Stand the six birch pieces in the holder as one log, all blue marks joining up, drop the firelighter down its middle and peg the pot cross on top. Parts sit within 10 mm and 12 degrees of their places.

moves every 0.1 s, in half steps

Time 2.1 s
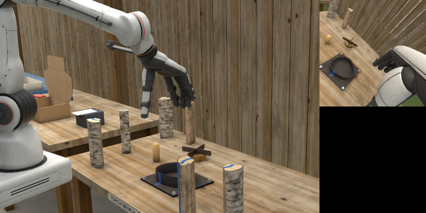C513 R498580588500600500566500575136t521485675i530648677m506649678r482650673l460647646e383486579

hold
Ri499500500m500498500
Ri497500500m500473498r500485502l500497502
Ri494500500m501437479r501441491l502469509
Ri493500499m502425446r502417458l509424494
Rm503448440r503433425l510416454
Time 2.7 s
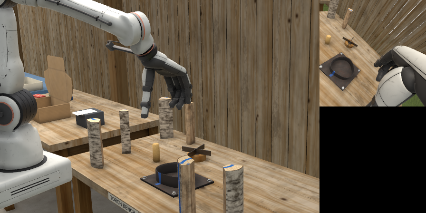C513 R498580588500600500567500575108t521484675i524647677m507582651r483585658l464605654e383486579

Rm502480460r502472437l506449436
Rr501496469l501488453
Rm500499491r501500493l500502480
Ri500501500r500500497l501502492
R506500517500498500500t500506501i500496500r500500498
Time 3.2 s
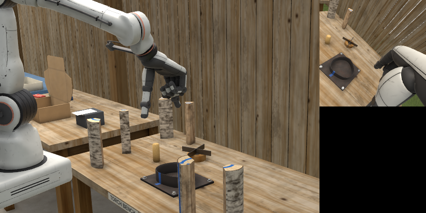C513 R498580588500600500567500575097t521484675i522643678m509562607r486557595l469555586e383486579

R514502544500494500500t500511501i500490500
R523504576500490500500t500514501i500488500
R529508603500486500500t500513500i500489500
R535510618500484498500t500512500i500488500
R538514627500482498500t500512500i500490500
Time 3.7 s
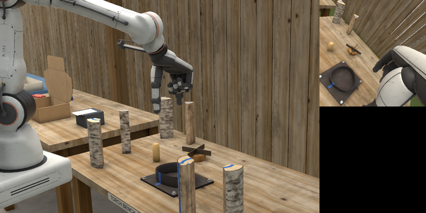C513 R505582610499600499559501581068t522504677i522625678m509562606r486557594l470556585e391486580

R538516625502482498500t500505500i500497500m500500499r500500499
R536518625502484498500t500514500i500488500m500500496r500501497l500500497
R536520627502484498500t500503500i500499500m501500500r500501500l500499500
R538522625505484497500t500507500i500493500m500500499r500501500l500500499
R538524625505484497500t500497500i500505500m500500502r500500502l501500501
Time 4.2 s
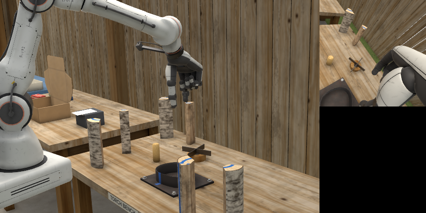C513 R515588644499600498545502589052t522516677i522616678m509562604r486558593l469555584e411491587

R536524625504484499500
R536524625504484499500
R538526627505482497500
R538528627503482496500
R538530625503484496500
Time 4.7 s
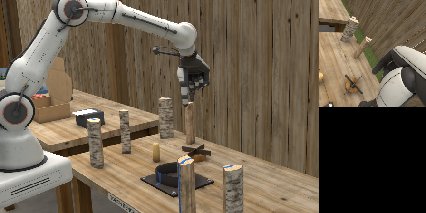C513 R525595678499600498530502596055t522514677i522619678m509562605r486557594l470555584e431504603

R535528618504486499500
R531526606504486499500
R524518580505490497500
R518512555505492497500
R510504530
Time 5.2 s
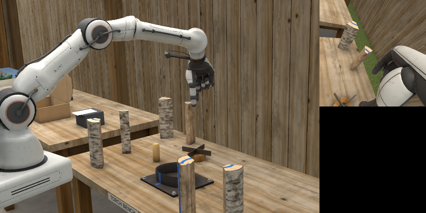C513 R532602704499600499518502598055t522514677i522620678m509562605r486557594l470555584e444524617

hold
hold
hold
hold
R500500498
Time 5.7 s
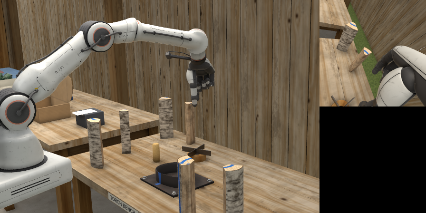C513 R533602705500600500518500598055t522514677i522620678m509562605r486557594l470555584e445525618

B501501500
B506507500
R498498500 B516518500
B526529500
B533537500
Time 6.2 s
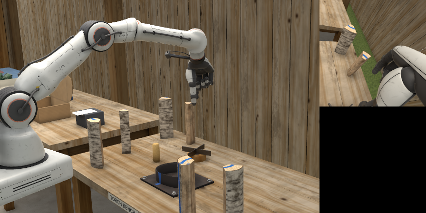C513 R532602714500600501518499598055t522514677i522620678m509562605r486557594l470555584e444525627

B537542500
B536541500
B533538500
B527531500
B518520500
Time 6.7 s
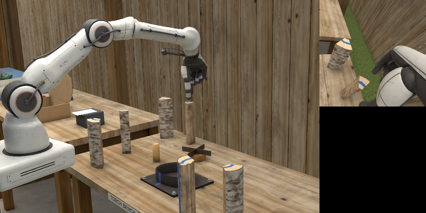C513 R529602743500600500518500598055t522514677i522620678m509562605r486557594l470555584e440525655

B508508500
hold
hold
hold
hold
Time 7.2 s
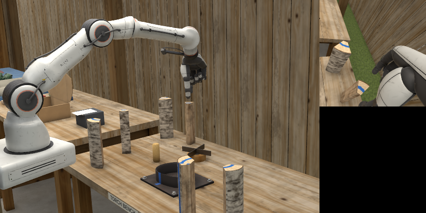C513 R529602745500600500518500598055t522514677i522620678m509562605r486557594l470555584e440525657

hold
hold
hold
R494518499t500506500i500496500
R490538499t500511500i500490500
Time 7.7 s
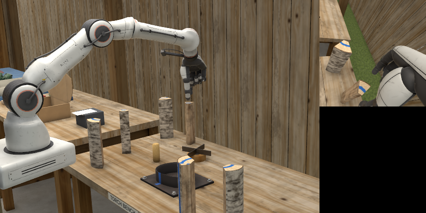C513 R528605745500600500518500598051t522517677i522617678m509562605r486557594l470555584e440525658

R490550501t500512500i500489500
R494548499t500511500i500488500
R496538499t500509500i500488500
R498522500t500509500i500487500
Rt500510500i500487500
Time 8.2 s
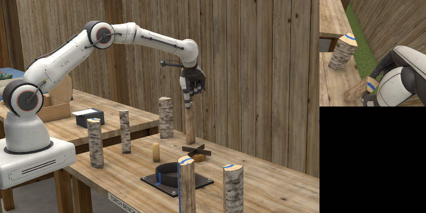C513 R527615745500600500518500598024t522534677i522597679m509562605r486557594l470555584e441526658

Rt500510500i500493500
R498498498t500502499i500495498
Rt501511496i502484495m500500496r500500497l500501498
Rt502520494i503476492r500500496l501500496
Rt502526493i503476492m500500495r500500496l501501496
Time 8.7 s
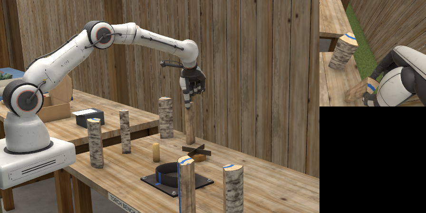C513 R527616745500600500518500598020t521535676i522593678m509562602r486557591l470556581e441526658

Rt502526493i503475492m500500495r500500496l501501496
R498494500t502527493i504475492r500500496l501501496
R498480498m500500496r500501496l500501497
R499464496500502500500m500500496r500501496l500501497
R496448483500506500500
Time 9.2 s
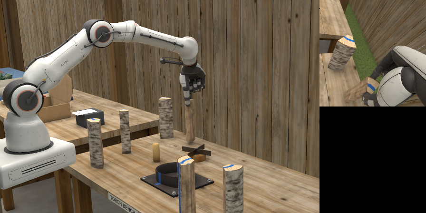C513 R527611745500600500519500598020t521536676i522593678m509562595r486558584l470558576e440525658

R495440467500512500500m500500496r500501496l500501497
R494440443500522500500
R492448420500530500500m500501496r499501497l500501498
R487468395500540500500
R486484379498546500500t503527493m500502498r499502498l500501499
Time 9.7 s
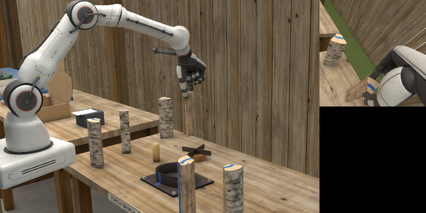C513 R525599724500600501546499589021t521536676i522593678m509563590r486559580l469559573e429507647

R487494371498550500500
R487496369498552500500
R487498371498550502500
R487498371496550501500
R487498371496550501500
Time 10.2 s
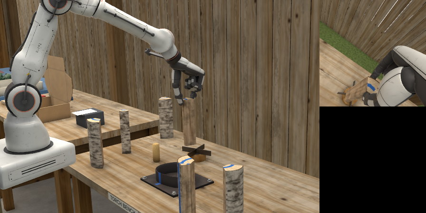C513 R523599688500600502582499557021t522536676i522593678m509564589r485560579l469560572e411493632

R486498377496546499500
R489498385496544499500
R490498389496544501500
R490498391496542501500
R490498391496542501500
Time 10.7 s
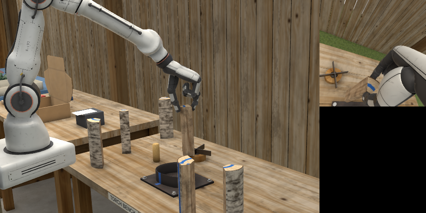C513 R520599658500600502598499519021t522536676i522593678m509564589r485560579l469560572e399488625

R491498394496540501500
R493498398496540501500
R493498412496534499500
R493498426494528499500
R496498447494520501500
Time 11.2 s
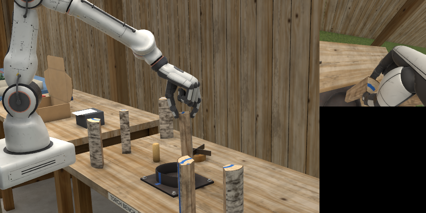C513 R518599634501600501599499487021t522536676i522593678m509564589r485560579l469560572e393487621

R499498465496514501500
R501498482
hold
hold
hold
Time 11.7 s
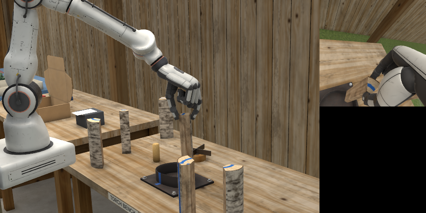C513 R518599631500600500598500483021t522536676i522593678m509564589r485560579l469560572e393487621

R499508504500502502500
R501520506500504502500
R501530506497502504500
R500530502
R500530500
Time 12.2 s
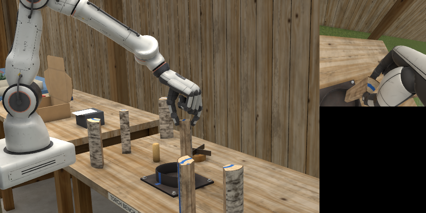C513 R518606631498600499598502481021t522536676i522593678m509564589r485560579l469560572e397488622

R500530500
R500528500
R498528500
R498520500
R498514500
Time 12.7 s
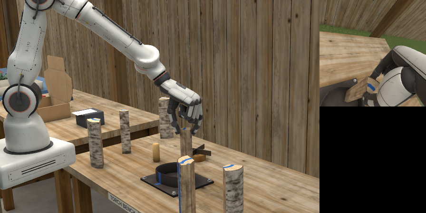C513 R518613632498600499598502481021t522536676i522593678m509564589r485560579l469560572e402489623

hold
R498500500
R498500500
hold
R498500500502500500500t502520495i502481495
Rt501507499i501493499
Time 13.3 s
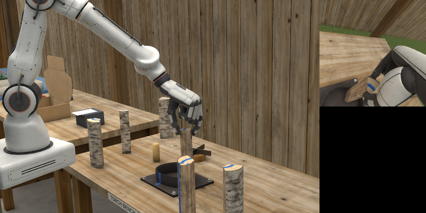C513 R518614632498600499598502481021t522536676i522593678m509564589r485560579l469560572e402489623

Rt500499500i500501500
Rt500499500
R498500500t500498500i500501500
Rt500498500i500502500
Rt500495500i500506500m500499502r500499502l500499502
Rt500490500i500513500m500499508r501496504l500500504
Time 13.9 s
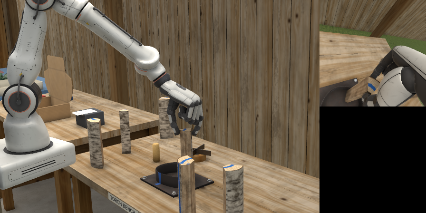C513 R518614631498600500598502481028t521532676i522598678m509564589r485560580l468560573e402489623

Rt500486500i500516500m500499508r500498508l501498505
Rt500484500i500517500m500500509r500499506l502497508
Rt500487500i500513500m499499508r500500504l501498505
Rm499499507r500500503
Rr500500503l500500503
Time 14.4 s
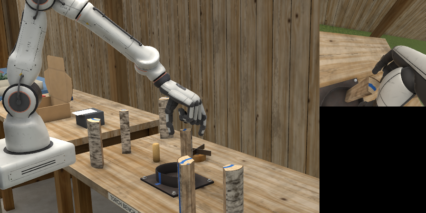C513 R518614631498600500598502481058t521512677i521621678m509562604r486557589l469557581e402489623

Rr500500503
Rr500500503
Rr500500503l501499501
hold
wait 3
R498494500
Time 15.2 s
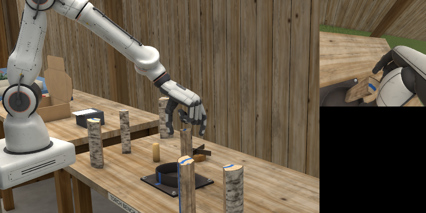C513 R518614631498600500598502481060t521511676i521621678m508562605r486557594l470556584e402489623

R498474500
R500454498
R504448484498504500500
R509454465500510500500
R516468436500516500500
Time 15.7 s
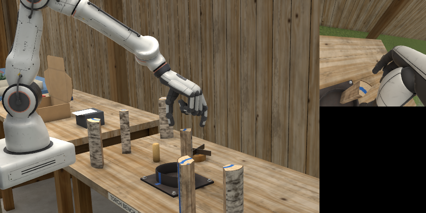C513 R519604628498600500597502478060t521511676i521621678m508562605r486557594l470556584e398488622

R523478412500520500500
R530488393500526500500
R533494384498528500500
R532500381498530500500
R532500381498530498500
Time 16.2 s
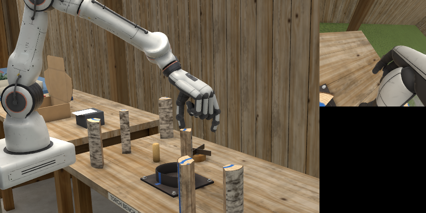C513 R528601600498600501590503456060t521511676i522622678m508562605r486557594l470556584e405490617

R532498379496530497500
R531500383496528499500
R534502382496530499500
R534504380496530497500
R531506383496528497500
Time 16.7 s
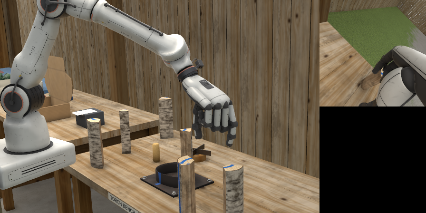C513 R537602567498600502574502433060t521511676i522622678m508562605r486557594l470556584e418496609

R529508389496528497500
R527508399496526499500
R522508418496520499500
R516506444494514497500
R509504465494510497500
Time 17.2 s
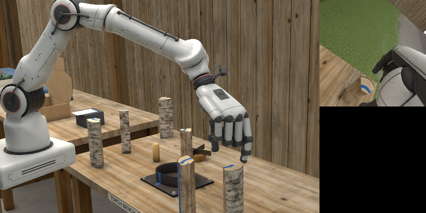C513 R544604543499600501559502419060t521511677i522622678m508562605r486557594l470556584e429505600

R504500484
hold
hold
hold
hold
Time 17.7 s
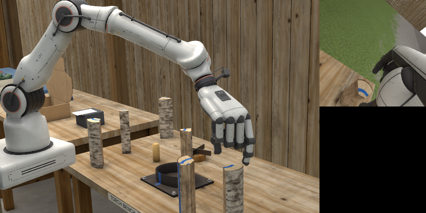C513 R545605541499600500557500418060t521511676i522622678m508562605r486557594l470556584e430506599

hold
R498498502
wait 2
R498514502t500506500i500495500
R496532501t500512500i500489500
R496544501502500498500t500512500i500488500
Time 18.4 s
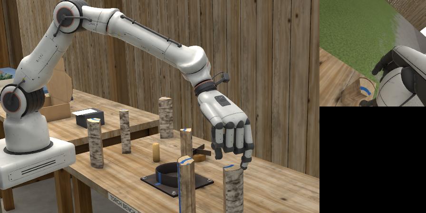C513 R545609541499600500557500418047t521519677i522613678m508562605r486557594l470556584e431507599

R498542500t500511500i500488500
R498532500t500509500i500488500
R498522502t500509500i500488500
Rt500509500i500488500
Rt500510500i499500500
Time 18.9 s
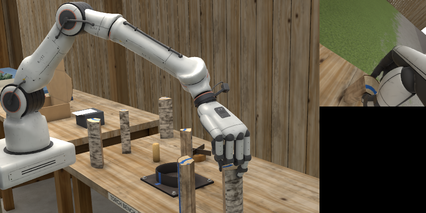C513 R545616541500600501557500418026t521533677i522598679m508562605r486557594l470556584e433509598

Rt500503499i500495498r500500499
Rt501511497i502484496m500500496r500500496l500500497
R498498500t502519494i504473492l501500496
Rt502524494i503474493m500500495r500500496l501501496
Rt502527493i503474492m500500495r500500496l501501496
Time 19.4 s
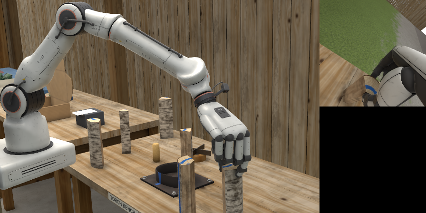C513 R545616541500600500557500418024t521533676i522595677m509562600r486557589l470556580e433509598

R498494502r500500496
R498482502m500500496r500501496l500501497
R497466506m500500496r500501496l500501497
R493448519500502500500m500500496r500501496l500501497
R487440536500504500500m500500496r499501496l500501497
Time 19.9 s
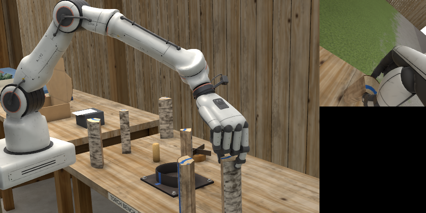C513 R544609543500600501556500417024t521534676i522595677m509562593r486558582l470558575e431507600

R474440565500506500500m500501496l500501497
R463450589500506500500r499502498l500501498
R457466611500508502500
R454482617500508502500
R452494622502508502500t503527493m500501499r500502499
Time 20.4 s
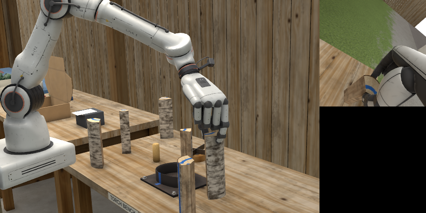C513 R534599570501600499550499414024t521534676i522595677m509563590r486560580l469559572e419496611

R451496624502510502500
R451498624502510502500
R451500624502508502500
R452500618502508502500
R454500617502508502500
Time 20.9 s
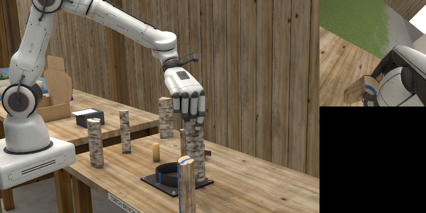C513 R521599602502600499542498409025t521534676i522595677m509564589r486561579l469559572e408491621

R459498601501508504500
R468498582503506505500
R475500561504504503500
R482500540
R491500519502502502500
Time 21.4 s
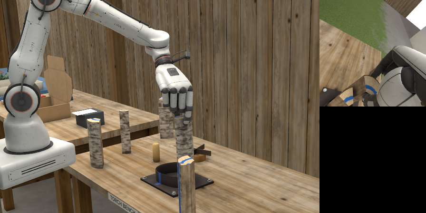C513 R514599620501600499538499408025t521534676i522595677m509564589r486561579l469559572e405490626

hold
hold
hold
hold
hold
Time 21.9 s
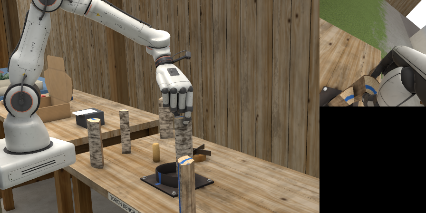C513 R514600620500600500538500408025t521534676i522595677m509564589r486561579l469559572e406491626

hold
hold
hold
R492502511502500500500
R489508523502502500500
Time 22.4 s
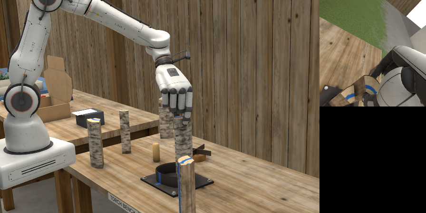C513 R513600621500600501538501407025t521534676i522595677m509564589r486561579l469559572e406491627

R489518521
R492526511502502500500
R495532503
R500532500
R500530498
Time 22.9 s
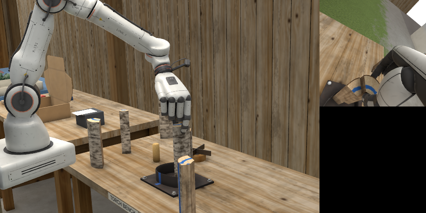C513 R512609624500600502537502407025t521534676i522595677m509564589r486561579l469559572e409492628

R498528498
R496524497
R498516500
hold
hold
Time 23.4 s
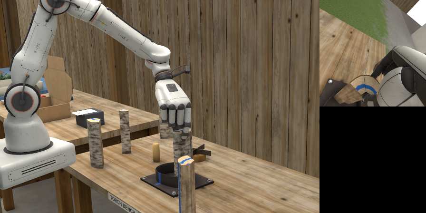C513 R512614624500600502537502407025t521534676i522595677m509564589r486561579l469559572e411493629

R498496500
hold
R498498500t502520495i503481495
Rt501507499i501493499
Rt500499500i500501500
Rt500499500i500501500
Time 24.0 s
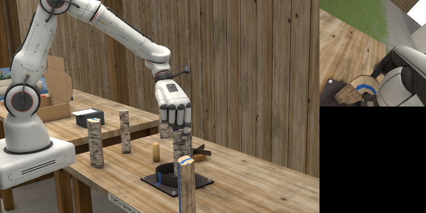C513 R512614624500600502537502407027t521532676i522597678m509564589r486561579l469559572e411493629

Rt500498500i500501500
Rt500498500i500501500
Rt500495500i500507500m500499503r500499502l500499502
Rt500490500i500513500m500499508
Rt500486500i500516500m500499508r500497508l501497507
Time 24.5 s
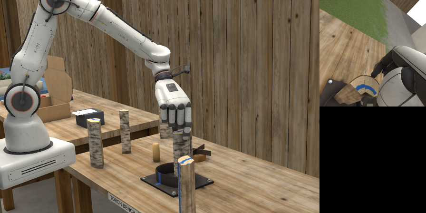C513 R512614624500600502537502407041t521523676i521608678m509563594r486560582l469558574e411493629

Rt500483500i500517500m500500509r500498505l501498505
Rt500487500i500514500m500500508r500496506l502497505
Rm500499507r500498505l501498504
hold
Rr500500503l500500502
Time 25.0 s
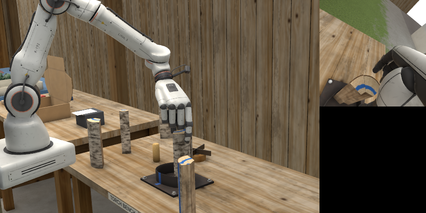C513 R512614624500600502537502407064t521508676i521625678m509561605r486556591l470554582e411493629

Rr500501502l500501502
Rr500501502
Rr500501502l501501502
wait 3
R498494500
R498472500
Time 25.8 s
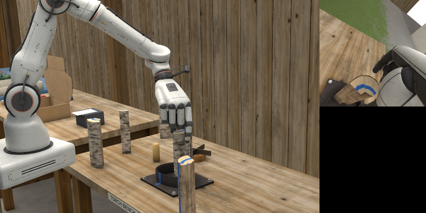C513 R512613624500600502537502407064t521508676i521625678m509561605r486557594l470555585e411493629

R496448501
R480442513500506500500
R459456528500514500500
R434472549498522500500
R414482564498528502500
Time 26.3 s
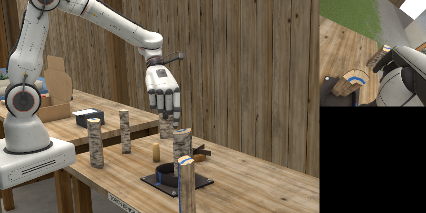C513 R502601631501600501525501403064t521508676i521625678m509561605r486557594l470555585e403490629

R398490576500532502500
R391498581502536502500
R387502582502538502500
R389502581501536504500
R391502581501536504500
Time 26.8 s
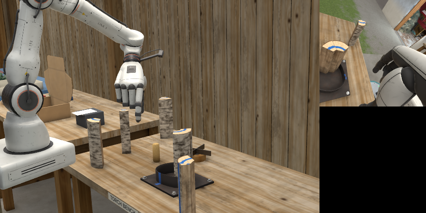C513 R472600653502600500491501400064t521508676i521625678m509561605r486557594l470555585e395488632

R387504582501536504500
R389506579501536504500
R391506579503536505500
R389508581503536505500
R391510579501536504500
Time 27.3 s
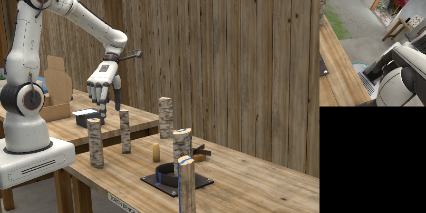C513 R443602675502600500459501409064t521508676i521625678m509561605r486557594l470555585e392489637

R401512570501532504500
R419510559503528505500
R442508540503520505500
R462506525503512505500
R480502513504506503500
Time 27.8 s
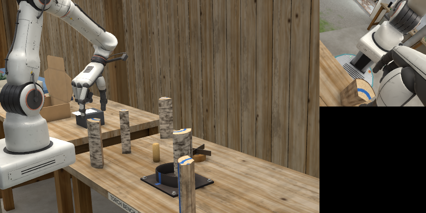C513 R425604687501600499442500419064t521508676i521625678m509561605r486557594l470555585e391490641

hold
R500500498
hold
hold
hold
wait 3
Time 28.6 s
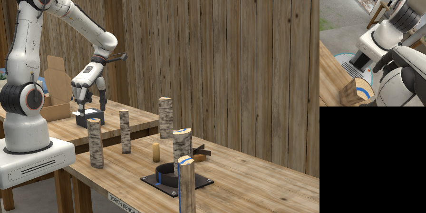C513 R425604687501600500442501419064t521508676i521625678m509561605r486557594l470555585e391489641

R503516496t500507500i500494500
R503534496500500502500t500512500i500489500
R502544498t500513500i500488500
R500542500t500511500i500488500
R500534498t500510500i500488500
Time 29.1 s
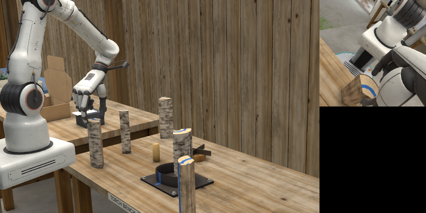C513 R426613687500600500442500419043t521522676i521611678m509561605r486557594l470555585e394491646

R500520498t500509500i500488500
R500508498t500509500i500489500
Rt500509500i499500500
Rt500502500i500495499r500500499l500500499
Rt501511497i502484496m500500496r500500496l500500497
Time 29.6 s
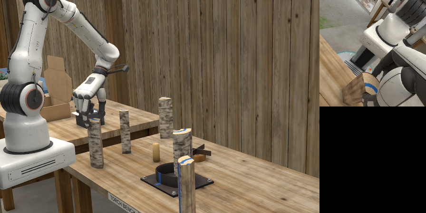C513 R426616687500600500442500419029t521532677i521603678m509561605r486557594l470555585e395492647

R500496498t502520495i504473493l501500496
R500484498t502524494i503474493m500500495r500500496l501501496
R503468496500498500500t502527494i503473493m500500495r500500496l501501496
R511456494500490500500r500500496l501501496
R522450489500480500500m500500496r500501496l500501497
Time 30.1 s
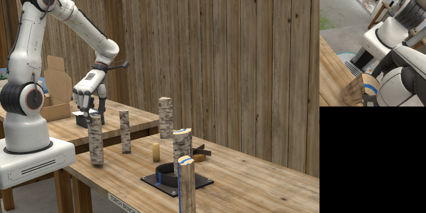C513 R427611687500600500445500417028t521531676i522598678m509562597r486557587l470557578e393491644

R535454481500466500500m500500496r499501496l500501497
R548458477498456500500
R559466472498446500500m500500496r499501496l500501497
R565474471498440498500
R569482468498436498500i503474493m500501497r500502498l500501498
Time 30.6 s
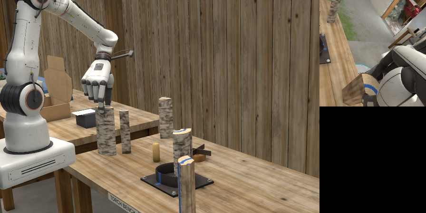C513 R440601681499600501485501401028t521531677i522598678m509562591r486558581l469558574e389488638

R570488466498434498500
R570494466498434498500i504475493m500502498r500502499l500501499
R567496468498436498500
R567496468499436496500
R567496468501434496500
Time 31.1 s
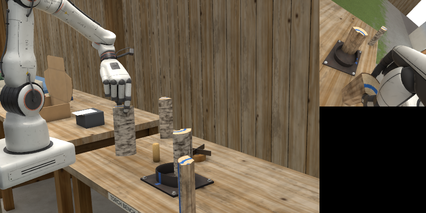C513 R459600672498600500545501411029t521531676i522599678m509564589r486560580l469560572e384486628

R567496468501436496500
R570496466501434496500
R567496468501436496500
R565496467501436496500
R563496471501440496500
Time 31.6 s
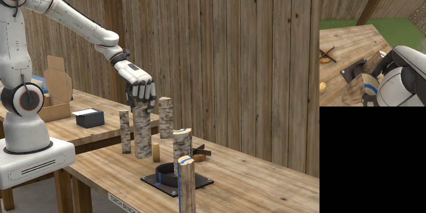C513 R478600663498600500588502453029t521531676i522599678m509564589r486560580l469560572e376486619

R561496473501442496500
R552498475501450496500
R544496478503458496500
R537496481503464496500
R533494485501470496500
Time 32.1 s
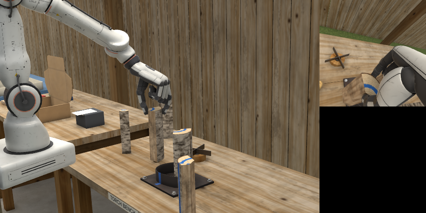C513 R492600657498600499600502497029t521531676i522599678m509564589r486560580l469560572e375486619

R528496488501476496500
R524494489503480496500
R520496489502480498500
R520496489500482498500
R520498489500484500500
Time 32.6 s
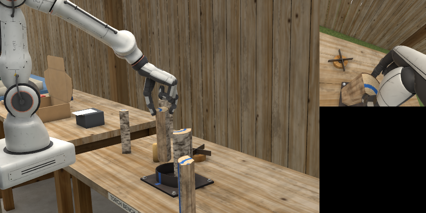C513 R498600654500600499598500518029t521531676i522599678m509564589r486560580l469560572e379486620

R518496490500484500500
R518496490500482498500t504526494r500501499
R518496490502482498500
R520496489502482500500
R520498489500480500500
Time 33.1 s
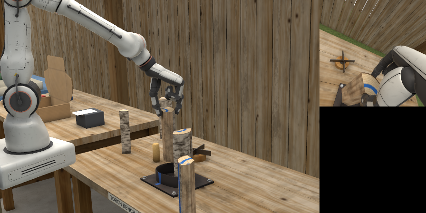C513 R504600652499600500594501534029t522531677i522599678m509564589r486561579l469560572e385486621

R522496489500478498500
R524496487500476500500
R529496484500472500500
R531498484500468500500
R535496483502466498500
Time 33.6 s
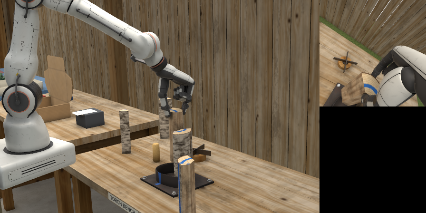C513 R511600649500600499583501556029t522531677i522598678m509564589r486561579l469560572e395488621

R535496483502466498500
R526498486500474500500
R518498490500482500500
R507496495
hold
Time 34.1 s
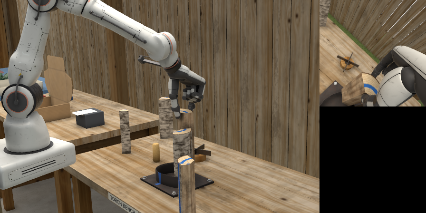C513 R518600646500600500569500572029t522531677i522598678m509564589r486561579l469560572e406490619

hold
R498496500
hold
R498496502
R498496502500498500500
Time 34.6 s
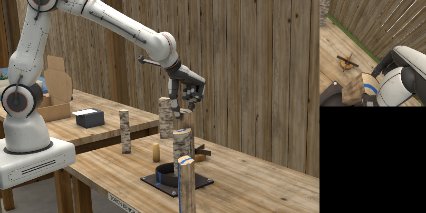C513 R518600646500600500569500572029t522531677i522598678m509564589r486561579l469560572e406490619

Rt502527493
R498496500
hold
R496496499
R489502492
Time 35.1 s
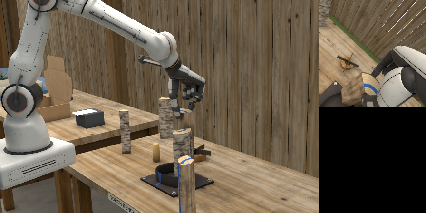C513 R518600646500600500569500573029t522531676i522599678m509564589r486561579l469560572e406490619

R482510485498502498500
R482520485
R489526490498500500500
R495530495
R498532500
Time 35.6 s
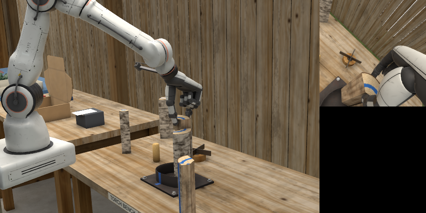C513 R515606643501600499569500572029t522531676i522599678m509564589r486561579l469560572e406490619

R500530502
R500530502
R498524500
R498514500
R498504500
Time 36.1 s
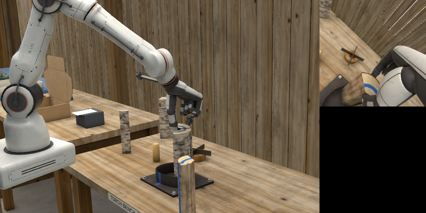C513 R516614643501600499569501572029t522531676i522599678m509564589r486561579l469560572e410492619

hold
hold
R496500501t501514497i501486497
Rt501500500i500499500
R498500500t500499500i500501500
Rt500499500i500502500
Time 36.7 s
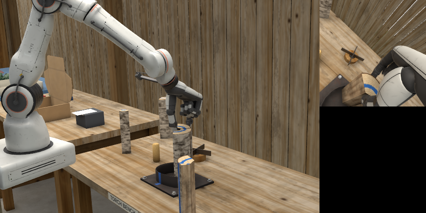C513 R515614643501600499569500572032t522529677i522600678m509564589r486561579l469560572e410492619

Rt500499500i500502500
Rt501498500i501502500
Rt500492500i500509500m500499506r500498505l501498504
Rt500488500i500513500m500499508l500498504
Rt499492500m500499508r500498509l501497508
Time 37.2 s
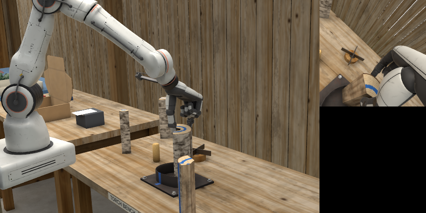C513 R515614643501600499569500572044t522521677i522610678m509563594r486559583l469558575e410492619

Rm500500508r500498507l500499505
Ri499502500m500499508r499500505l500500504
Rr500500503l501500502
Rm500500503r500500503l501500502
Rl501500502
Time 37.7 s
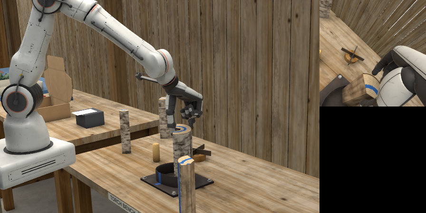C513 R515614643501600499569500572050t521518677i521615678m509562605r486558592l469556582e410492619

Rr500499502l500500502
hold
Rl501499501
hold
R498484500
R498460500
R493446509500498498500
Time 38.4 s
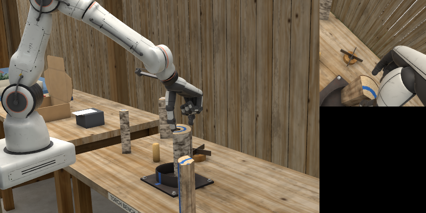C513 R515609643501600499569500572050t521518677i521615678m509562605r486557594l470556584e408491619

R480450523500494500500
R463462545500488502500
R445472571500482502500
R432484589500478500500
R425492600502474500500
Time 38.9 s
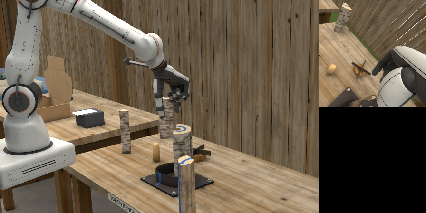C513 R502601660502600498557500582050t521518677i521615678m509562605r486557594l470556584e397488621

R420498601502472502500
R420500603502472502500
R420500603502472502500
R422500602504474503500
R420502603504474503500
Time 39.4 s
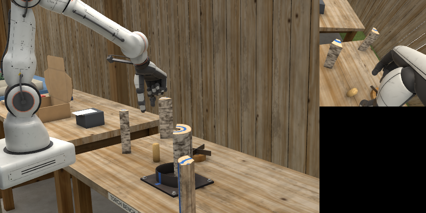C513 R480601688501600499535501594050t521518677i521615678m509562605r486557594l470556584e389487624

R422504602504472503500
R422506602504472503500
R422508602504474503500
R427508594502476500500
R437508582504478501500
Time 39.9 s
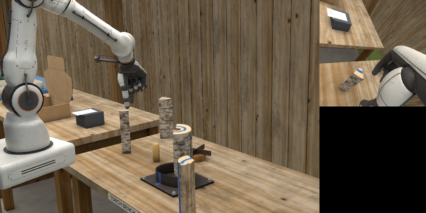C513 R460603715502600498511502599050t521518677i521615678m509562605r486557594l470556584e389487628

R452508564504484503500
R467506544504490503500
R480504525504494503500
R493500509
hold
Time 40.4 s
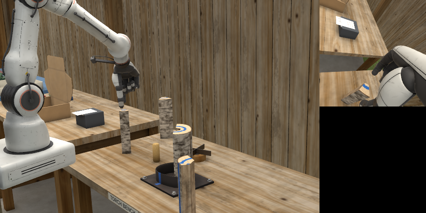C513 R453604724500600500503500600050t521518677i521615678m509562605r486557594l470556584e391487631

R502498498502500500500
hold
hold
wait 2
R501500496
hold
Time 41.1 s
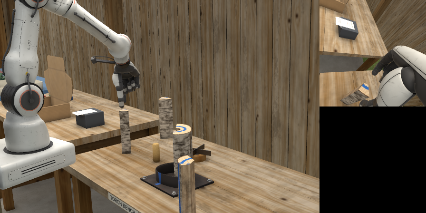C513 R453605724500600500503500600050t521518677i521615678m509562605r486557594l470556584e391488631

hold
R498498498
hold
R500500498t500503500i500497500
R500514500t500509500i500492500
R500532500500498500500t500512500i500488500
R500542500t500511500i500488500
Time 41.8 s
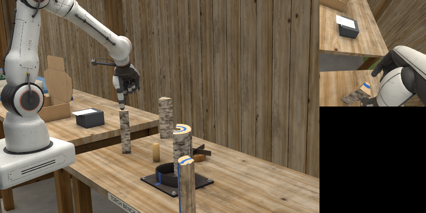C513 R453608724500600500503500600038t521526677i521608678m509562605r486557594l470556584e392488633

R500542498t500510500i500487500
R500532498t500509500i500487500
R500520498t501510500i501487500
R500508498t500510500i500493500
Rt500502500i500498499
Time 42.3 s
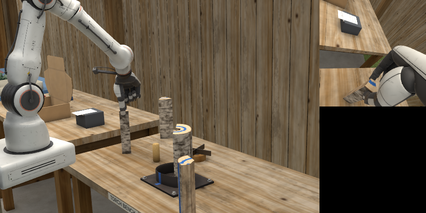C513 R454616724500600500502500600015t521540677i522591679m509562605r486557594l470556584e396489636

Rt501507497i502489496m500500498r500500498l500500499
Rt502516495i504479493m500499495r500500496l500500496
Rt503525492i504474491m500500495r500500496l501501496
Rm500500495r500500496l501501496
Rt502526492i503475491m500500496r500500496l501501497
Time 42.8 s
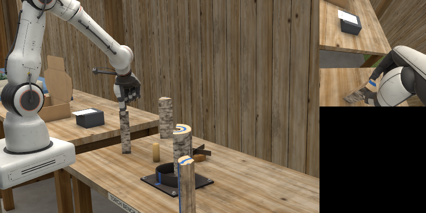C513 R454616724500600500502500600014t521540676i522588677m509562599r486557589l470556580e396489636

R498494500m500500496r500500496l501501497
R498482498m500500496r500501496l500501497
R501468494t503526492m500500496r500501496l500501497
R509452481500502500500m500500496r499501496l500501497
R515442464500506500500m500500496r499501497l500501497
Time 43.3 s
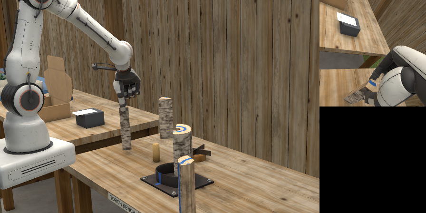C513 R454610722500600500503500600013t521540676i522588677m509562593r486558583l470558575e393488633

R527444437500510500500
R537454411500514502500m500501497r500502498l500501498
R546468392498516502500
R552482382498518502500
R552494378498520502500m500501500r499502499
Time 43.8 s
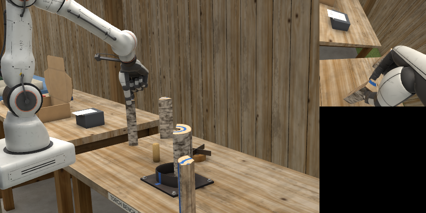C513 R465599699500600501516499599014t521540676i522588677m510563589r486560580l469560572e384486623

R552500378496520499500
R550500380496518499500
R552500378496518501500
R555500377496518501500
R552502378496518499500
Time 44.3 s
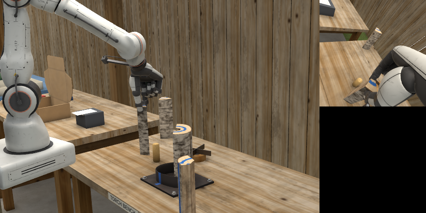C513 R480599666500600502533499594014t521540676i522588677m510564589r485561579l469560572e384486620

R552500378496520499500
R552500380496520499500
R552500382496518499500
R549500388496518501500
R541500403496516501500
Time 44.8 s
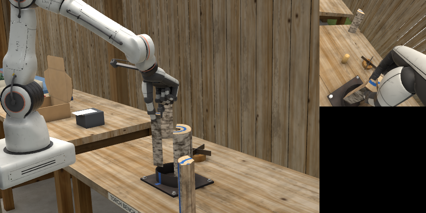C513 R494599634500600501550499587014t521540676i522588677m510564589r485561579l469560572e392487617

R534500420498512500500
R525500443498508498500
R516500462496506499500
R507500481
R503498494
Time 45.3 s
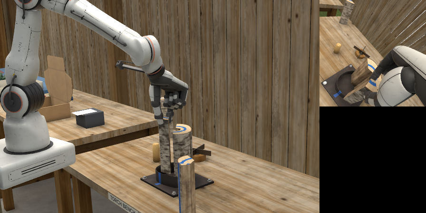C513 R500599620499600501556500583014t521540676i522588677m510564589r485561579l469560572e398488614

hold
hold
hold
hold
R498498502
R497498504
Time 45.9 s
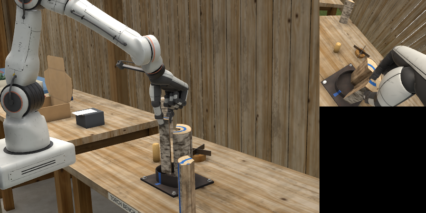C513 R500599620500600500556500583014t521540676i522588677m510564589r485561579l469560572e397488614

hold
hold
hold
R506502517500504500500
R514508530500506500500
R514520530498504500500
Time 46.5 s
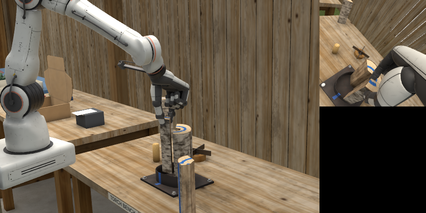C513 R502600624499600500558501582014t521540676i522588677m510564589r485561579l469560572e398488615

R509526520498504498500
R502532510
R498534502
R498536500
R498536500
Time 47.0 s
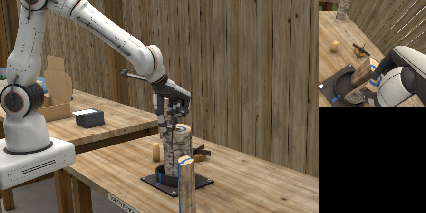C513 R503609626500600499559501580014t521540676i522588677m510564589r485561579l469560572e402489614

R498528500
R498518500
R498508500
hold
hold
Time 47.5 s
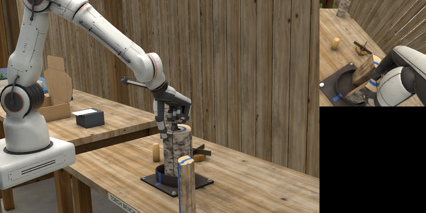C513 R503614626500600499559501580014t521540676i522588677m510564589r485561579l469560572e405490614

hold
Rt502513497i502487497
Rt500499500i500499500
Ri500501500
Rt500499500i500501500
Rt500499500i500502500
Rt500498500i500502500
Rt500497500i500503500
Rt500498500i500504500m500499502r500499502l500499502
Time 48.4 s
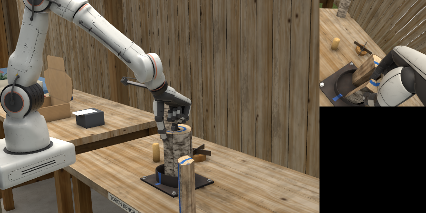C513 R503614626500600499559501580020t521536676i522592678m510564589r485561579l469560572e405490614

Rt501500500m499501505
Ri500503500m500497511r501497508l500497507
Rm500498510r501498506l501496506
Rm500501506r500499504l501498507
Rm499500503r500500503l501500506
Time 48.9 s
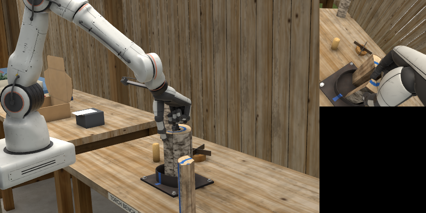C513 R503614626500600499559501580022t521536676i522597678m509562601r486558587l469555580e405490614

Rm499500503l501501504
Rm500500503r500500503l501500502
R498486500t500493501i500506500m500500503r499500503
R498460502t500488501i500512500
R498444514498498498500t500484500i500516500r500500503l500500501
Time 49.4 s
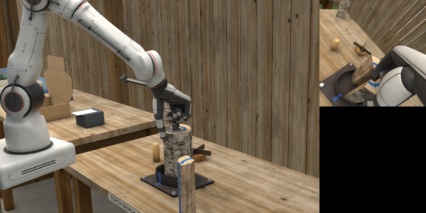C513 R503611626500600499559501580031t521530677i522604678m509562605r486558592l470556584e402490614

R497446534497494495500t500483500i499517500
R497460564497490495500t500482500i500516500
R498474597499486496500t500487500i500511500
R497486619498482498500i500506500
R495494629498480498500
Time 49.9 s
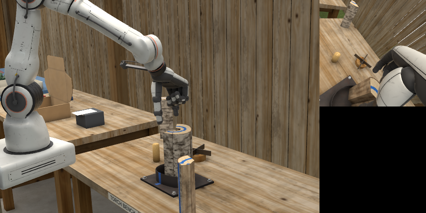C513 R503601646504600496551501586065t521507677i522626678m509562605r486558594l469556585e396488619

R494500635501478496500
R497500631501480494500
R497498631501480494500
R495500631503480496500
R497500631503480494500
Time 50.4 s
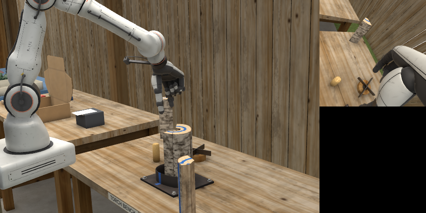C513 R501601682508600495533502594066t521506677i521626678m509562605r486558594l469556585e402489626

R497500633503478494500
R497498629503480494500
R497500629503480494500
R497502631503480494500
R497502633505480495500
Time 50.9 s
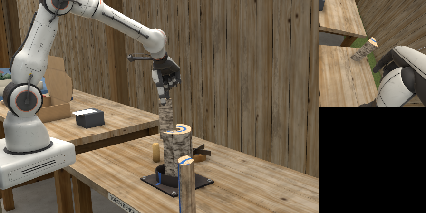C513 R501601718513599496514502599066t521506677i521626678m509562605r486558594l469556585e411495639

R497502631505478495500
R495504629503480494500
R497506631503480494500
R497508631505480495500
R498508621505480495500
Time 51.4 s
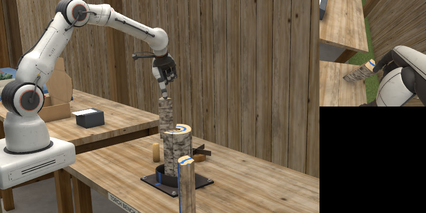C513 R499603754517599499495502600066t521506677i521626678m509562605r486558594l469556585e421507657

R498508611505482495500
R499506587505486495500
R499504559505490495500
R501502533
R502500510504498499500
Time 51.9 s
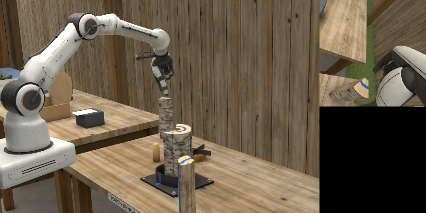C513 R499605776520598502483501599066t521506677i521626678m509562605r486558594l469556585e426519669

hold
hold
hold
hold
hold
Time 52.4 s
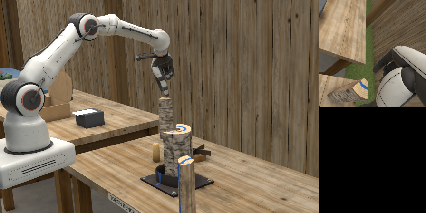C513 R499605776520598504483500598066t521506677i521626678m509562605r486558594l469556585e426519669

R501498494
hold
R501496496
hold
hold
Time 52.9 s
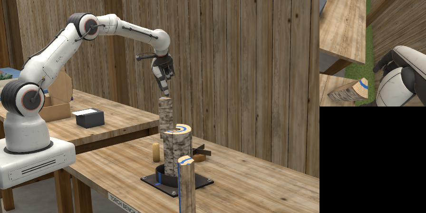C513 R499605776520598504483500599066t521506677i521626678m509562605r486558594l469556585e426519669

R498516498t500502500i500499500
R498532500t500508500i500493500
R498544502t500512500i500489500
R498542500t500511500i500489500
R498534498t500510500i500489500
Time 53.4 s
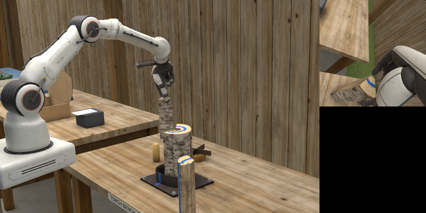C513 R499614776520598504483500599048t522519677i521614678m509562605r486558594l469556585e427521670

R498518498t500509500i500488500
Rt500509500i500488500
Rt500509500i500489500
Rt500510500i500494500
Rt500504499i500493498m500500499r500500499l501500499
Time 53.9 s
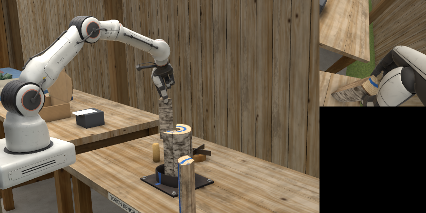C513 R499616776520598504483500599031t521529677i521603679m509562605r486558594l469556585e427522671

Rt501513497i502482496m500500496r500500496l501500496
Rt502522494i503474493m500500495
R500490498t502525494m500500495r500500496l501501496
R501476496498502500500t502525494i503475493m500500496r500500496l501501496
R499460490500506500500m500500496r500500496
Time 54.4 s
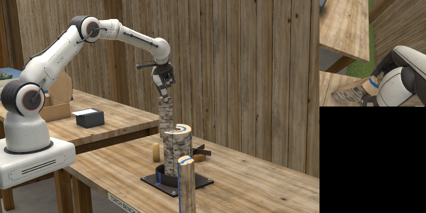C513 R499613776520598503484500599030t522529676i521600678m509562598r486557587l470557579e427521670

R501450482500512500500m500500496r500501496l500501497
R503448466500522500500m500500496r500501496l500501497
R505450450500532500500m500500496r499501496l500501497
R507460438500538498500m500500496r499501496l500501497
R507470436498540498500
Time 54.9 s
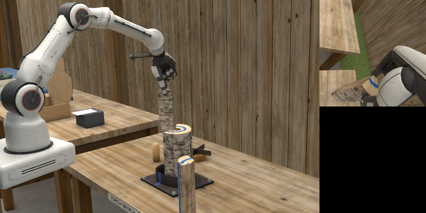C513 R501602764521598498511499599030t522529676i521600678m509562591r486559581l469558574e420509662

R507478438498542500500m500502498r500502498l500501498
R507484440498540500500
R506490446498536500500
R505492450498534500500
R505494450498532498500
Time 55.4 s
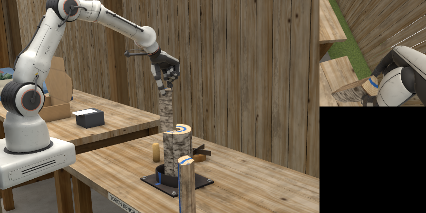C513 R503599748518598492545499589031t522529676i521600678m509564590r486560580l469559573e412500654

R505496452498530498500
R505498452498530500500
R507496453496530499500
R507498451496532499500
R506496448498534500500
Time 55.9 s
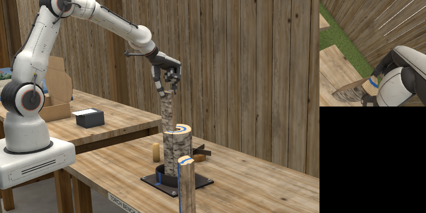C513 R505600735514598486570500572031t522529676i521600678m509564590r486560580l469559573e408497649

R507498442498538500500
R507496438496542497500
R507496428496548499500
R506496420496554499500
R507498414496558499500t500525494m500500499r499501499
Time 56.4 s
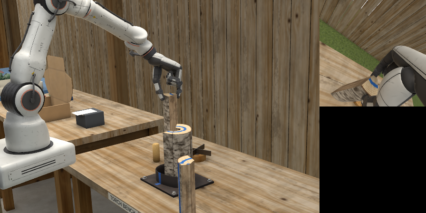C513 R506599716507598482594500534031t522529676i521600678m509564590r486560580l469559573e404494646

R506498408496562499500
R502496407496562499500
R499496409496562499500
R497498411496564499500
R495498412496562501500
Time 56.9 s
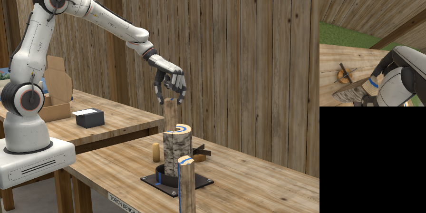C513 R506599691495598481597500477031t521529676i521600678m509564589r485561579l469559572e404493643

R491498410496562501500
R489496409496564501500
R489498409496562501500
R489498411496562501500
R489498411498560502500
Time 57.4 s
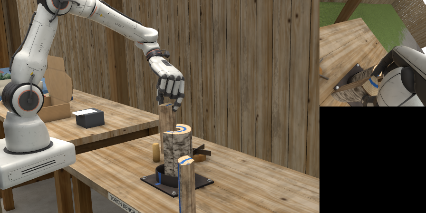C513 R503599667486598487568500426031t521529676i521600678m509564589r485561579l469559572e408494642

R492498418498556502500
R494498428497548504500
R498498443497540504500
R500498456498530502500
R501500468496520501500
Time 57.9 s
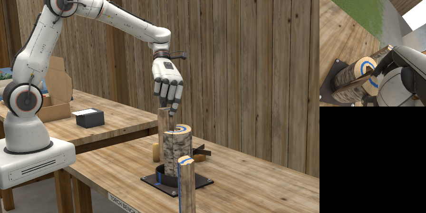C513 R503599652481598494536501407031t521529676i521600678m509564589r485561579l469559572e413496639

R499498480498512502500
hold
hold
R498496500498500500500
hold
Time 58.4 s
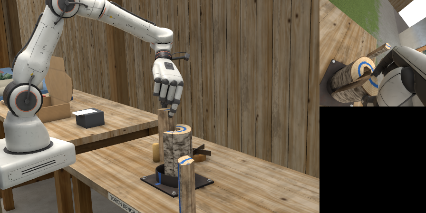C513 R503599650480598493532500405031t521529676i521600678m509564589r485561579l469559572e415497639

hold
hold
hold
R496498499
hold
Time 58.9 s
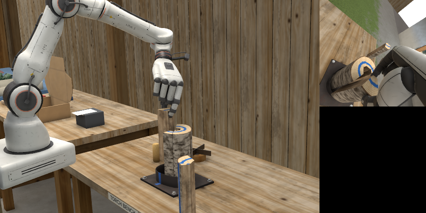C513 R502600650480598493532500405031t521529676i521600678m509564589r485561579l469559572e415497640

hold
hold
R502502484
R506508471502500500500
R506518471
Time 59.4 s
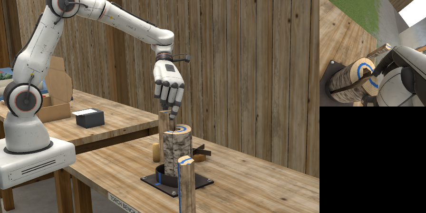C513 R504601646480598494532501405031t521529676i521600678m509564589r485561579l469559572e415497639

R503526482502500498500
R499532494
R498532498t503525495
R498532500
R498532500
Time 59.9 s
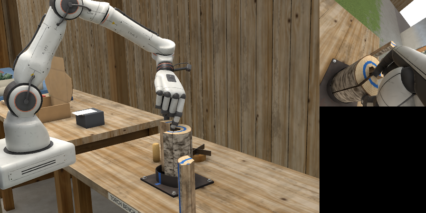C513 R504611645480598494532501405031t522529676i521600678m509564589r485561579l469559572e418498639

R498526500
R498518500
hold
hold
hold
R498502500t501519496i503481496
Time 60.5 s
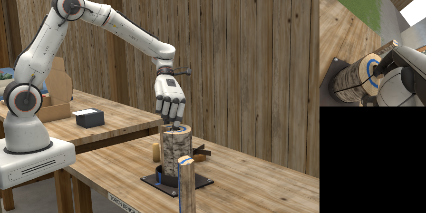C513 R504614645481598494532501405031t521529676i521600678m509564589r485561579l469559572e419499640

Rt500506499i501494499
Rt500499500i500501500
Ri500501500
Rt501498500i500501500
Rt501498500i500501500
Rt501496500i500505500m500499503r500499502l500499502
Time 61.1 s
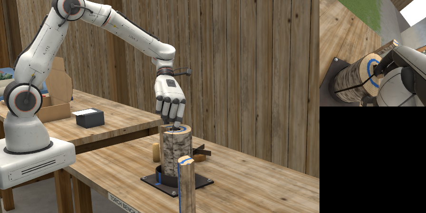C513 R504615645481598494532501405036t521526676i521603678m509564589r485561579l469559572e420499640

Rt500497500i500506500m500499508l500500504
Rt500499500m500497510r500498508l501497507
Ri501501500m500499510r500498506l501499504
Rm500500508l501498506
Rr500500503l501498504
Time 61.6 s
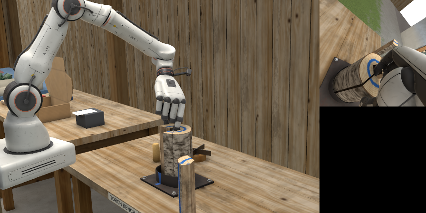C513 R504615645480598494532501405039t522524676i522608678m509561602r486558587l469557580e420499640

Rr500500503l501498504
Rm500500501r500500503l501500502
Rr500500503l501500502
R498494498t500497500i500503500m500500501r500500503
R498472498500500498500t500492500i500509500
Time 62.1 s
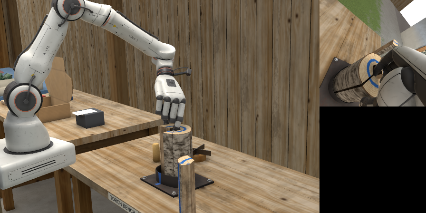C513 R504614645480598494532501405042t522522676i522610678m509562605r486558593l470555585e420499640

R497450495501500496500t500487500i500514500r500499502
R498444484503496494500t500488500i500512500
R499454464503492494500
R504466434501486496500
R506476406501478496500
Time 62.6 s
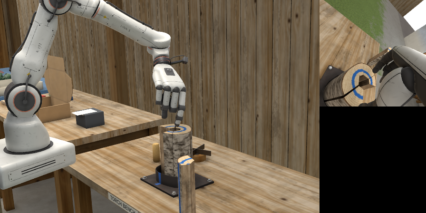C513 R505602635485599494541501409062t522509676i522624678m509562605r486557594l470555585e411493633

R507488386503474494500
R508494378503472494500
R509498374503470494500
R509498374501470494500
R506500376501470492500
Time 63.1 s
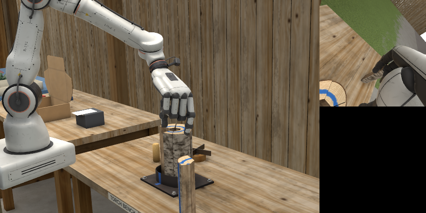C513 R509601601490599495564502423062t522509676i522624678m509562605r486557594l470555585e399488622

R508502378503472492500
R508504380503472494500
R508506388501474494500
R506506402501478494500
R504506420503482494500
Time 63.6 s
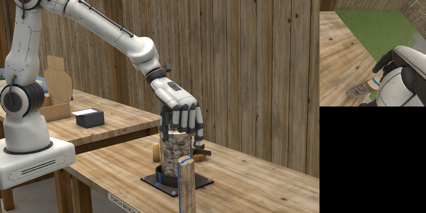C513 R511603572495600497581503441062t522509676i522624678m509562605r486557594l470555585e397488614

R504506434503486494500
R505506442503488494500
R503504454503490494500
R501502466503494494500
R501500480501496496500
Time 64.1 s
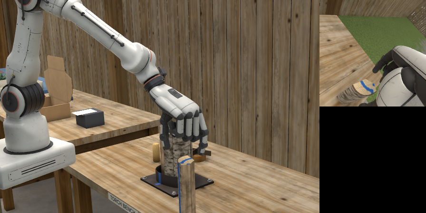C513 R513605559499600501586501450062t522509676i522624678m509562605r486557594l470555585e400489609

hold
hold
hold
hold
hold
R497500504
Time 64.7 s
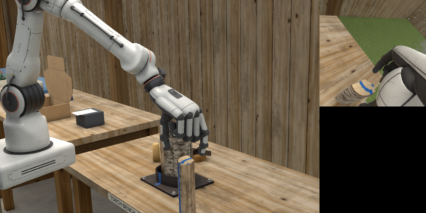C513 R513605559499600500587501450062t522509676i522624678m509562605r486557594l470555585e400489609

hold
hold
hold
R500516500t500508500i500494500
R500532500t500514500i500488500
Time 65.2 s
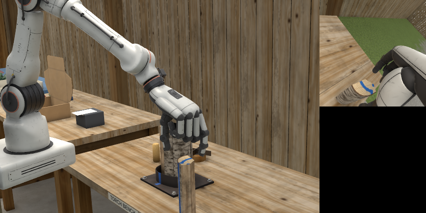C513 R513606559499600500587501450060t522511676i522622678m509562605r486557594l470555585e401490608

R500544500500502500500t500513500i500488500
R500542500t500511500i500488500
R500534500t500509500i500488500
R498518500t500508500i500488500
R498508502t500509500i500489500
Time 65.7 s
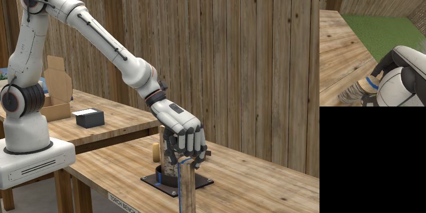C513 R513616559499600501586501449031t522529676i522602678m509562605r486557594l470555585e406491606

Rt500499500i500499500
Rt501506499i501491498m500500498r500501498l500501498
Rt501517496i502481495m500499495r500500496l501500496
Rt502525494i503475493r500500496l501501496
Rm500500495r500500496l501501496
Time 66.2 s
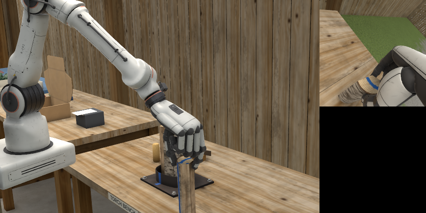C513 R513616559499600500586501449026t522532676i522599678m509561601r486557590l470556581e406492606

Rt501526494i503473493m500500495r500500496l501501496
R498494502m500500496r500501496
R498482502t502526494m500500496r500501496l500501497
R497466506m500500496r500501496l500501497
R491448519500496498500m500500496r500501496l500501497
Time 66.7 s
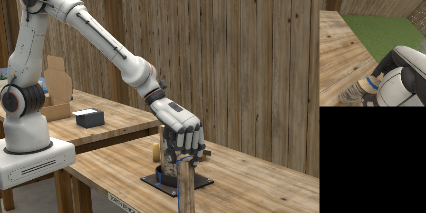C513 R513613559499600500586501449026t522532676i521598678m509561594r486558584l470558576e404491607

R482440538500494500500m500501496r499501497l500501497
R470440564500490500500
R460450591500486500500i504474493m500502498r499502498l500501498
R449466610500484502500
R446480619502482502500
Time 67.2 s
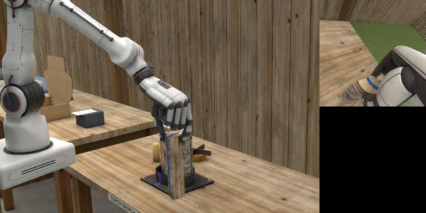C513 R504600578500600499591499459027t522532676i521598678m509563589r485560580l469559572e386486617

R446492621504482503500t501526494i504475493r500502499
R446498621504482503500
R445500625502482502500
R451500624502482500500
R463500624504482503500
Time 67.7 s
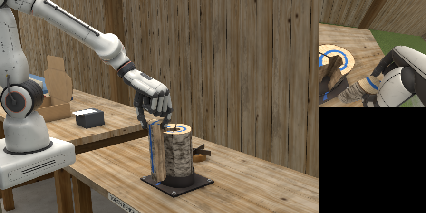C513 R490599610501600498596499474027t521532676i522598678m509563589r486561579l469559572e365486620

R476500622504480503500
R499500603504482503500
R519500580504484503500
R529500551504488503500
R528500530504492501500
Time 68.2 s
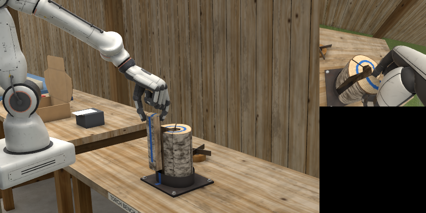C513 R490600634499600499599500488027t521532676i522598678m509563589r486561579l469559572e367486618

R516498515
hold
R500498500
hold
hold
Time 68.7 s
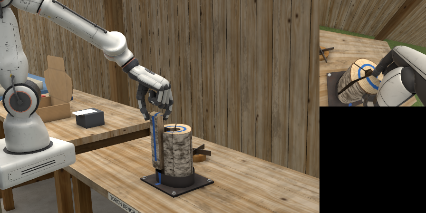C513 R492600636500600500599500490027t521532676i522598678m509563589r486561579l469559572e369486618

hold
hold
R500496498
hold
hold
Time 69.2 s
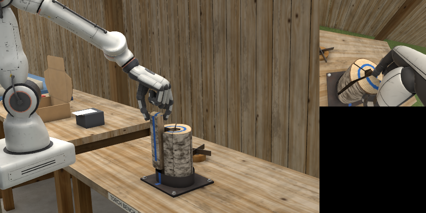C513 R492600636500600500599500490027t521532676i522598678m509563589r486561579l469559572e369486618

hold
R512504502
R522512501
R520520501500502502500
R512526500
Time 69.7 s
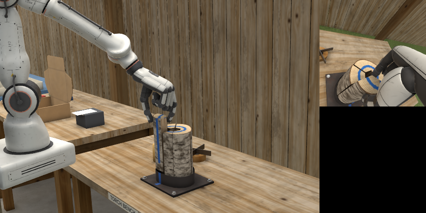C513 R496603636499600500599501489027t521532676i522598678m509563589r486561579l469559572e375486619

R504530501
R498532500
R496530501
R498528500
R498524500
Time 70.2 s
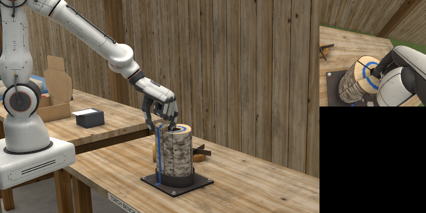C513 R496612636499600500599501489027t521532676i522598678m509563589r486561579l469559572e381486620

R498518500
hold
hold
hold
R498500500t502520496i502481495
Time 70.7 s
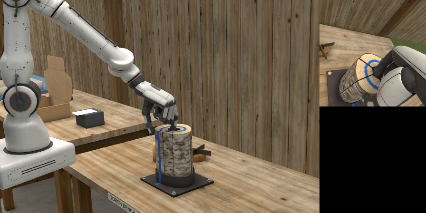C513 R496614636499600500599501489027t521532676i522598678m509563589r486561579l469559572e383486621

Rt501507499i501493499
Rt500499500i500501500
Rt500499500i500501500
Rt500498500i500501500
R500500502t500498500i500501500
Rt500495500i500505500m500499502r500499502l500499502
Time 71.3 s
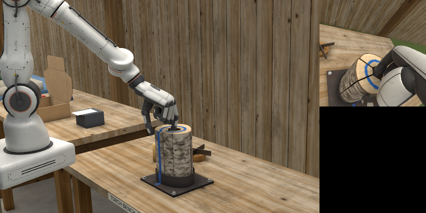C513 R496614636499600500599501489033t521529676i521602678m509563589r486561579l469559572e383486621

Rt500497500i500506500m500499508
Rm500499508r500497508l500499506
Rt501501500i500501500m500500509r500498505l502496506
Ri500499500m500500508r500496506l501498507
Rr500497505l501499506
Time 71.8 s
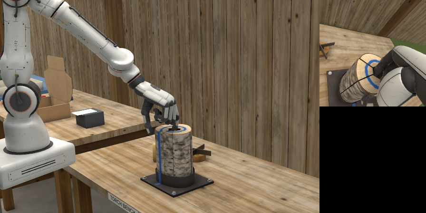C513 R496614636499600500599501489036t522527676i521606678m509562603r486556588l469555581e383486621

Rm499500503
Rr500500503
Rm500500501r500501502l501500501
R500494500t500497500i500502500
R500470498t500492500i500507500m500500501r500501502
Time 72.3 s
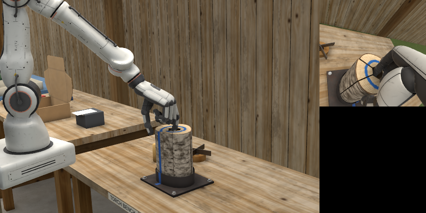C513 R496613636499600500599501489038t522526676i521607678m509562605r486556593l470556584e383486621

R498446500
R496438512500504500500r500501501
R494448527500510500500
R494462552500518500500
R491480575500522500500
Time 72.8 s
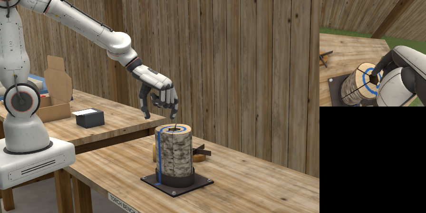C513 R495600644500600500598500479047t522519676i521613678m509562605r486557594l470556584e375486619

R488506595498526500500
R486528605500526502500
R485548613500526502500
R485564613502524500500
R486578609502520500500
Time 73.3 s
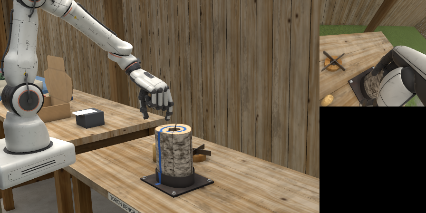C513 R491611673500600500590500456047t522519676i521613678m509562606r486557594l470556584e390487629

R485586599502516500500
R488592583502512500500
R491586561502510500500
R495570534
R496548512
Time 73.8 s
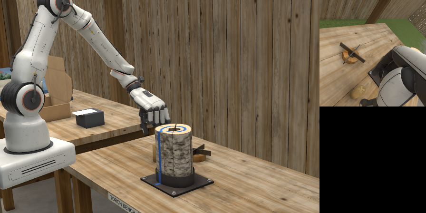C513 R488633691500600499585499447047t522519676i521613678m509562606r486557594l470556584e406496650

R498522500
hold
R501498496502500500500
hold
hold
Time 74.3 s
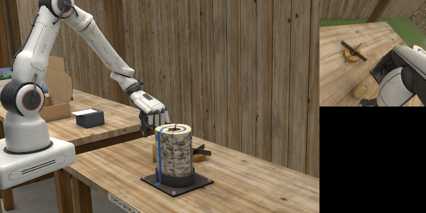C513 R488635691500600500585500447047t522519676i521613678m509562606r486557594l470556584e407497651

hold
hold
R500496498
hold
R498498498
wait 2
R498516500t500508500i500494500
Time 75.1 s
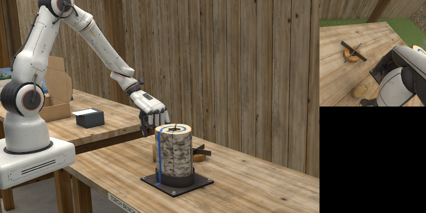C513 R488635691500600500585500447046t522520676i521613678m509562606r486557594l470556584e407497651

R498534500t500513500i500489500
R498544500t500513500i500488500
R498544500t500511500i500487500
R498534500t500509500i500487500
R498522498t499509500i500486500
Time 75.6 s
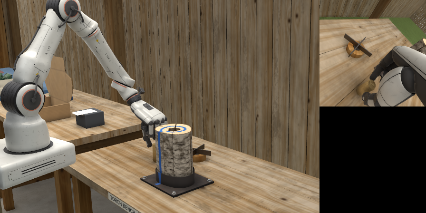C513 R488646691500600500585500447018t522538677i522593679m509562605r486557594l470556584e412501656

Rt499510500i500491500
Rt500510500i501493499
Rt501501499i501494498m500500499r500500499
Rt501504497i501489496m500500496r500500496l500501497
Rt501510496i502486495m500499495l501500496
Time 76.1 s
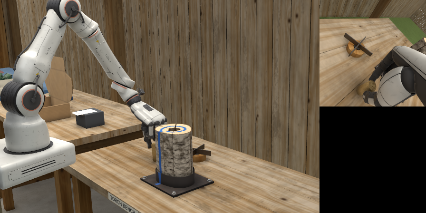C513 R488646691500600500585500447013t521540676i522586678m509562603r486557591l470556582e412502656

Ri502489497m500500495r500500496l501501496
Rt501513497m500500495r500500496l501501496
R500496498m500500496r500500496
R500482498i501489497m500500496r500501496l500501497
R500464498m500500496r500501496l500501497
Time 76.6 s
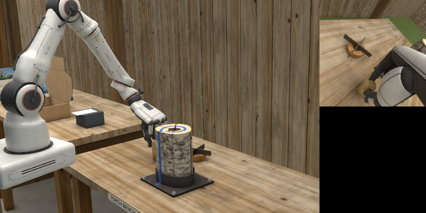C513 R488644691500600500585500447012t522541676i522587678m509562596r487557585l470558577e412501656

R499438494m500500496r499501496l500501497
R502416488500502500500m500500496r499501496l500501497
R505396479500506500500m500501496l500501497
R511382465500508500500m500501497r500502498l500501498
R516376450500512502500
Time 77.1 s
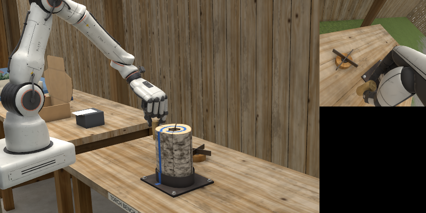C513 R490618685501600501583500444012t522541676i522586678m509563590r486559580l469559572e401492643

R519382438498516502500
R525390425498518502500m500501499r499502499
R529402413498522502500
R533412400498526500500
R534428392498528500500
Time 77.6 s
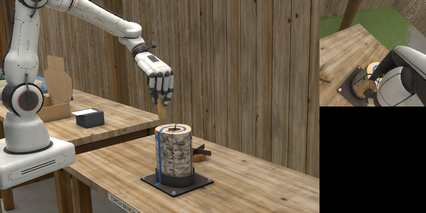C513 R497591663500600501570500428013t522541676i522586678m509564589r485561579l469560572e391487630

R537452386498530500500
R537474384498532500500
R533498402498528500500
R526514421496522499500
R518524444496516499500
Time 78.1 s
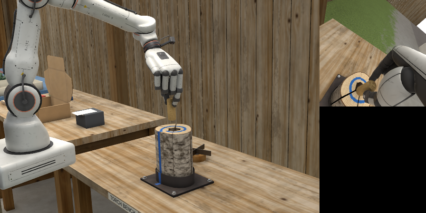C513 R506588638500600501551501414013t522541676i522587678m509564589r485561579l469560572e394488627

R511522463496512499500
R505512482
hold
R498500498
hold
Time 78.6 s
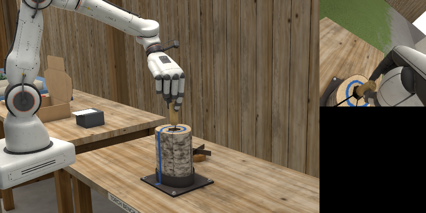C513 R507591634500600500548500412013t522541676i522587678m509564589r485561579l469560572e397488627

hold
R498508498
R498520498
R498534498502500500500
R498544498
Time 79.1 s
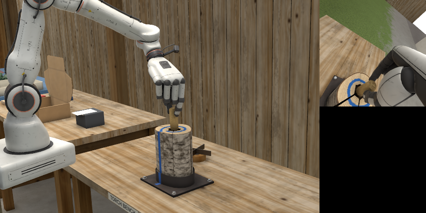C513 R507596634500600500547501412013t522541676i522587678m509564589r485561579l469560572e398489627

R498548500
R498546500
R498536500
R500520500
R498508500
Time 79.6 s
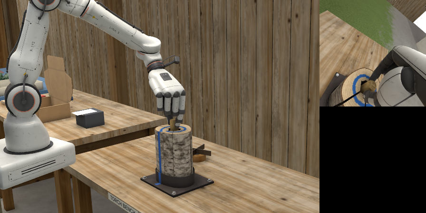C513 R508606634500600501547501412013t522541676i522587678m509564589r485561579l469560572e403490629

hold
hold
hold
Rt500509498i501491497
Rt500503499i500497499
Rt500499500i500501500
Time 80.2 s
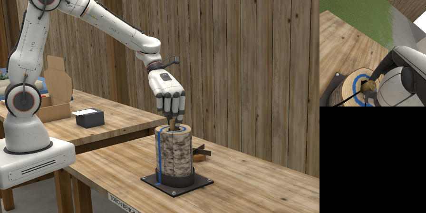C513 R507606634500600501547500412014t522540676i522587678m509564589r485561579l469560572e403490629

Rt500499500i500501500
Rt500498500i500502500
Rt500498500i500502500
Rt500494500i499507500m500499502r500499502l500499502
Rt500496500i499508500m500501505
Rt500498500m500500507r500498508l501497507
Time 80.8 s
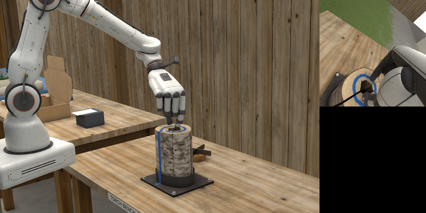C513 R507606634500600501547500412023t521535676i521595678m509564591r486560581l468559574e403490629

Rt500501501m500496508r500498506l502496506
Rm499498509r500499504l501498507
Rt500501500m499500507r500500503l501499505
Rm500502505r500500503l500501504
Rm500500503r500500503l501500502
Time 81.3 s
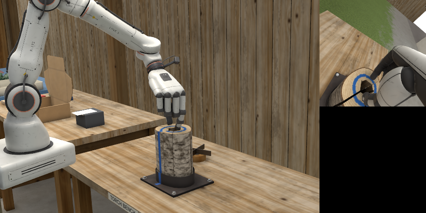C513 R507606634500600501547500412023t521536677i521598678m509562603r486558590l470555583e403490629

Rm500500502r500500503
Rr500500503
R500496502m500500501l500500501
R504484513500502500500r500499501
R512470530500506500500r500499501
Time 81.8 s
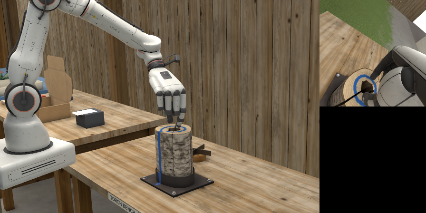C513 R508604636500600501546500411023t521536676i521598678m509561605r486557593l470555585e403490629

R524468558500510500500
R534474586500512500500
R541494603500514502500
R546510614500518500500
R544532612500518500500
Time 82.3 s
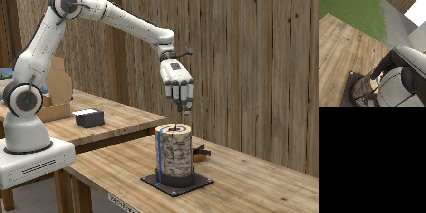C513 R518601661500600500533500406023t521536676i521598678m509561605r486557594l470555585e417498641

R543548607502516500500
R542564601502514500500
R539576595502512498500
R532590582502510498500
R526598569502508498500
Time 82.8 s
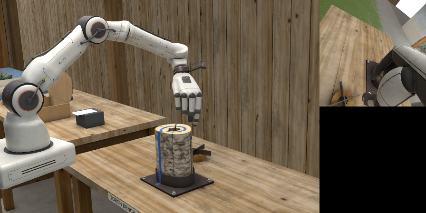C513 R528622687499600499521499402023t521536676i521598678m509561605r486557594l470555585e436522660

R519600547502506498500
R513594532
R506568513
R502544502504500499500
R500520498
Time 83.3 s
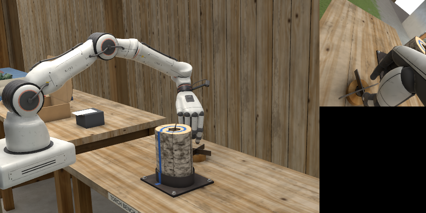C513 R530641693499600500518500402023t521536676i521598678m509561605r486557594l470555585e442538668

hold
hold
hold
R496518497500500498500t500502500i500496500
R497536495t500504500i500494500
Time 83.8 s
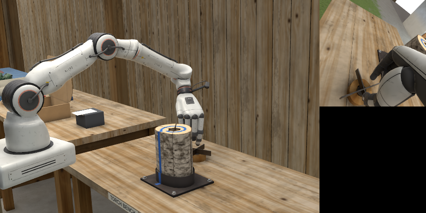C513 R530644693500600500519500402021t521537676i521596678m509561605r486557594l470555585e442538667

R497548495t500504500i500494500
R498544498t500504500i500494500
R498536498t500504500i501494500
R498522498t500504500i501493500
R498508498t500504500i501493500
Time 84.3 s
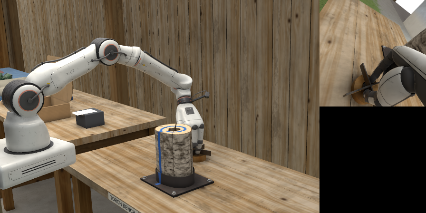C513 R530653692500600500518500402010t522543676i522587679m509562605r486557594l470555585e444543669

R498502500t500504500i501494500
Rt500504500i501492499
Rt500504500i501492499
Rt499499500i500493499
Rt499501499i500498499
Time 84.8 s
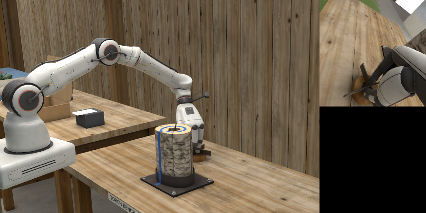C513 R531653692501600500518500402003t522546677i523580679m509562605r486557594l470555585e444543669

Rt501511497i502489496m500500498r500501498l501500498
Rt502522493i504480492m500499495r500500496l501500496
Rt503528491i505474489r500500496
Rt502526491m500500495r500500496l501501496
Rm500500495r500500496l501501496
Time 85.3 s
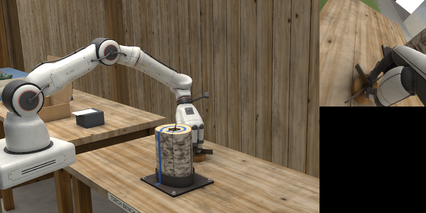C513 R530654693500600500518500402000t522550676i530577678m509561599r486557588l470556580e444543669

R498496498i498475489m500500496r500501496
R498484498t503525491i498475489m500500496r500501496l500501497
R498466498t505523492i500477490m500500496r500501496l500501497
R500440500t506523492m500500496r500501496l500501497
R498418498t506525491i500474489m500501496r499501496l500501497
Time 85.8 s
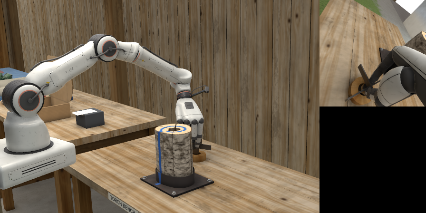C513 R530645692500600501519501402000t520550676i523577678m509561592r486558582l470558575e443540668

R497394493500502500500i505475490r499501497
R494380487500504500500i502474489m500502498r499502498l500501498
R489376478500506500500t506526491i494473488l500501499
R485376465498510500500
R479382450498516500500t511526491i501473488r500502499
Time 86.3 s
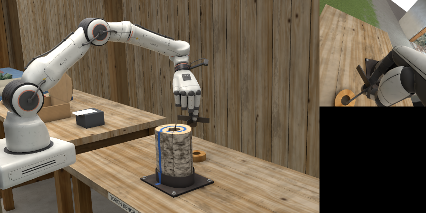C513 R528614686501600501513501401000t518550676i523577678m509563589r485560580l469559572e437524662

R473392435500518502500t512528490i504474488
R464410416500522502500
R460428403498524502500
R453450392498526502500i495471486
R451468384498526502500t508527490i493470485
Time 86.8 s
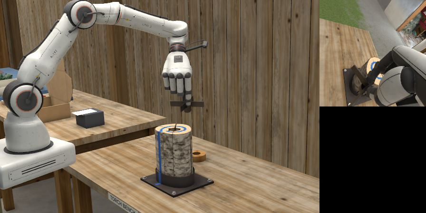C513 R518594662501600501491501400000t520551676i528577679m509564589r486561579l469559572e427507648

R451488384498526502500t510527490i496470486
R455502392498522502500t514528490i503473489
R459514405498520502500
R466520426498516502500
R475520448498510502500
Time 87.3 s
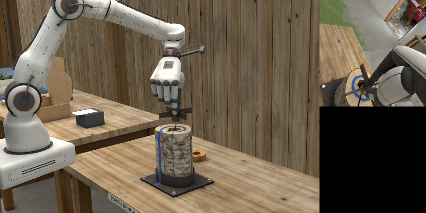C513 R508597637501600501474501403000t524550677i523577679m509564589r486561579l469559572e420498636

R483514465498506502500
R490506482498504502500
Rt508529490i505474489
R498498500
hold
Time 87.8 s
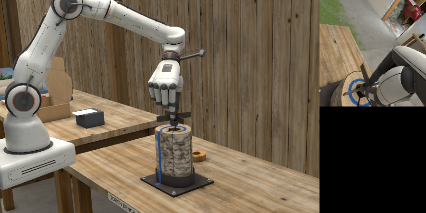C513 R507599634501600500472500404000t524550677i523577679m509564589r486561579l469559572e419498635

hold
hold
hold
R496498499
hold
Rt507528489i505473488
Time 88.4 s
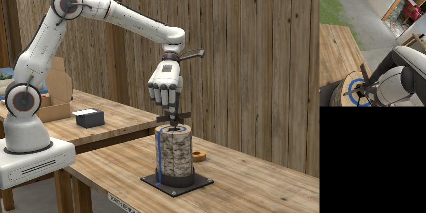C513 R507599634501600500472500404000t524550677i523577679m509564589r486561579l469559572e419498635

hold
hold
R498506498501494496500
R498516498501486494500
R496522499501484492500
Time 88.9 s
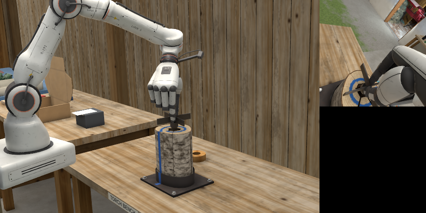C513 R507601634502600500477501403000t524550677i523577679m509564590r486561579l469559572e418497634

R496524499501486492500
R496522497501488496500
R498516498500490498500t506528490
R498508500500494498500
hold
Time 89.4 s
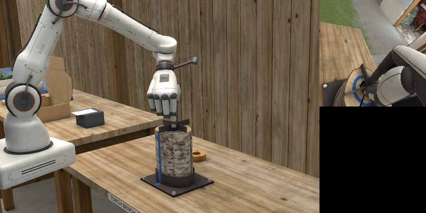C513 R507607634506600501487502401000t524550677i523577679m509564590r486561579l469559572e416496634

hold
hold
R498498500t505522493i504479492
Rt501507498i501493498
Rt500499500i500501500
Rt500499500i499501500
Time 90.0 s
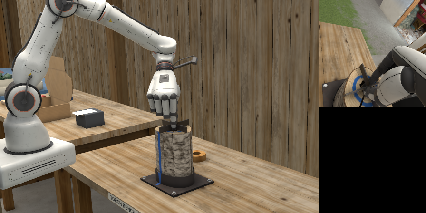C513 R507607634506600501487502401001t523549677i523579679m509564590r486561579l469559572e416496634

Rt500499500i499501500
Rt501499499i500501499
Rt500496499i499507499m500499502r500499502l500499502
Rt499493499i499512499m500501505l500500504
Ri499509499m500499506r500497508l501497507
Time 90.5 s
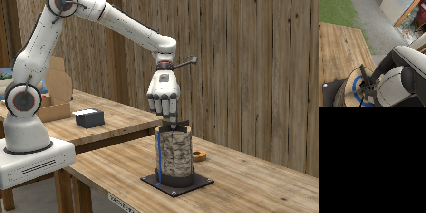C513 R507607634506600501487502401010t523543676i522586678m509563592r486560581l468559574e416496634

Rt499500500i500503500m500496507r500498505l501499504
Rt499504500i500499500m500497507r500496506l501498506
Rm500499505r500497505l501498504
Rm500500503l501498504
Rm499500503r500500503l501500502
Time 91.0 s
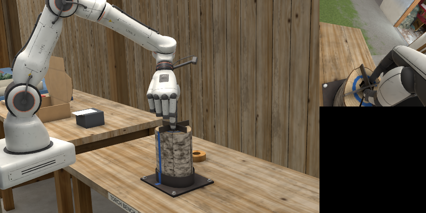C513 R507607634506600501487502401009t522544676i522590678m509560601r486555590l469555583e416496634

Rm499501503r500501502l501500502
Rr500501502
Rm500501502r500501502
Rm500501502
hold
hold
hold
Ri500499500
Rm499500500
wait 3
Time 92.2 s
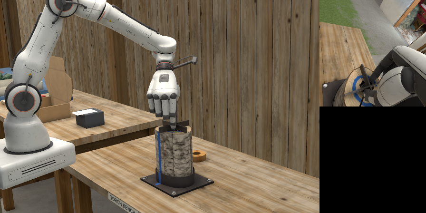C513 R507607634506600501487502401009t522544676i522589678m508561606r486557594l470555585e416496634

R498470498500500502500t499493500i500507500
R496440497499500504500t499488500i500512500
R482418497499500504500t500483500i500517500m499500500
R468408495499500504500t500487500i500513500
R449412490499500504500
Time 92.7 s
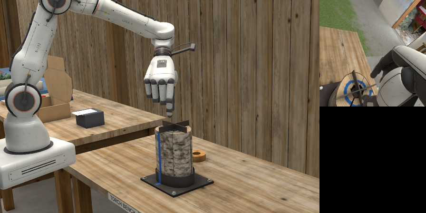C513 R503591633504600501487502401035t521528676i523605678m507562606r486557594l470555585e409492631

R437432489499500504500
R445454492499500506500
R462468494i499500500
R482486497
R494496499
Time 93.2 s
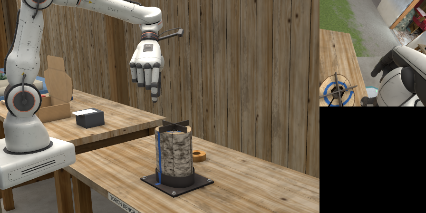C513 R492579631501600501488501401038t521525676i523608678m507562606r486557594l470555585e397488627

Ri499500500m501500500
hold
R498500500500500502500
Rm501500500
hold
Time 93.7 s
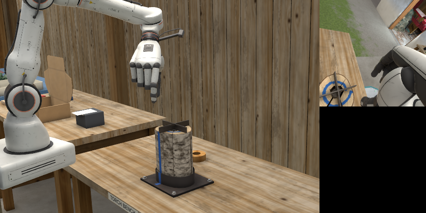C513 R492580631500600501487501401039t521525676i522608678m508562606r486557594l470555585e398488628

hold
hold
hold
hold
hold
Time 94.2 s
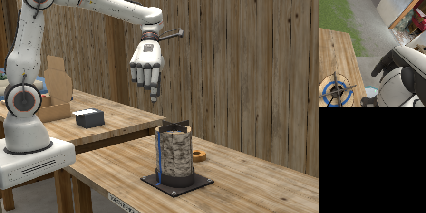C513 R492580631500600501487501401039t521525676i522608678m509562606r486557594l470555585e398489628

hold
hold
hold
hold
hold
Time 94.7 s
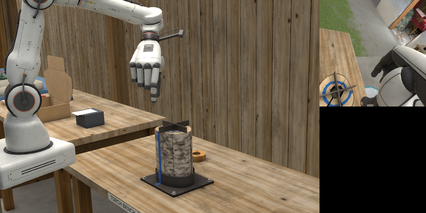C513 R492580631500600501487501401039t521525676i522608678m509562606r486557594l470555585e398488628

done
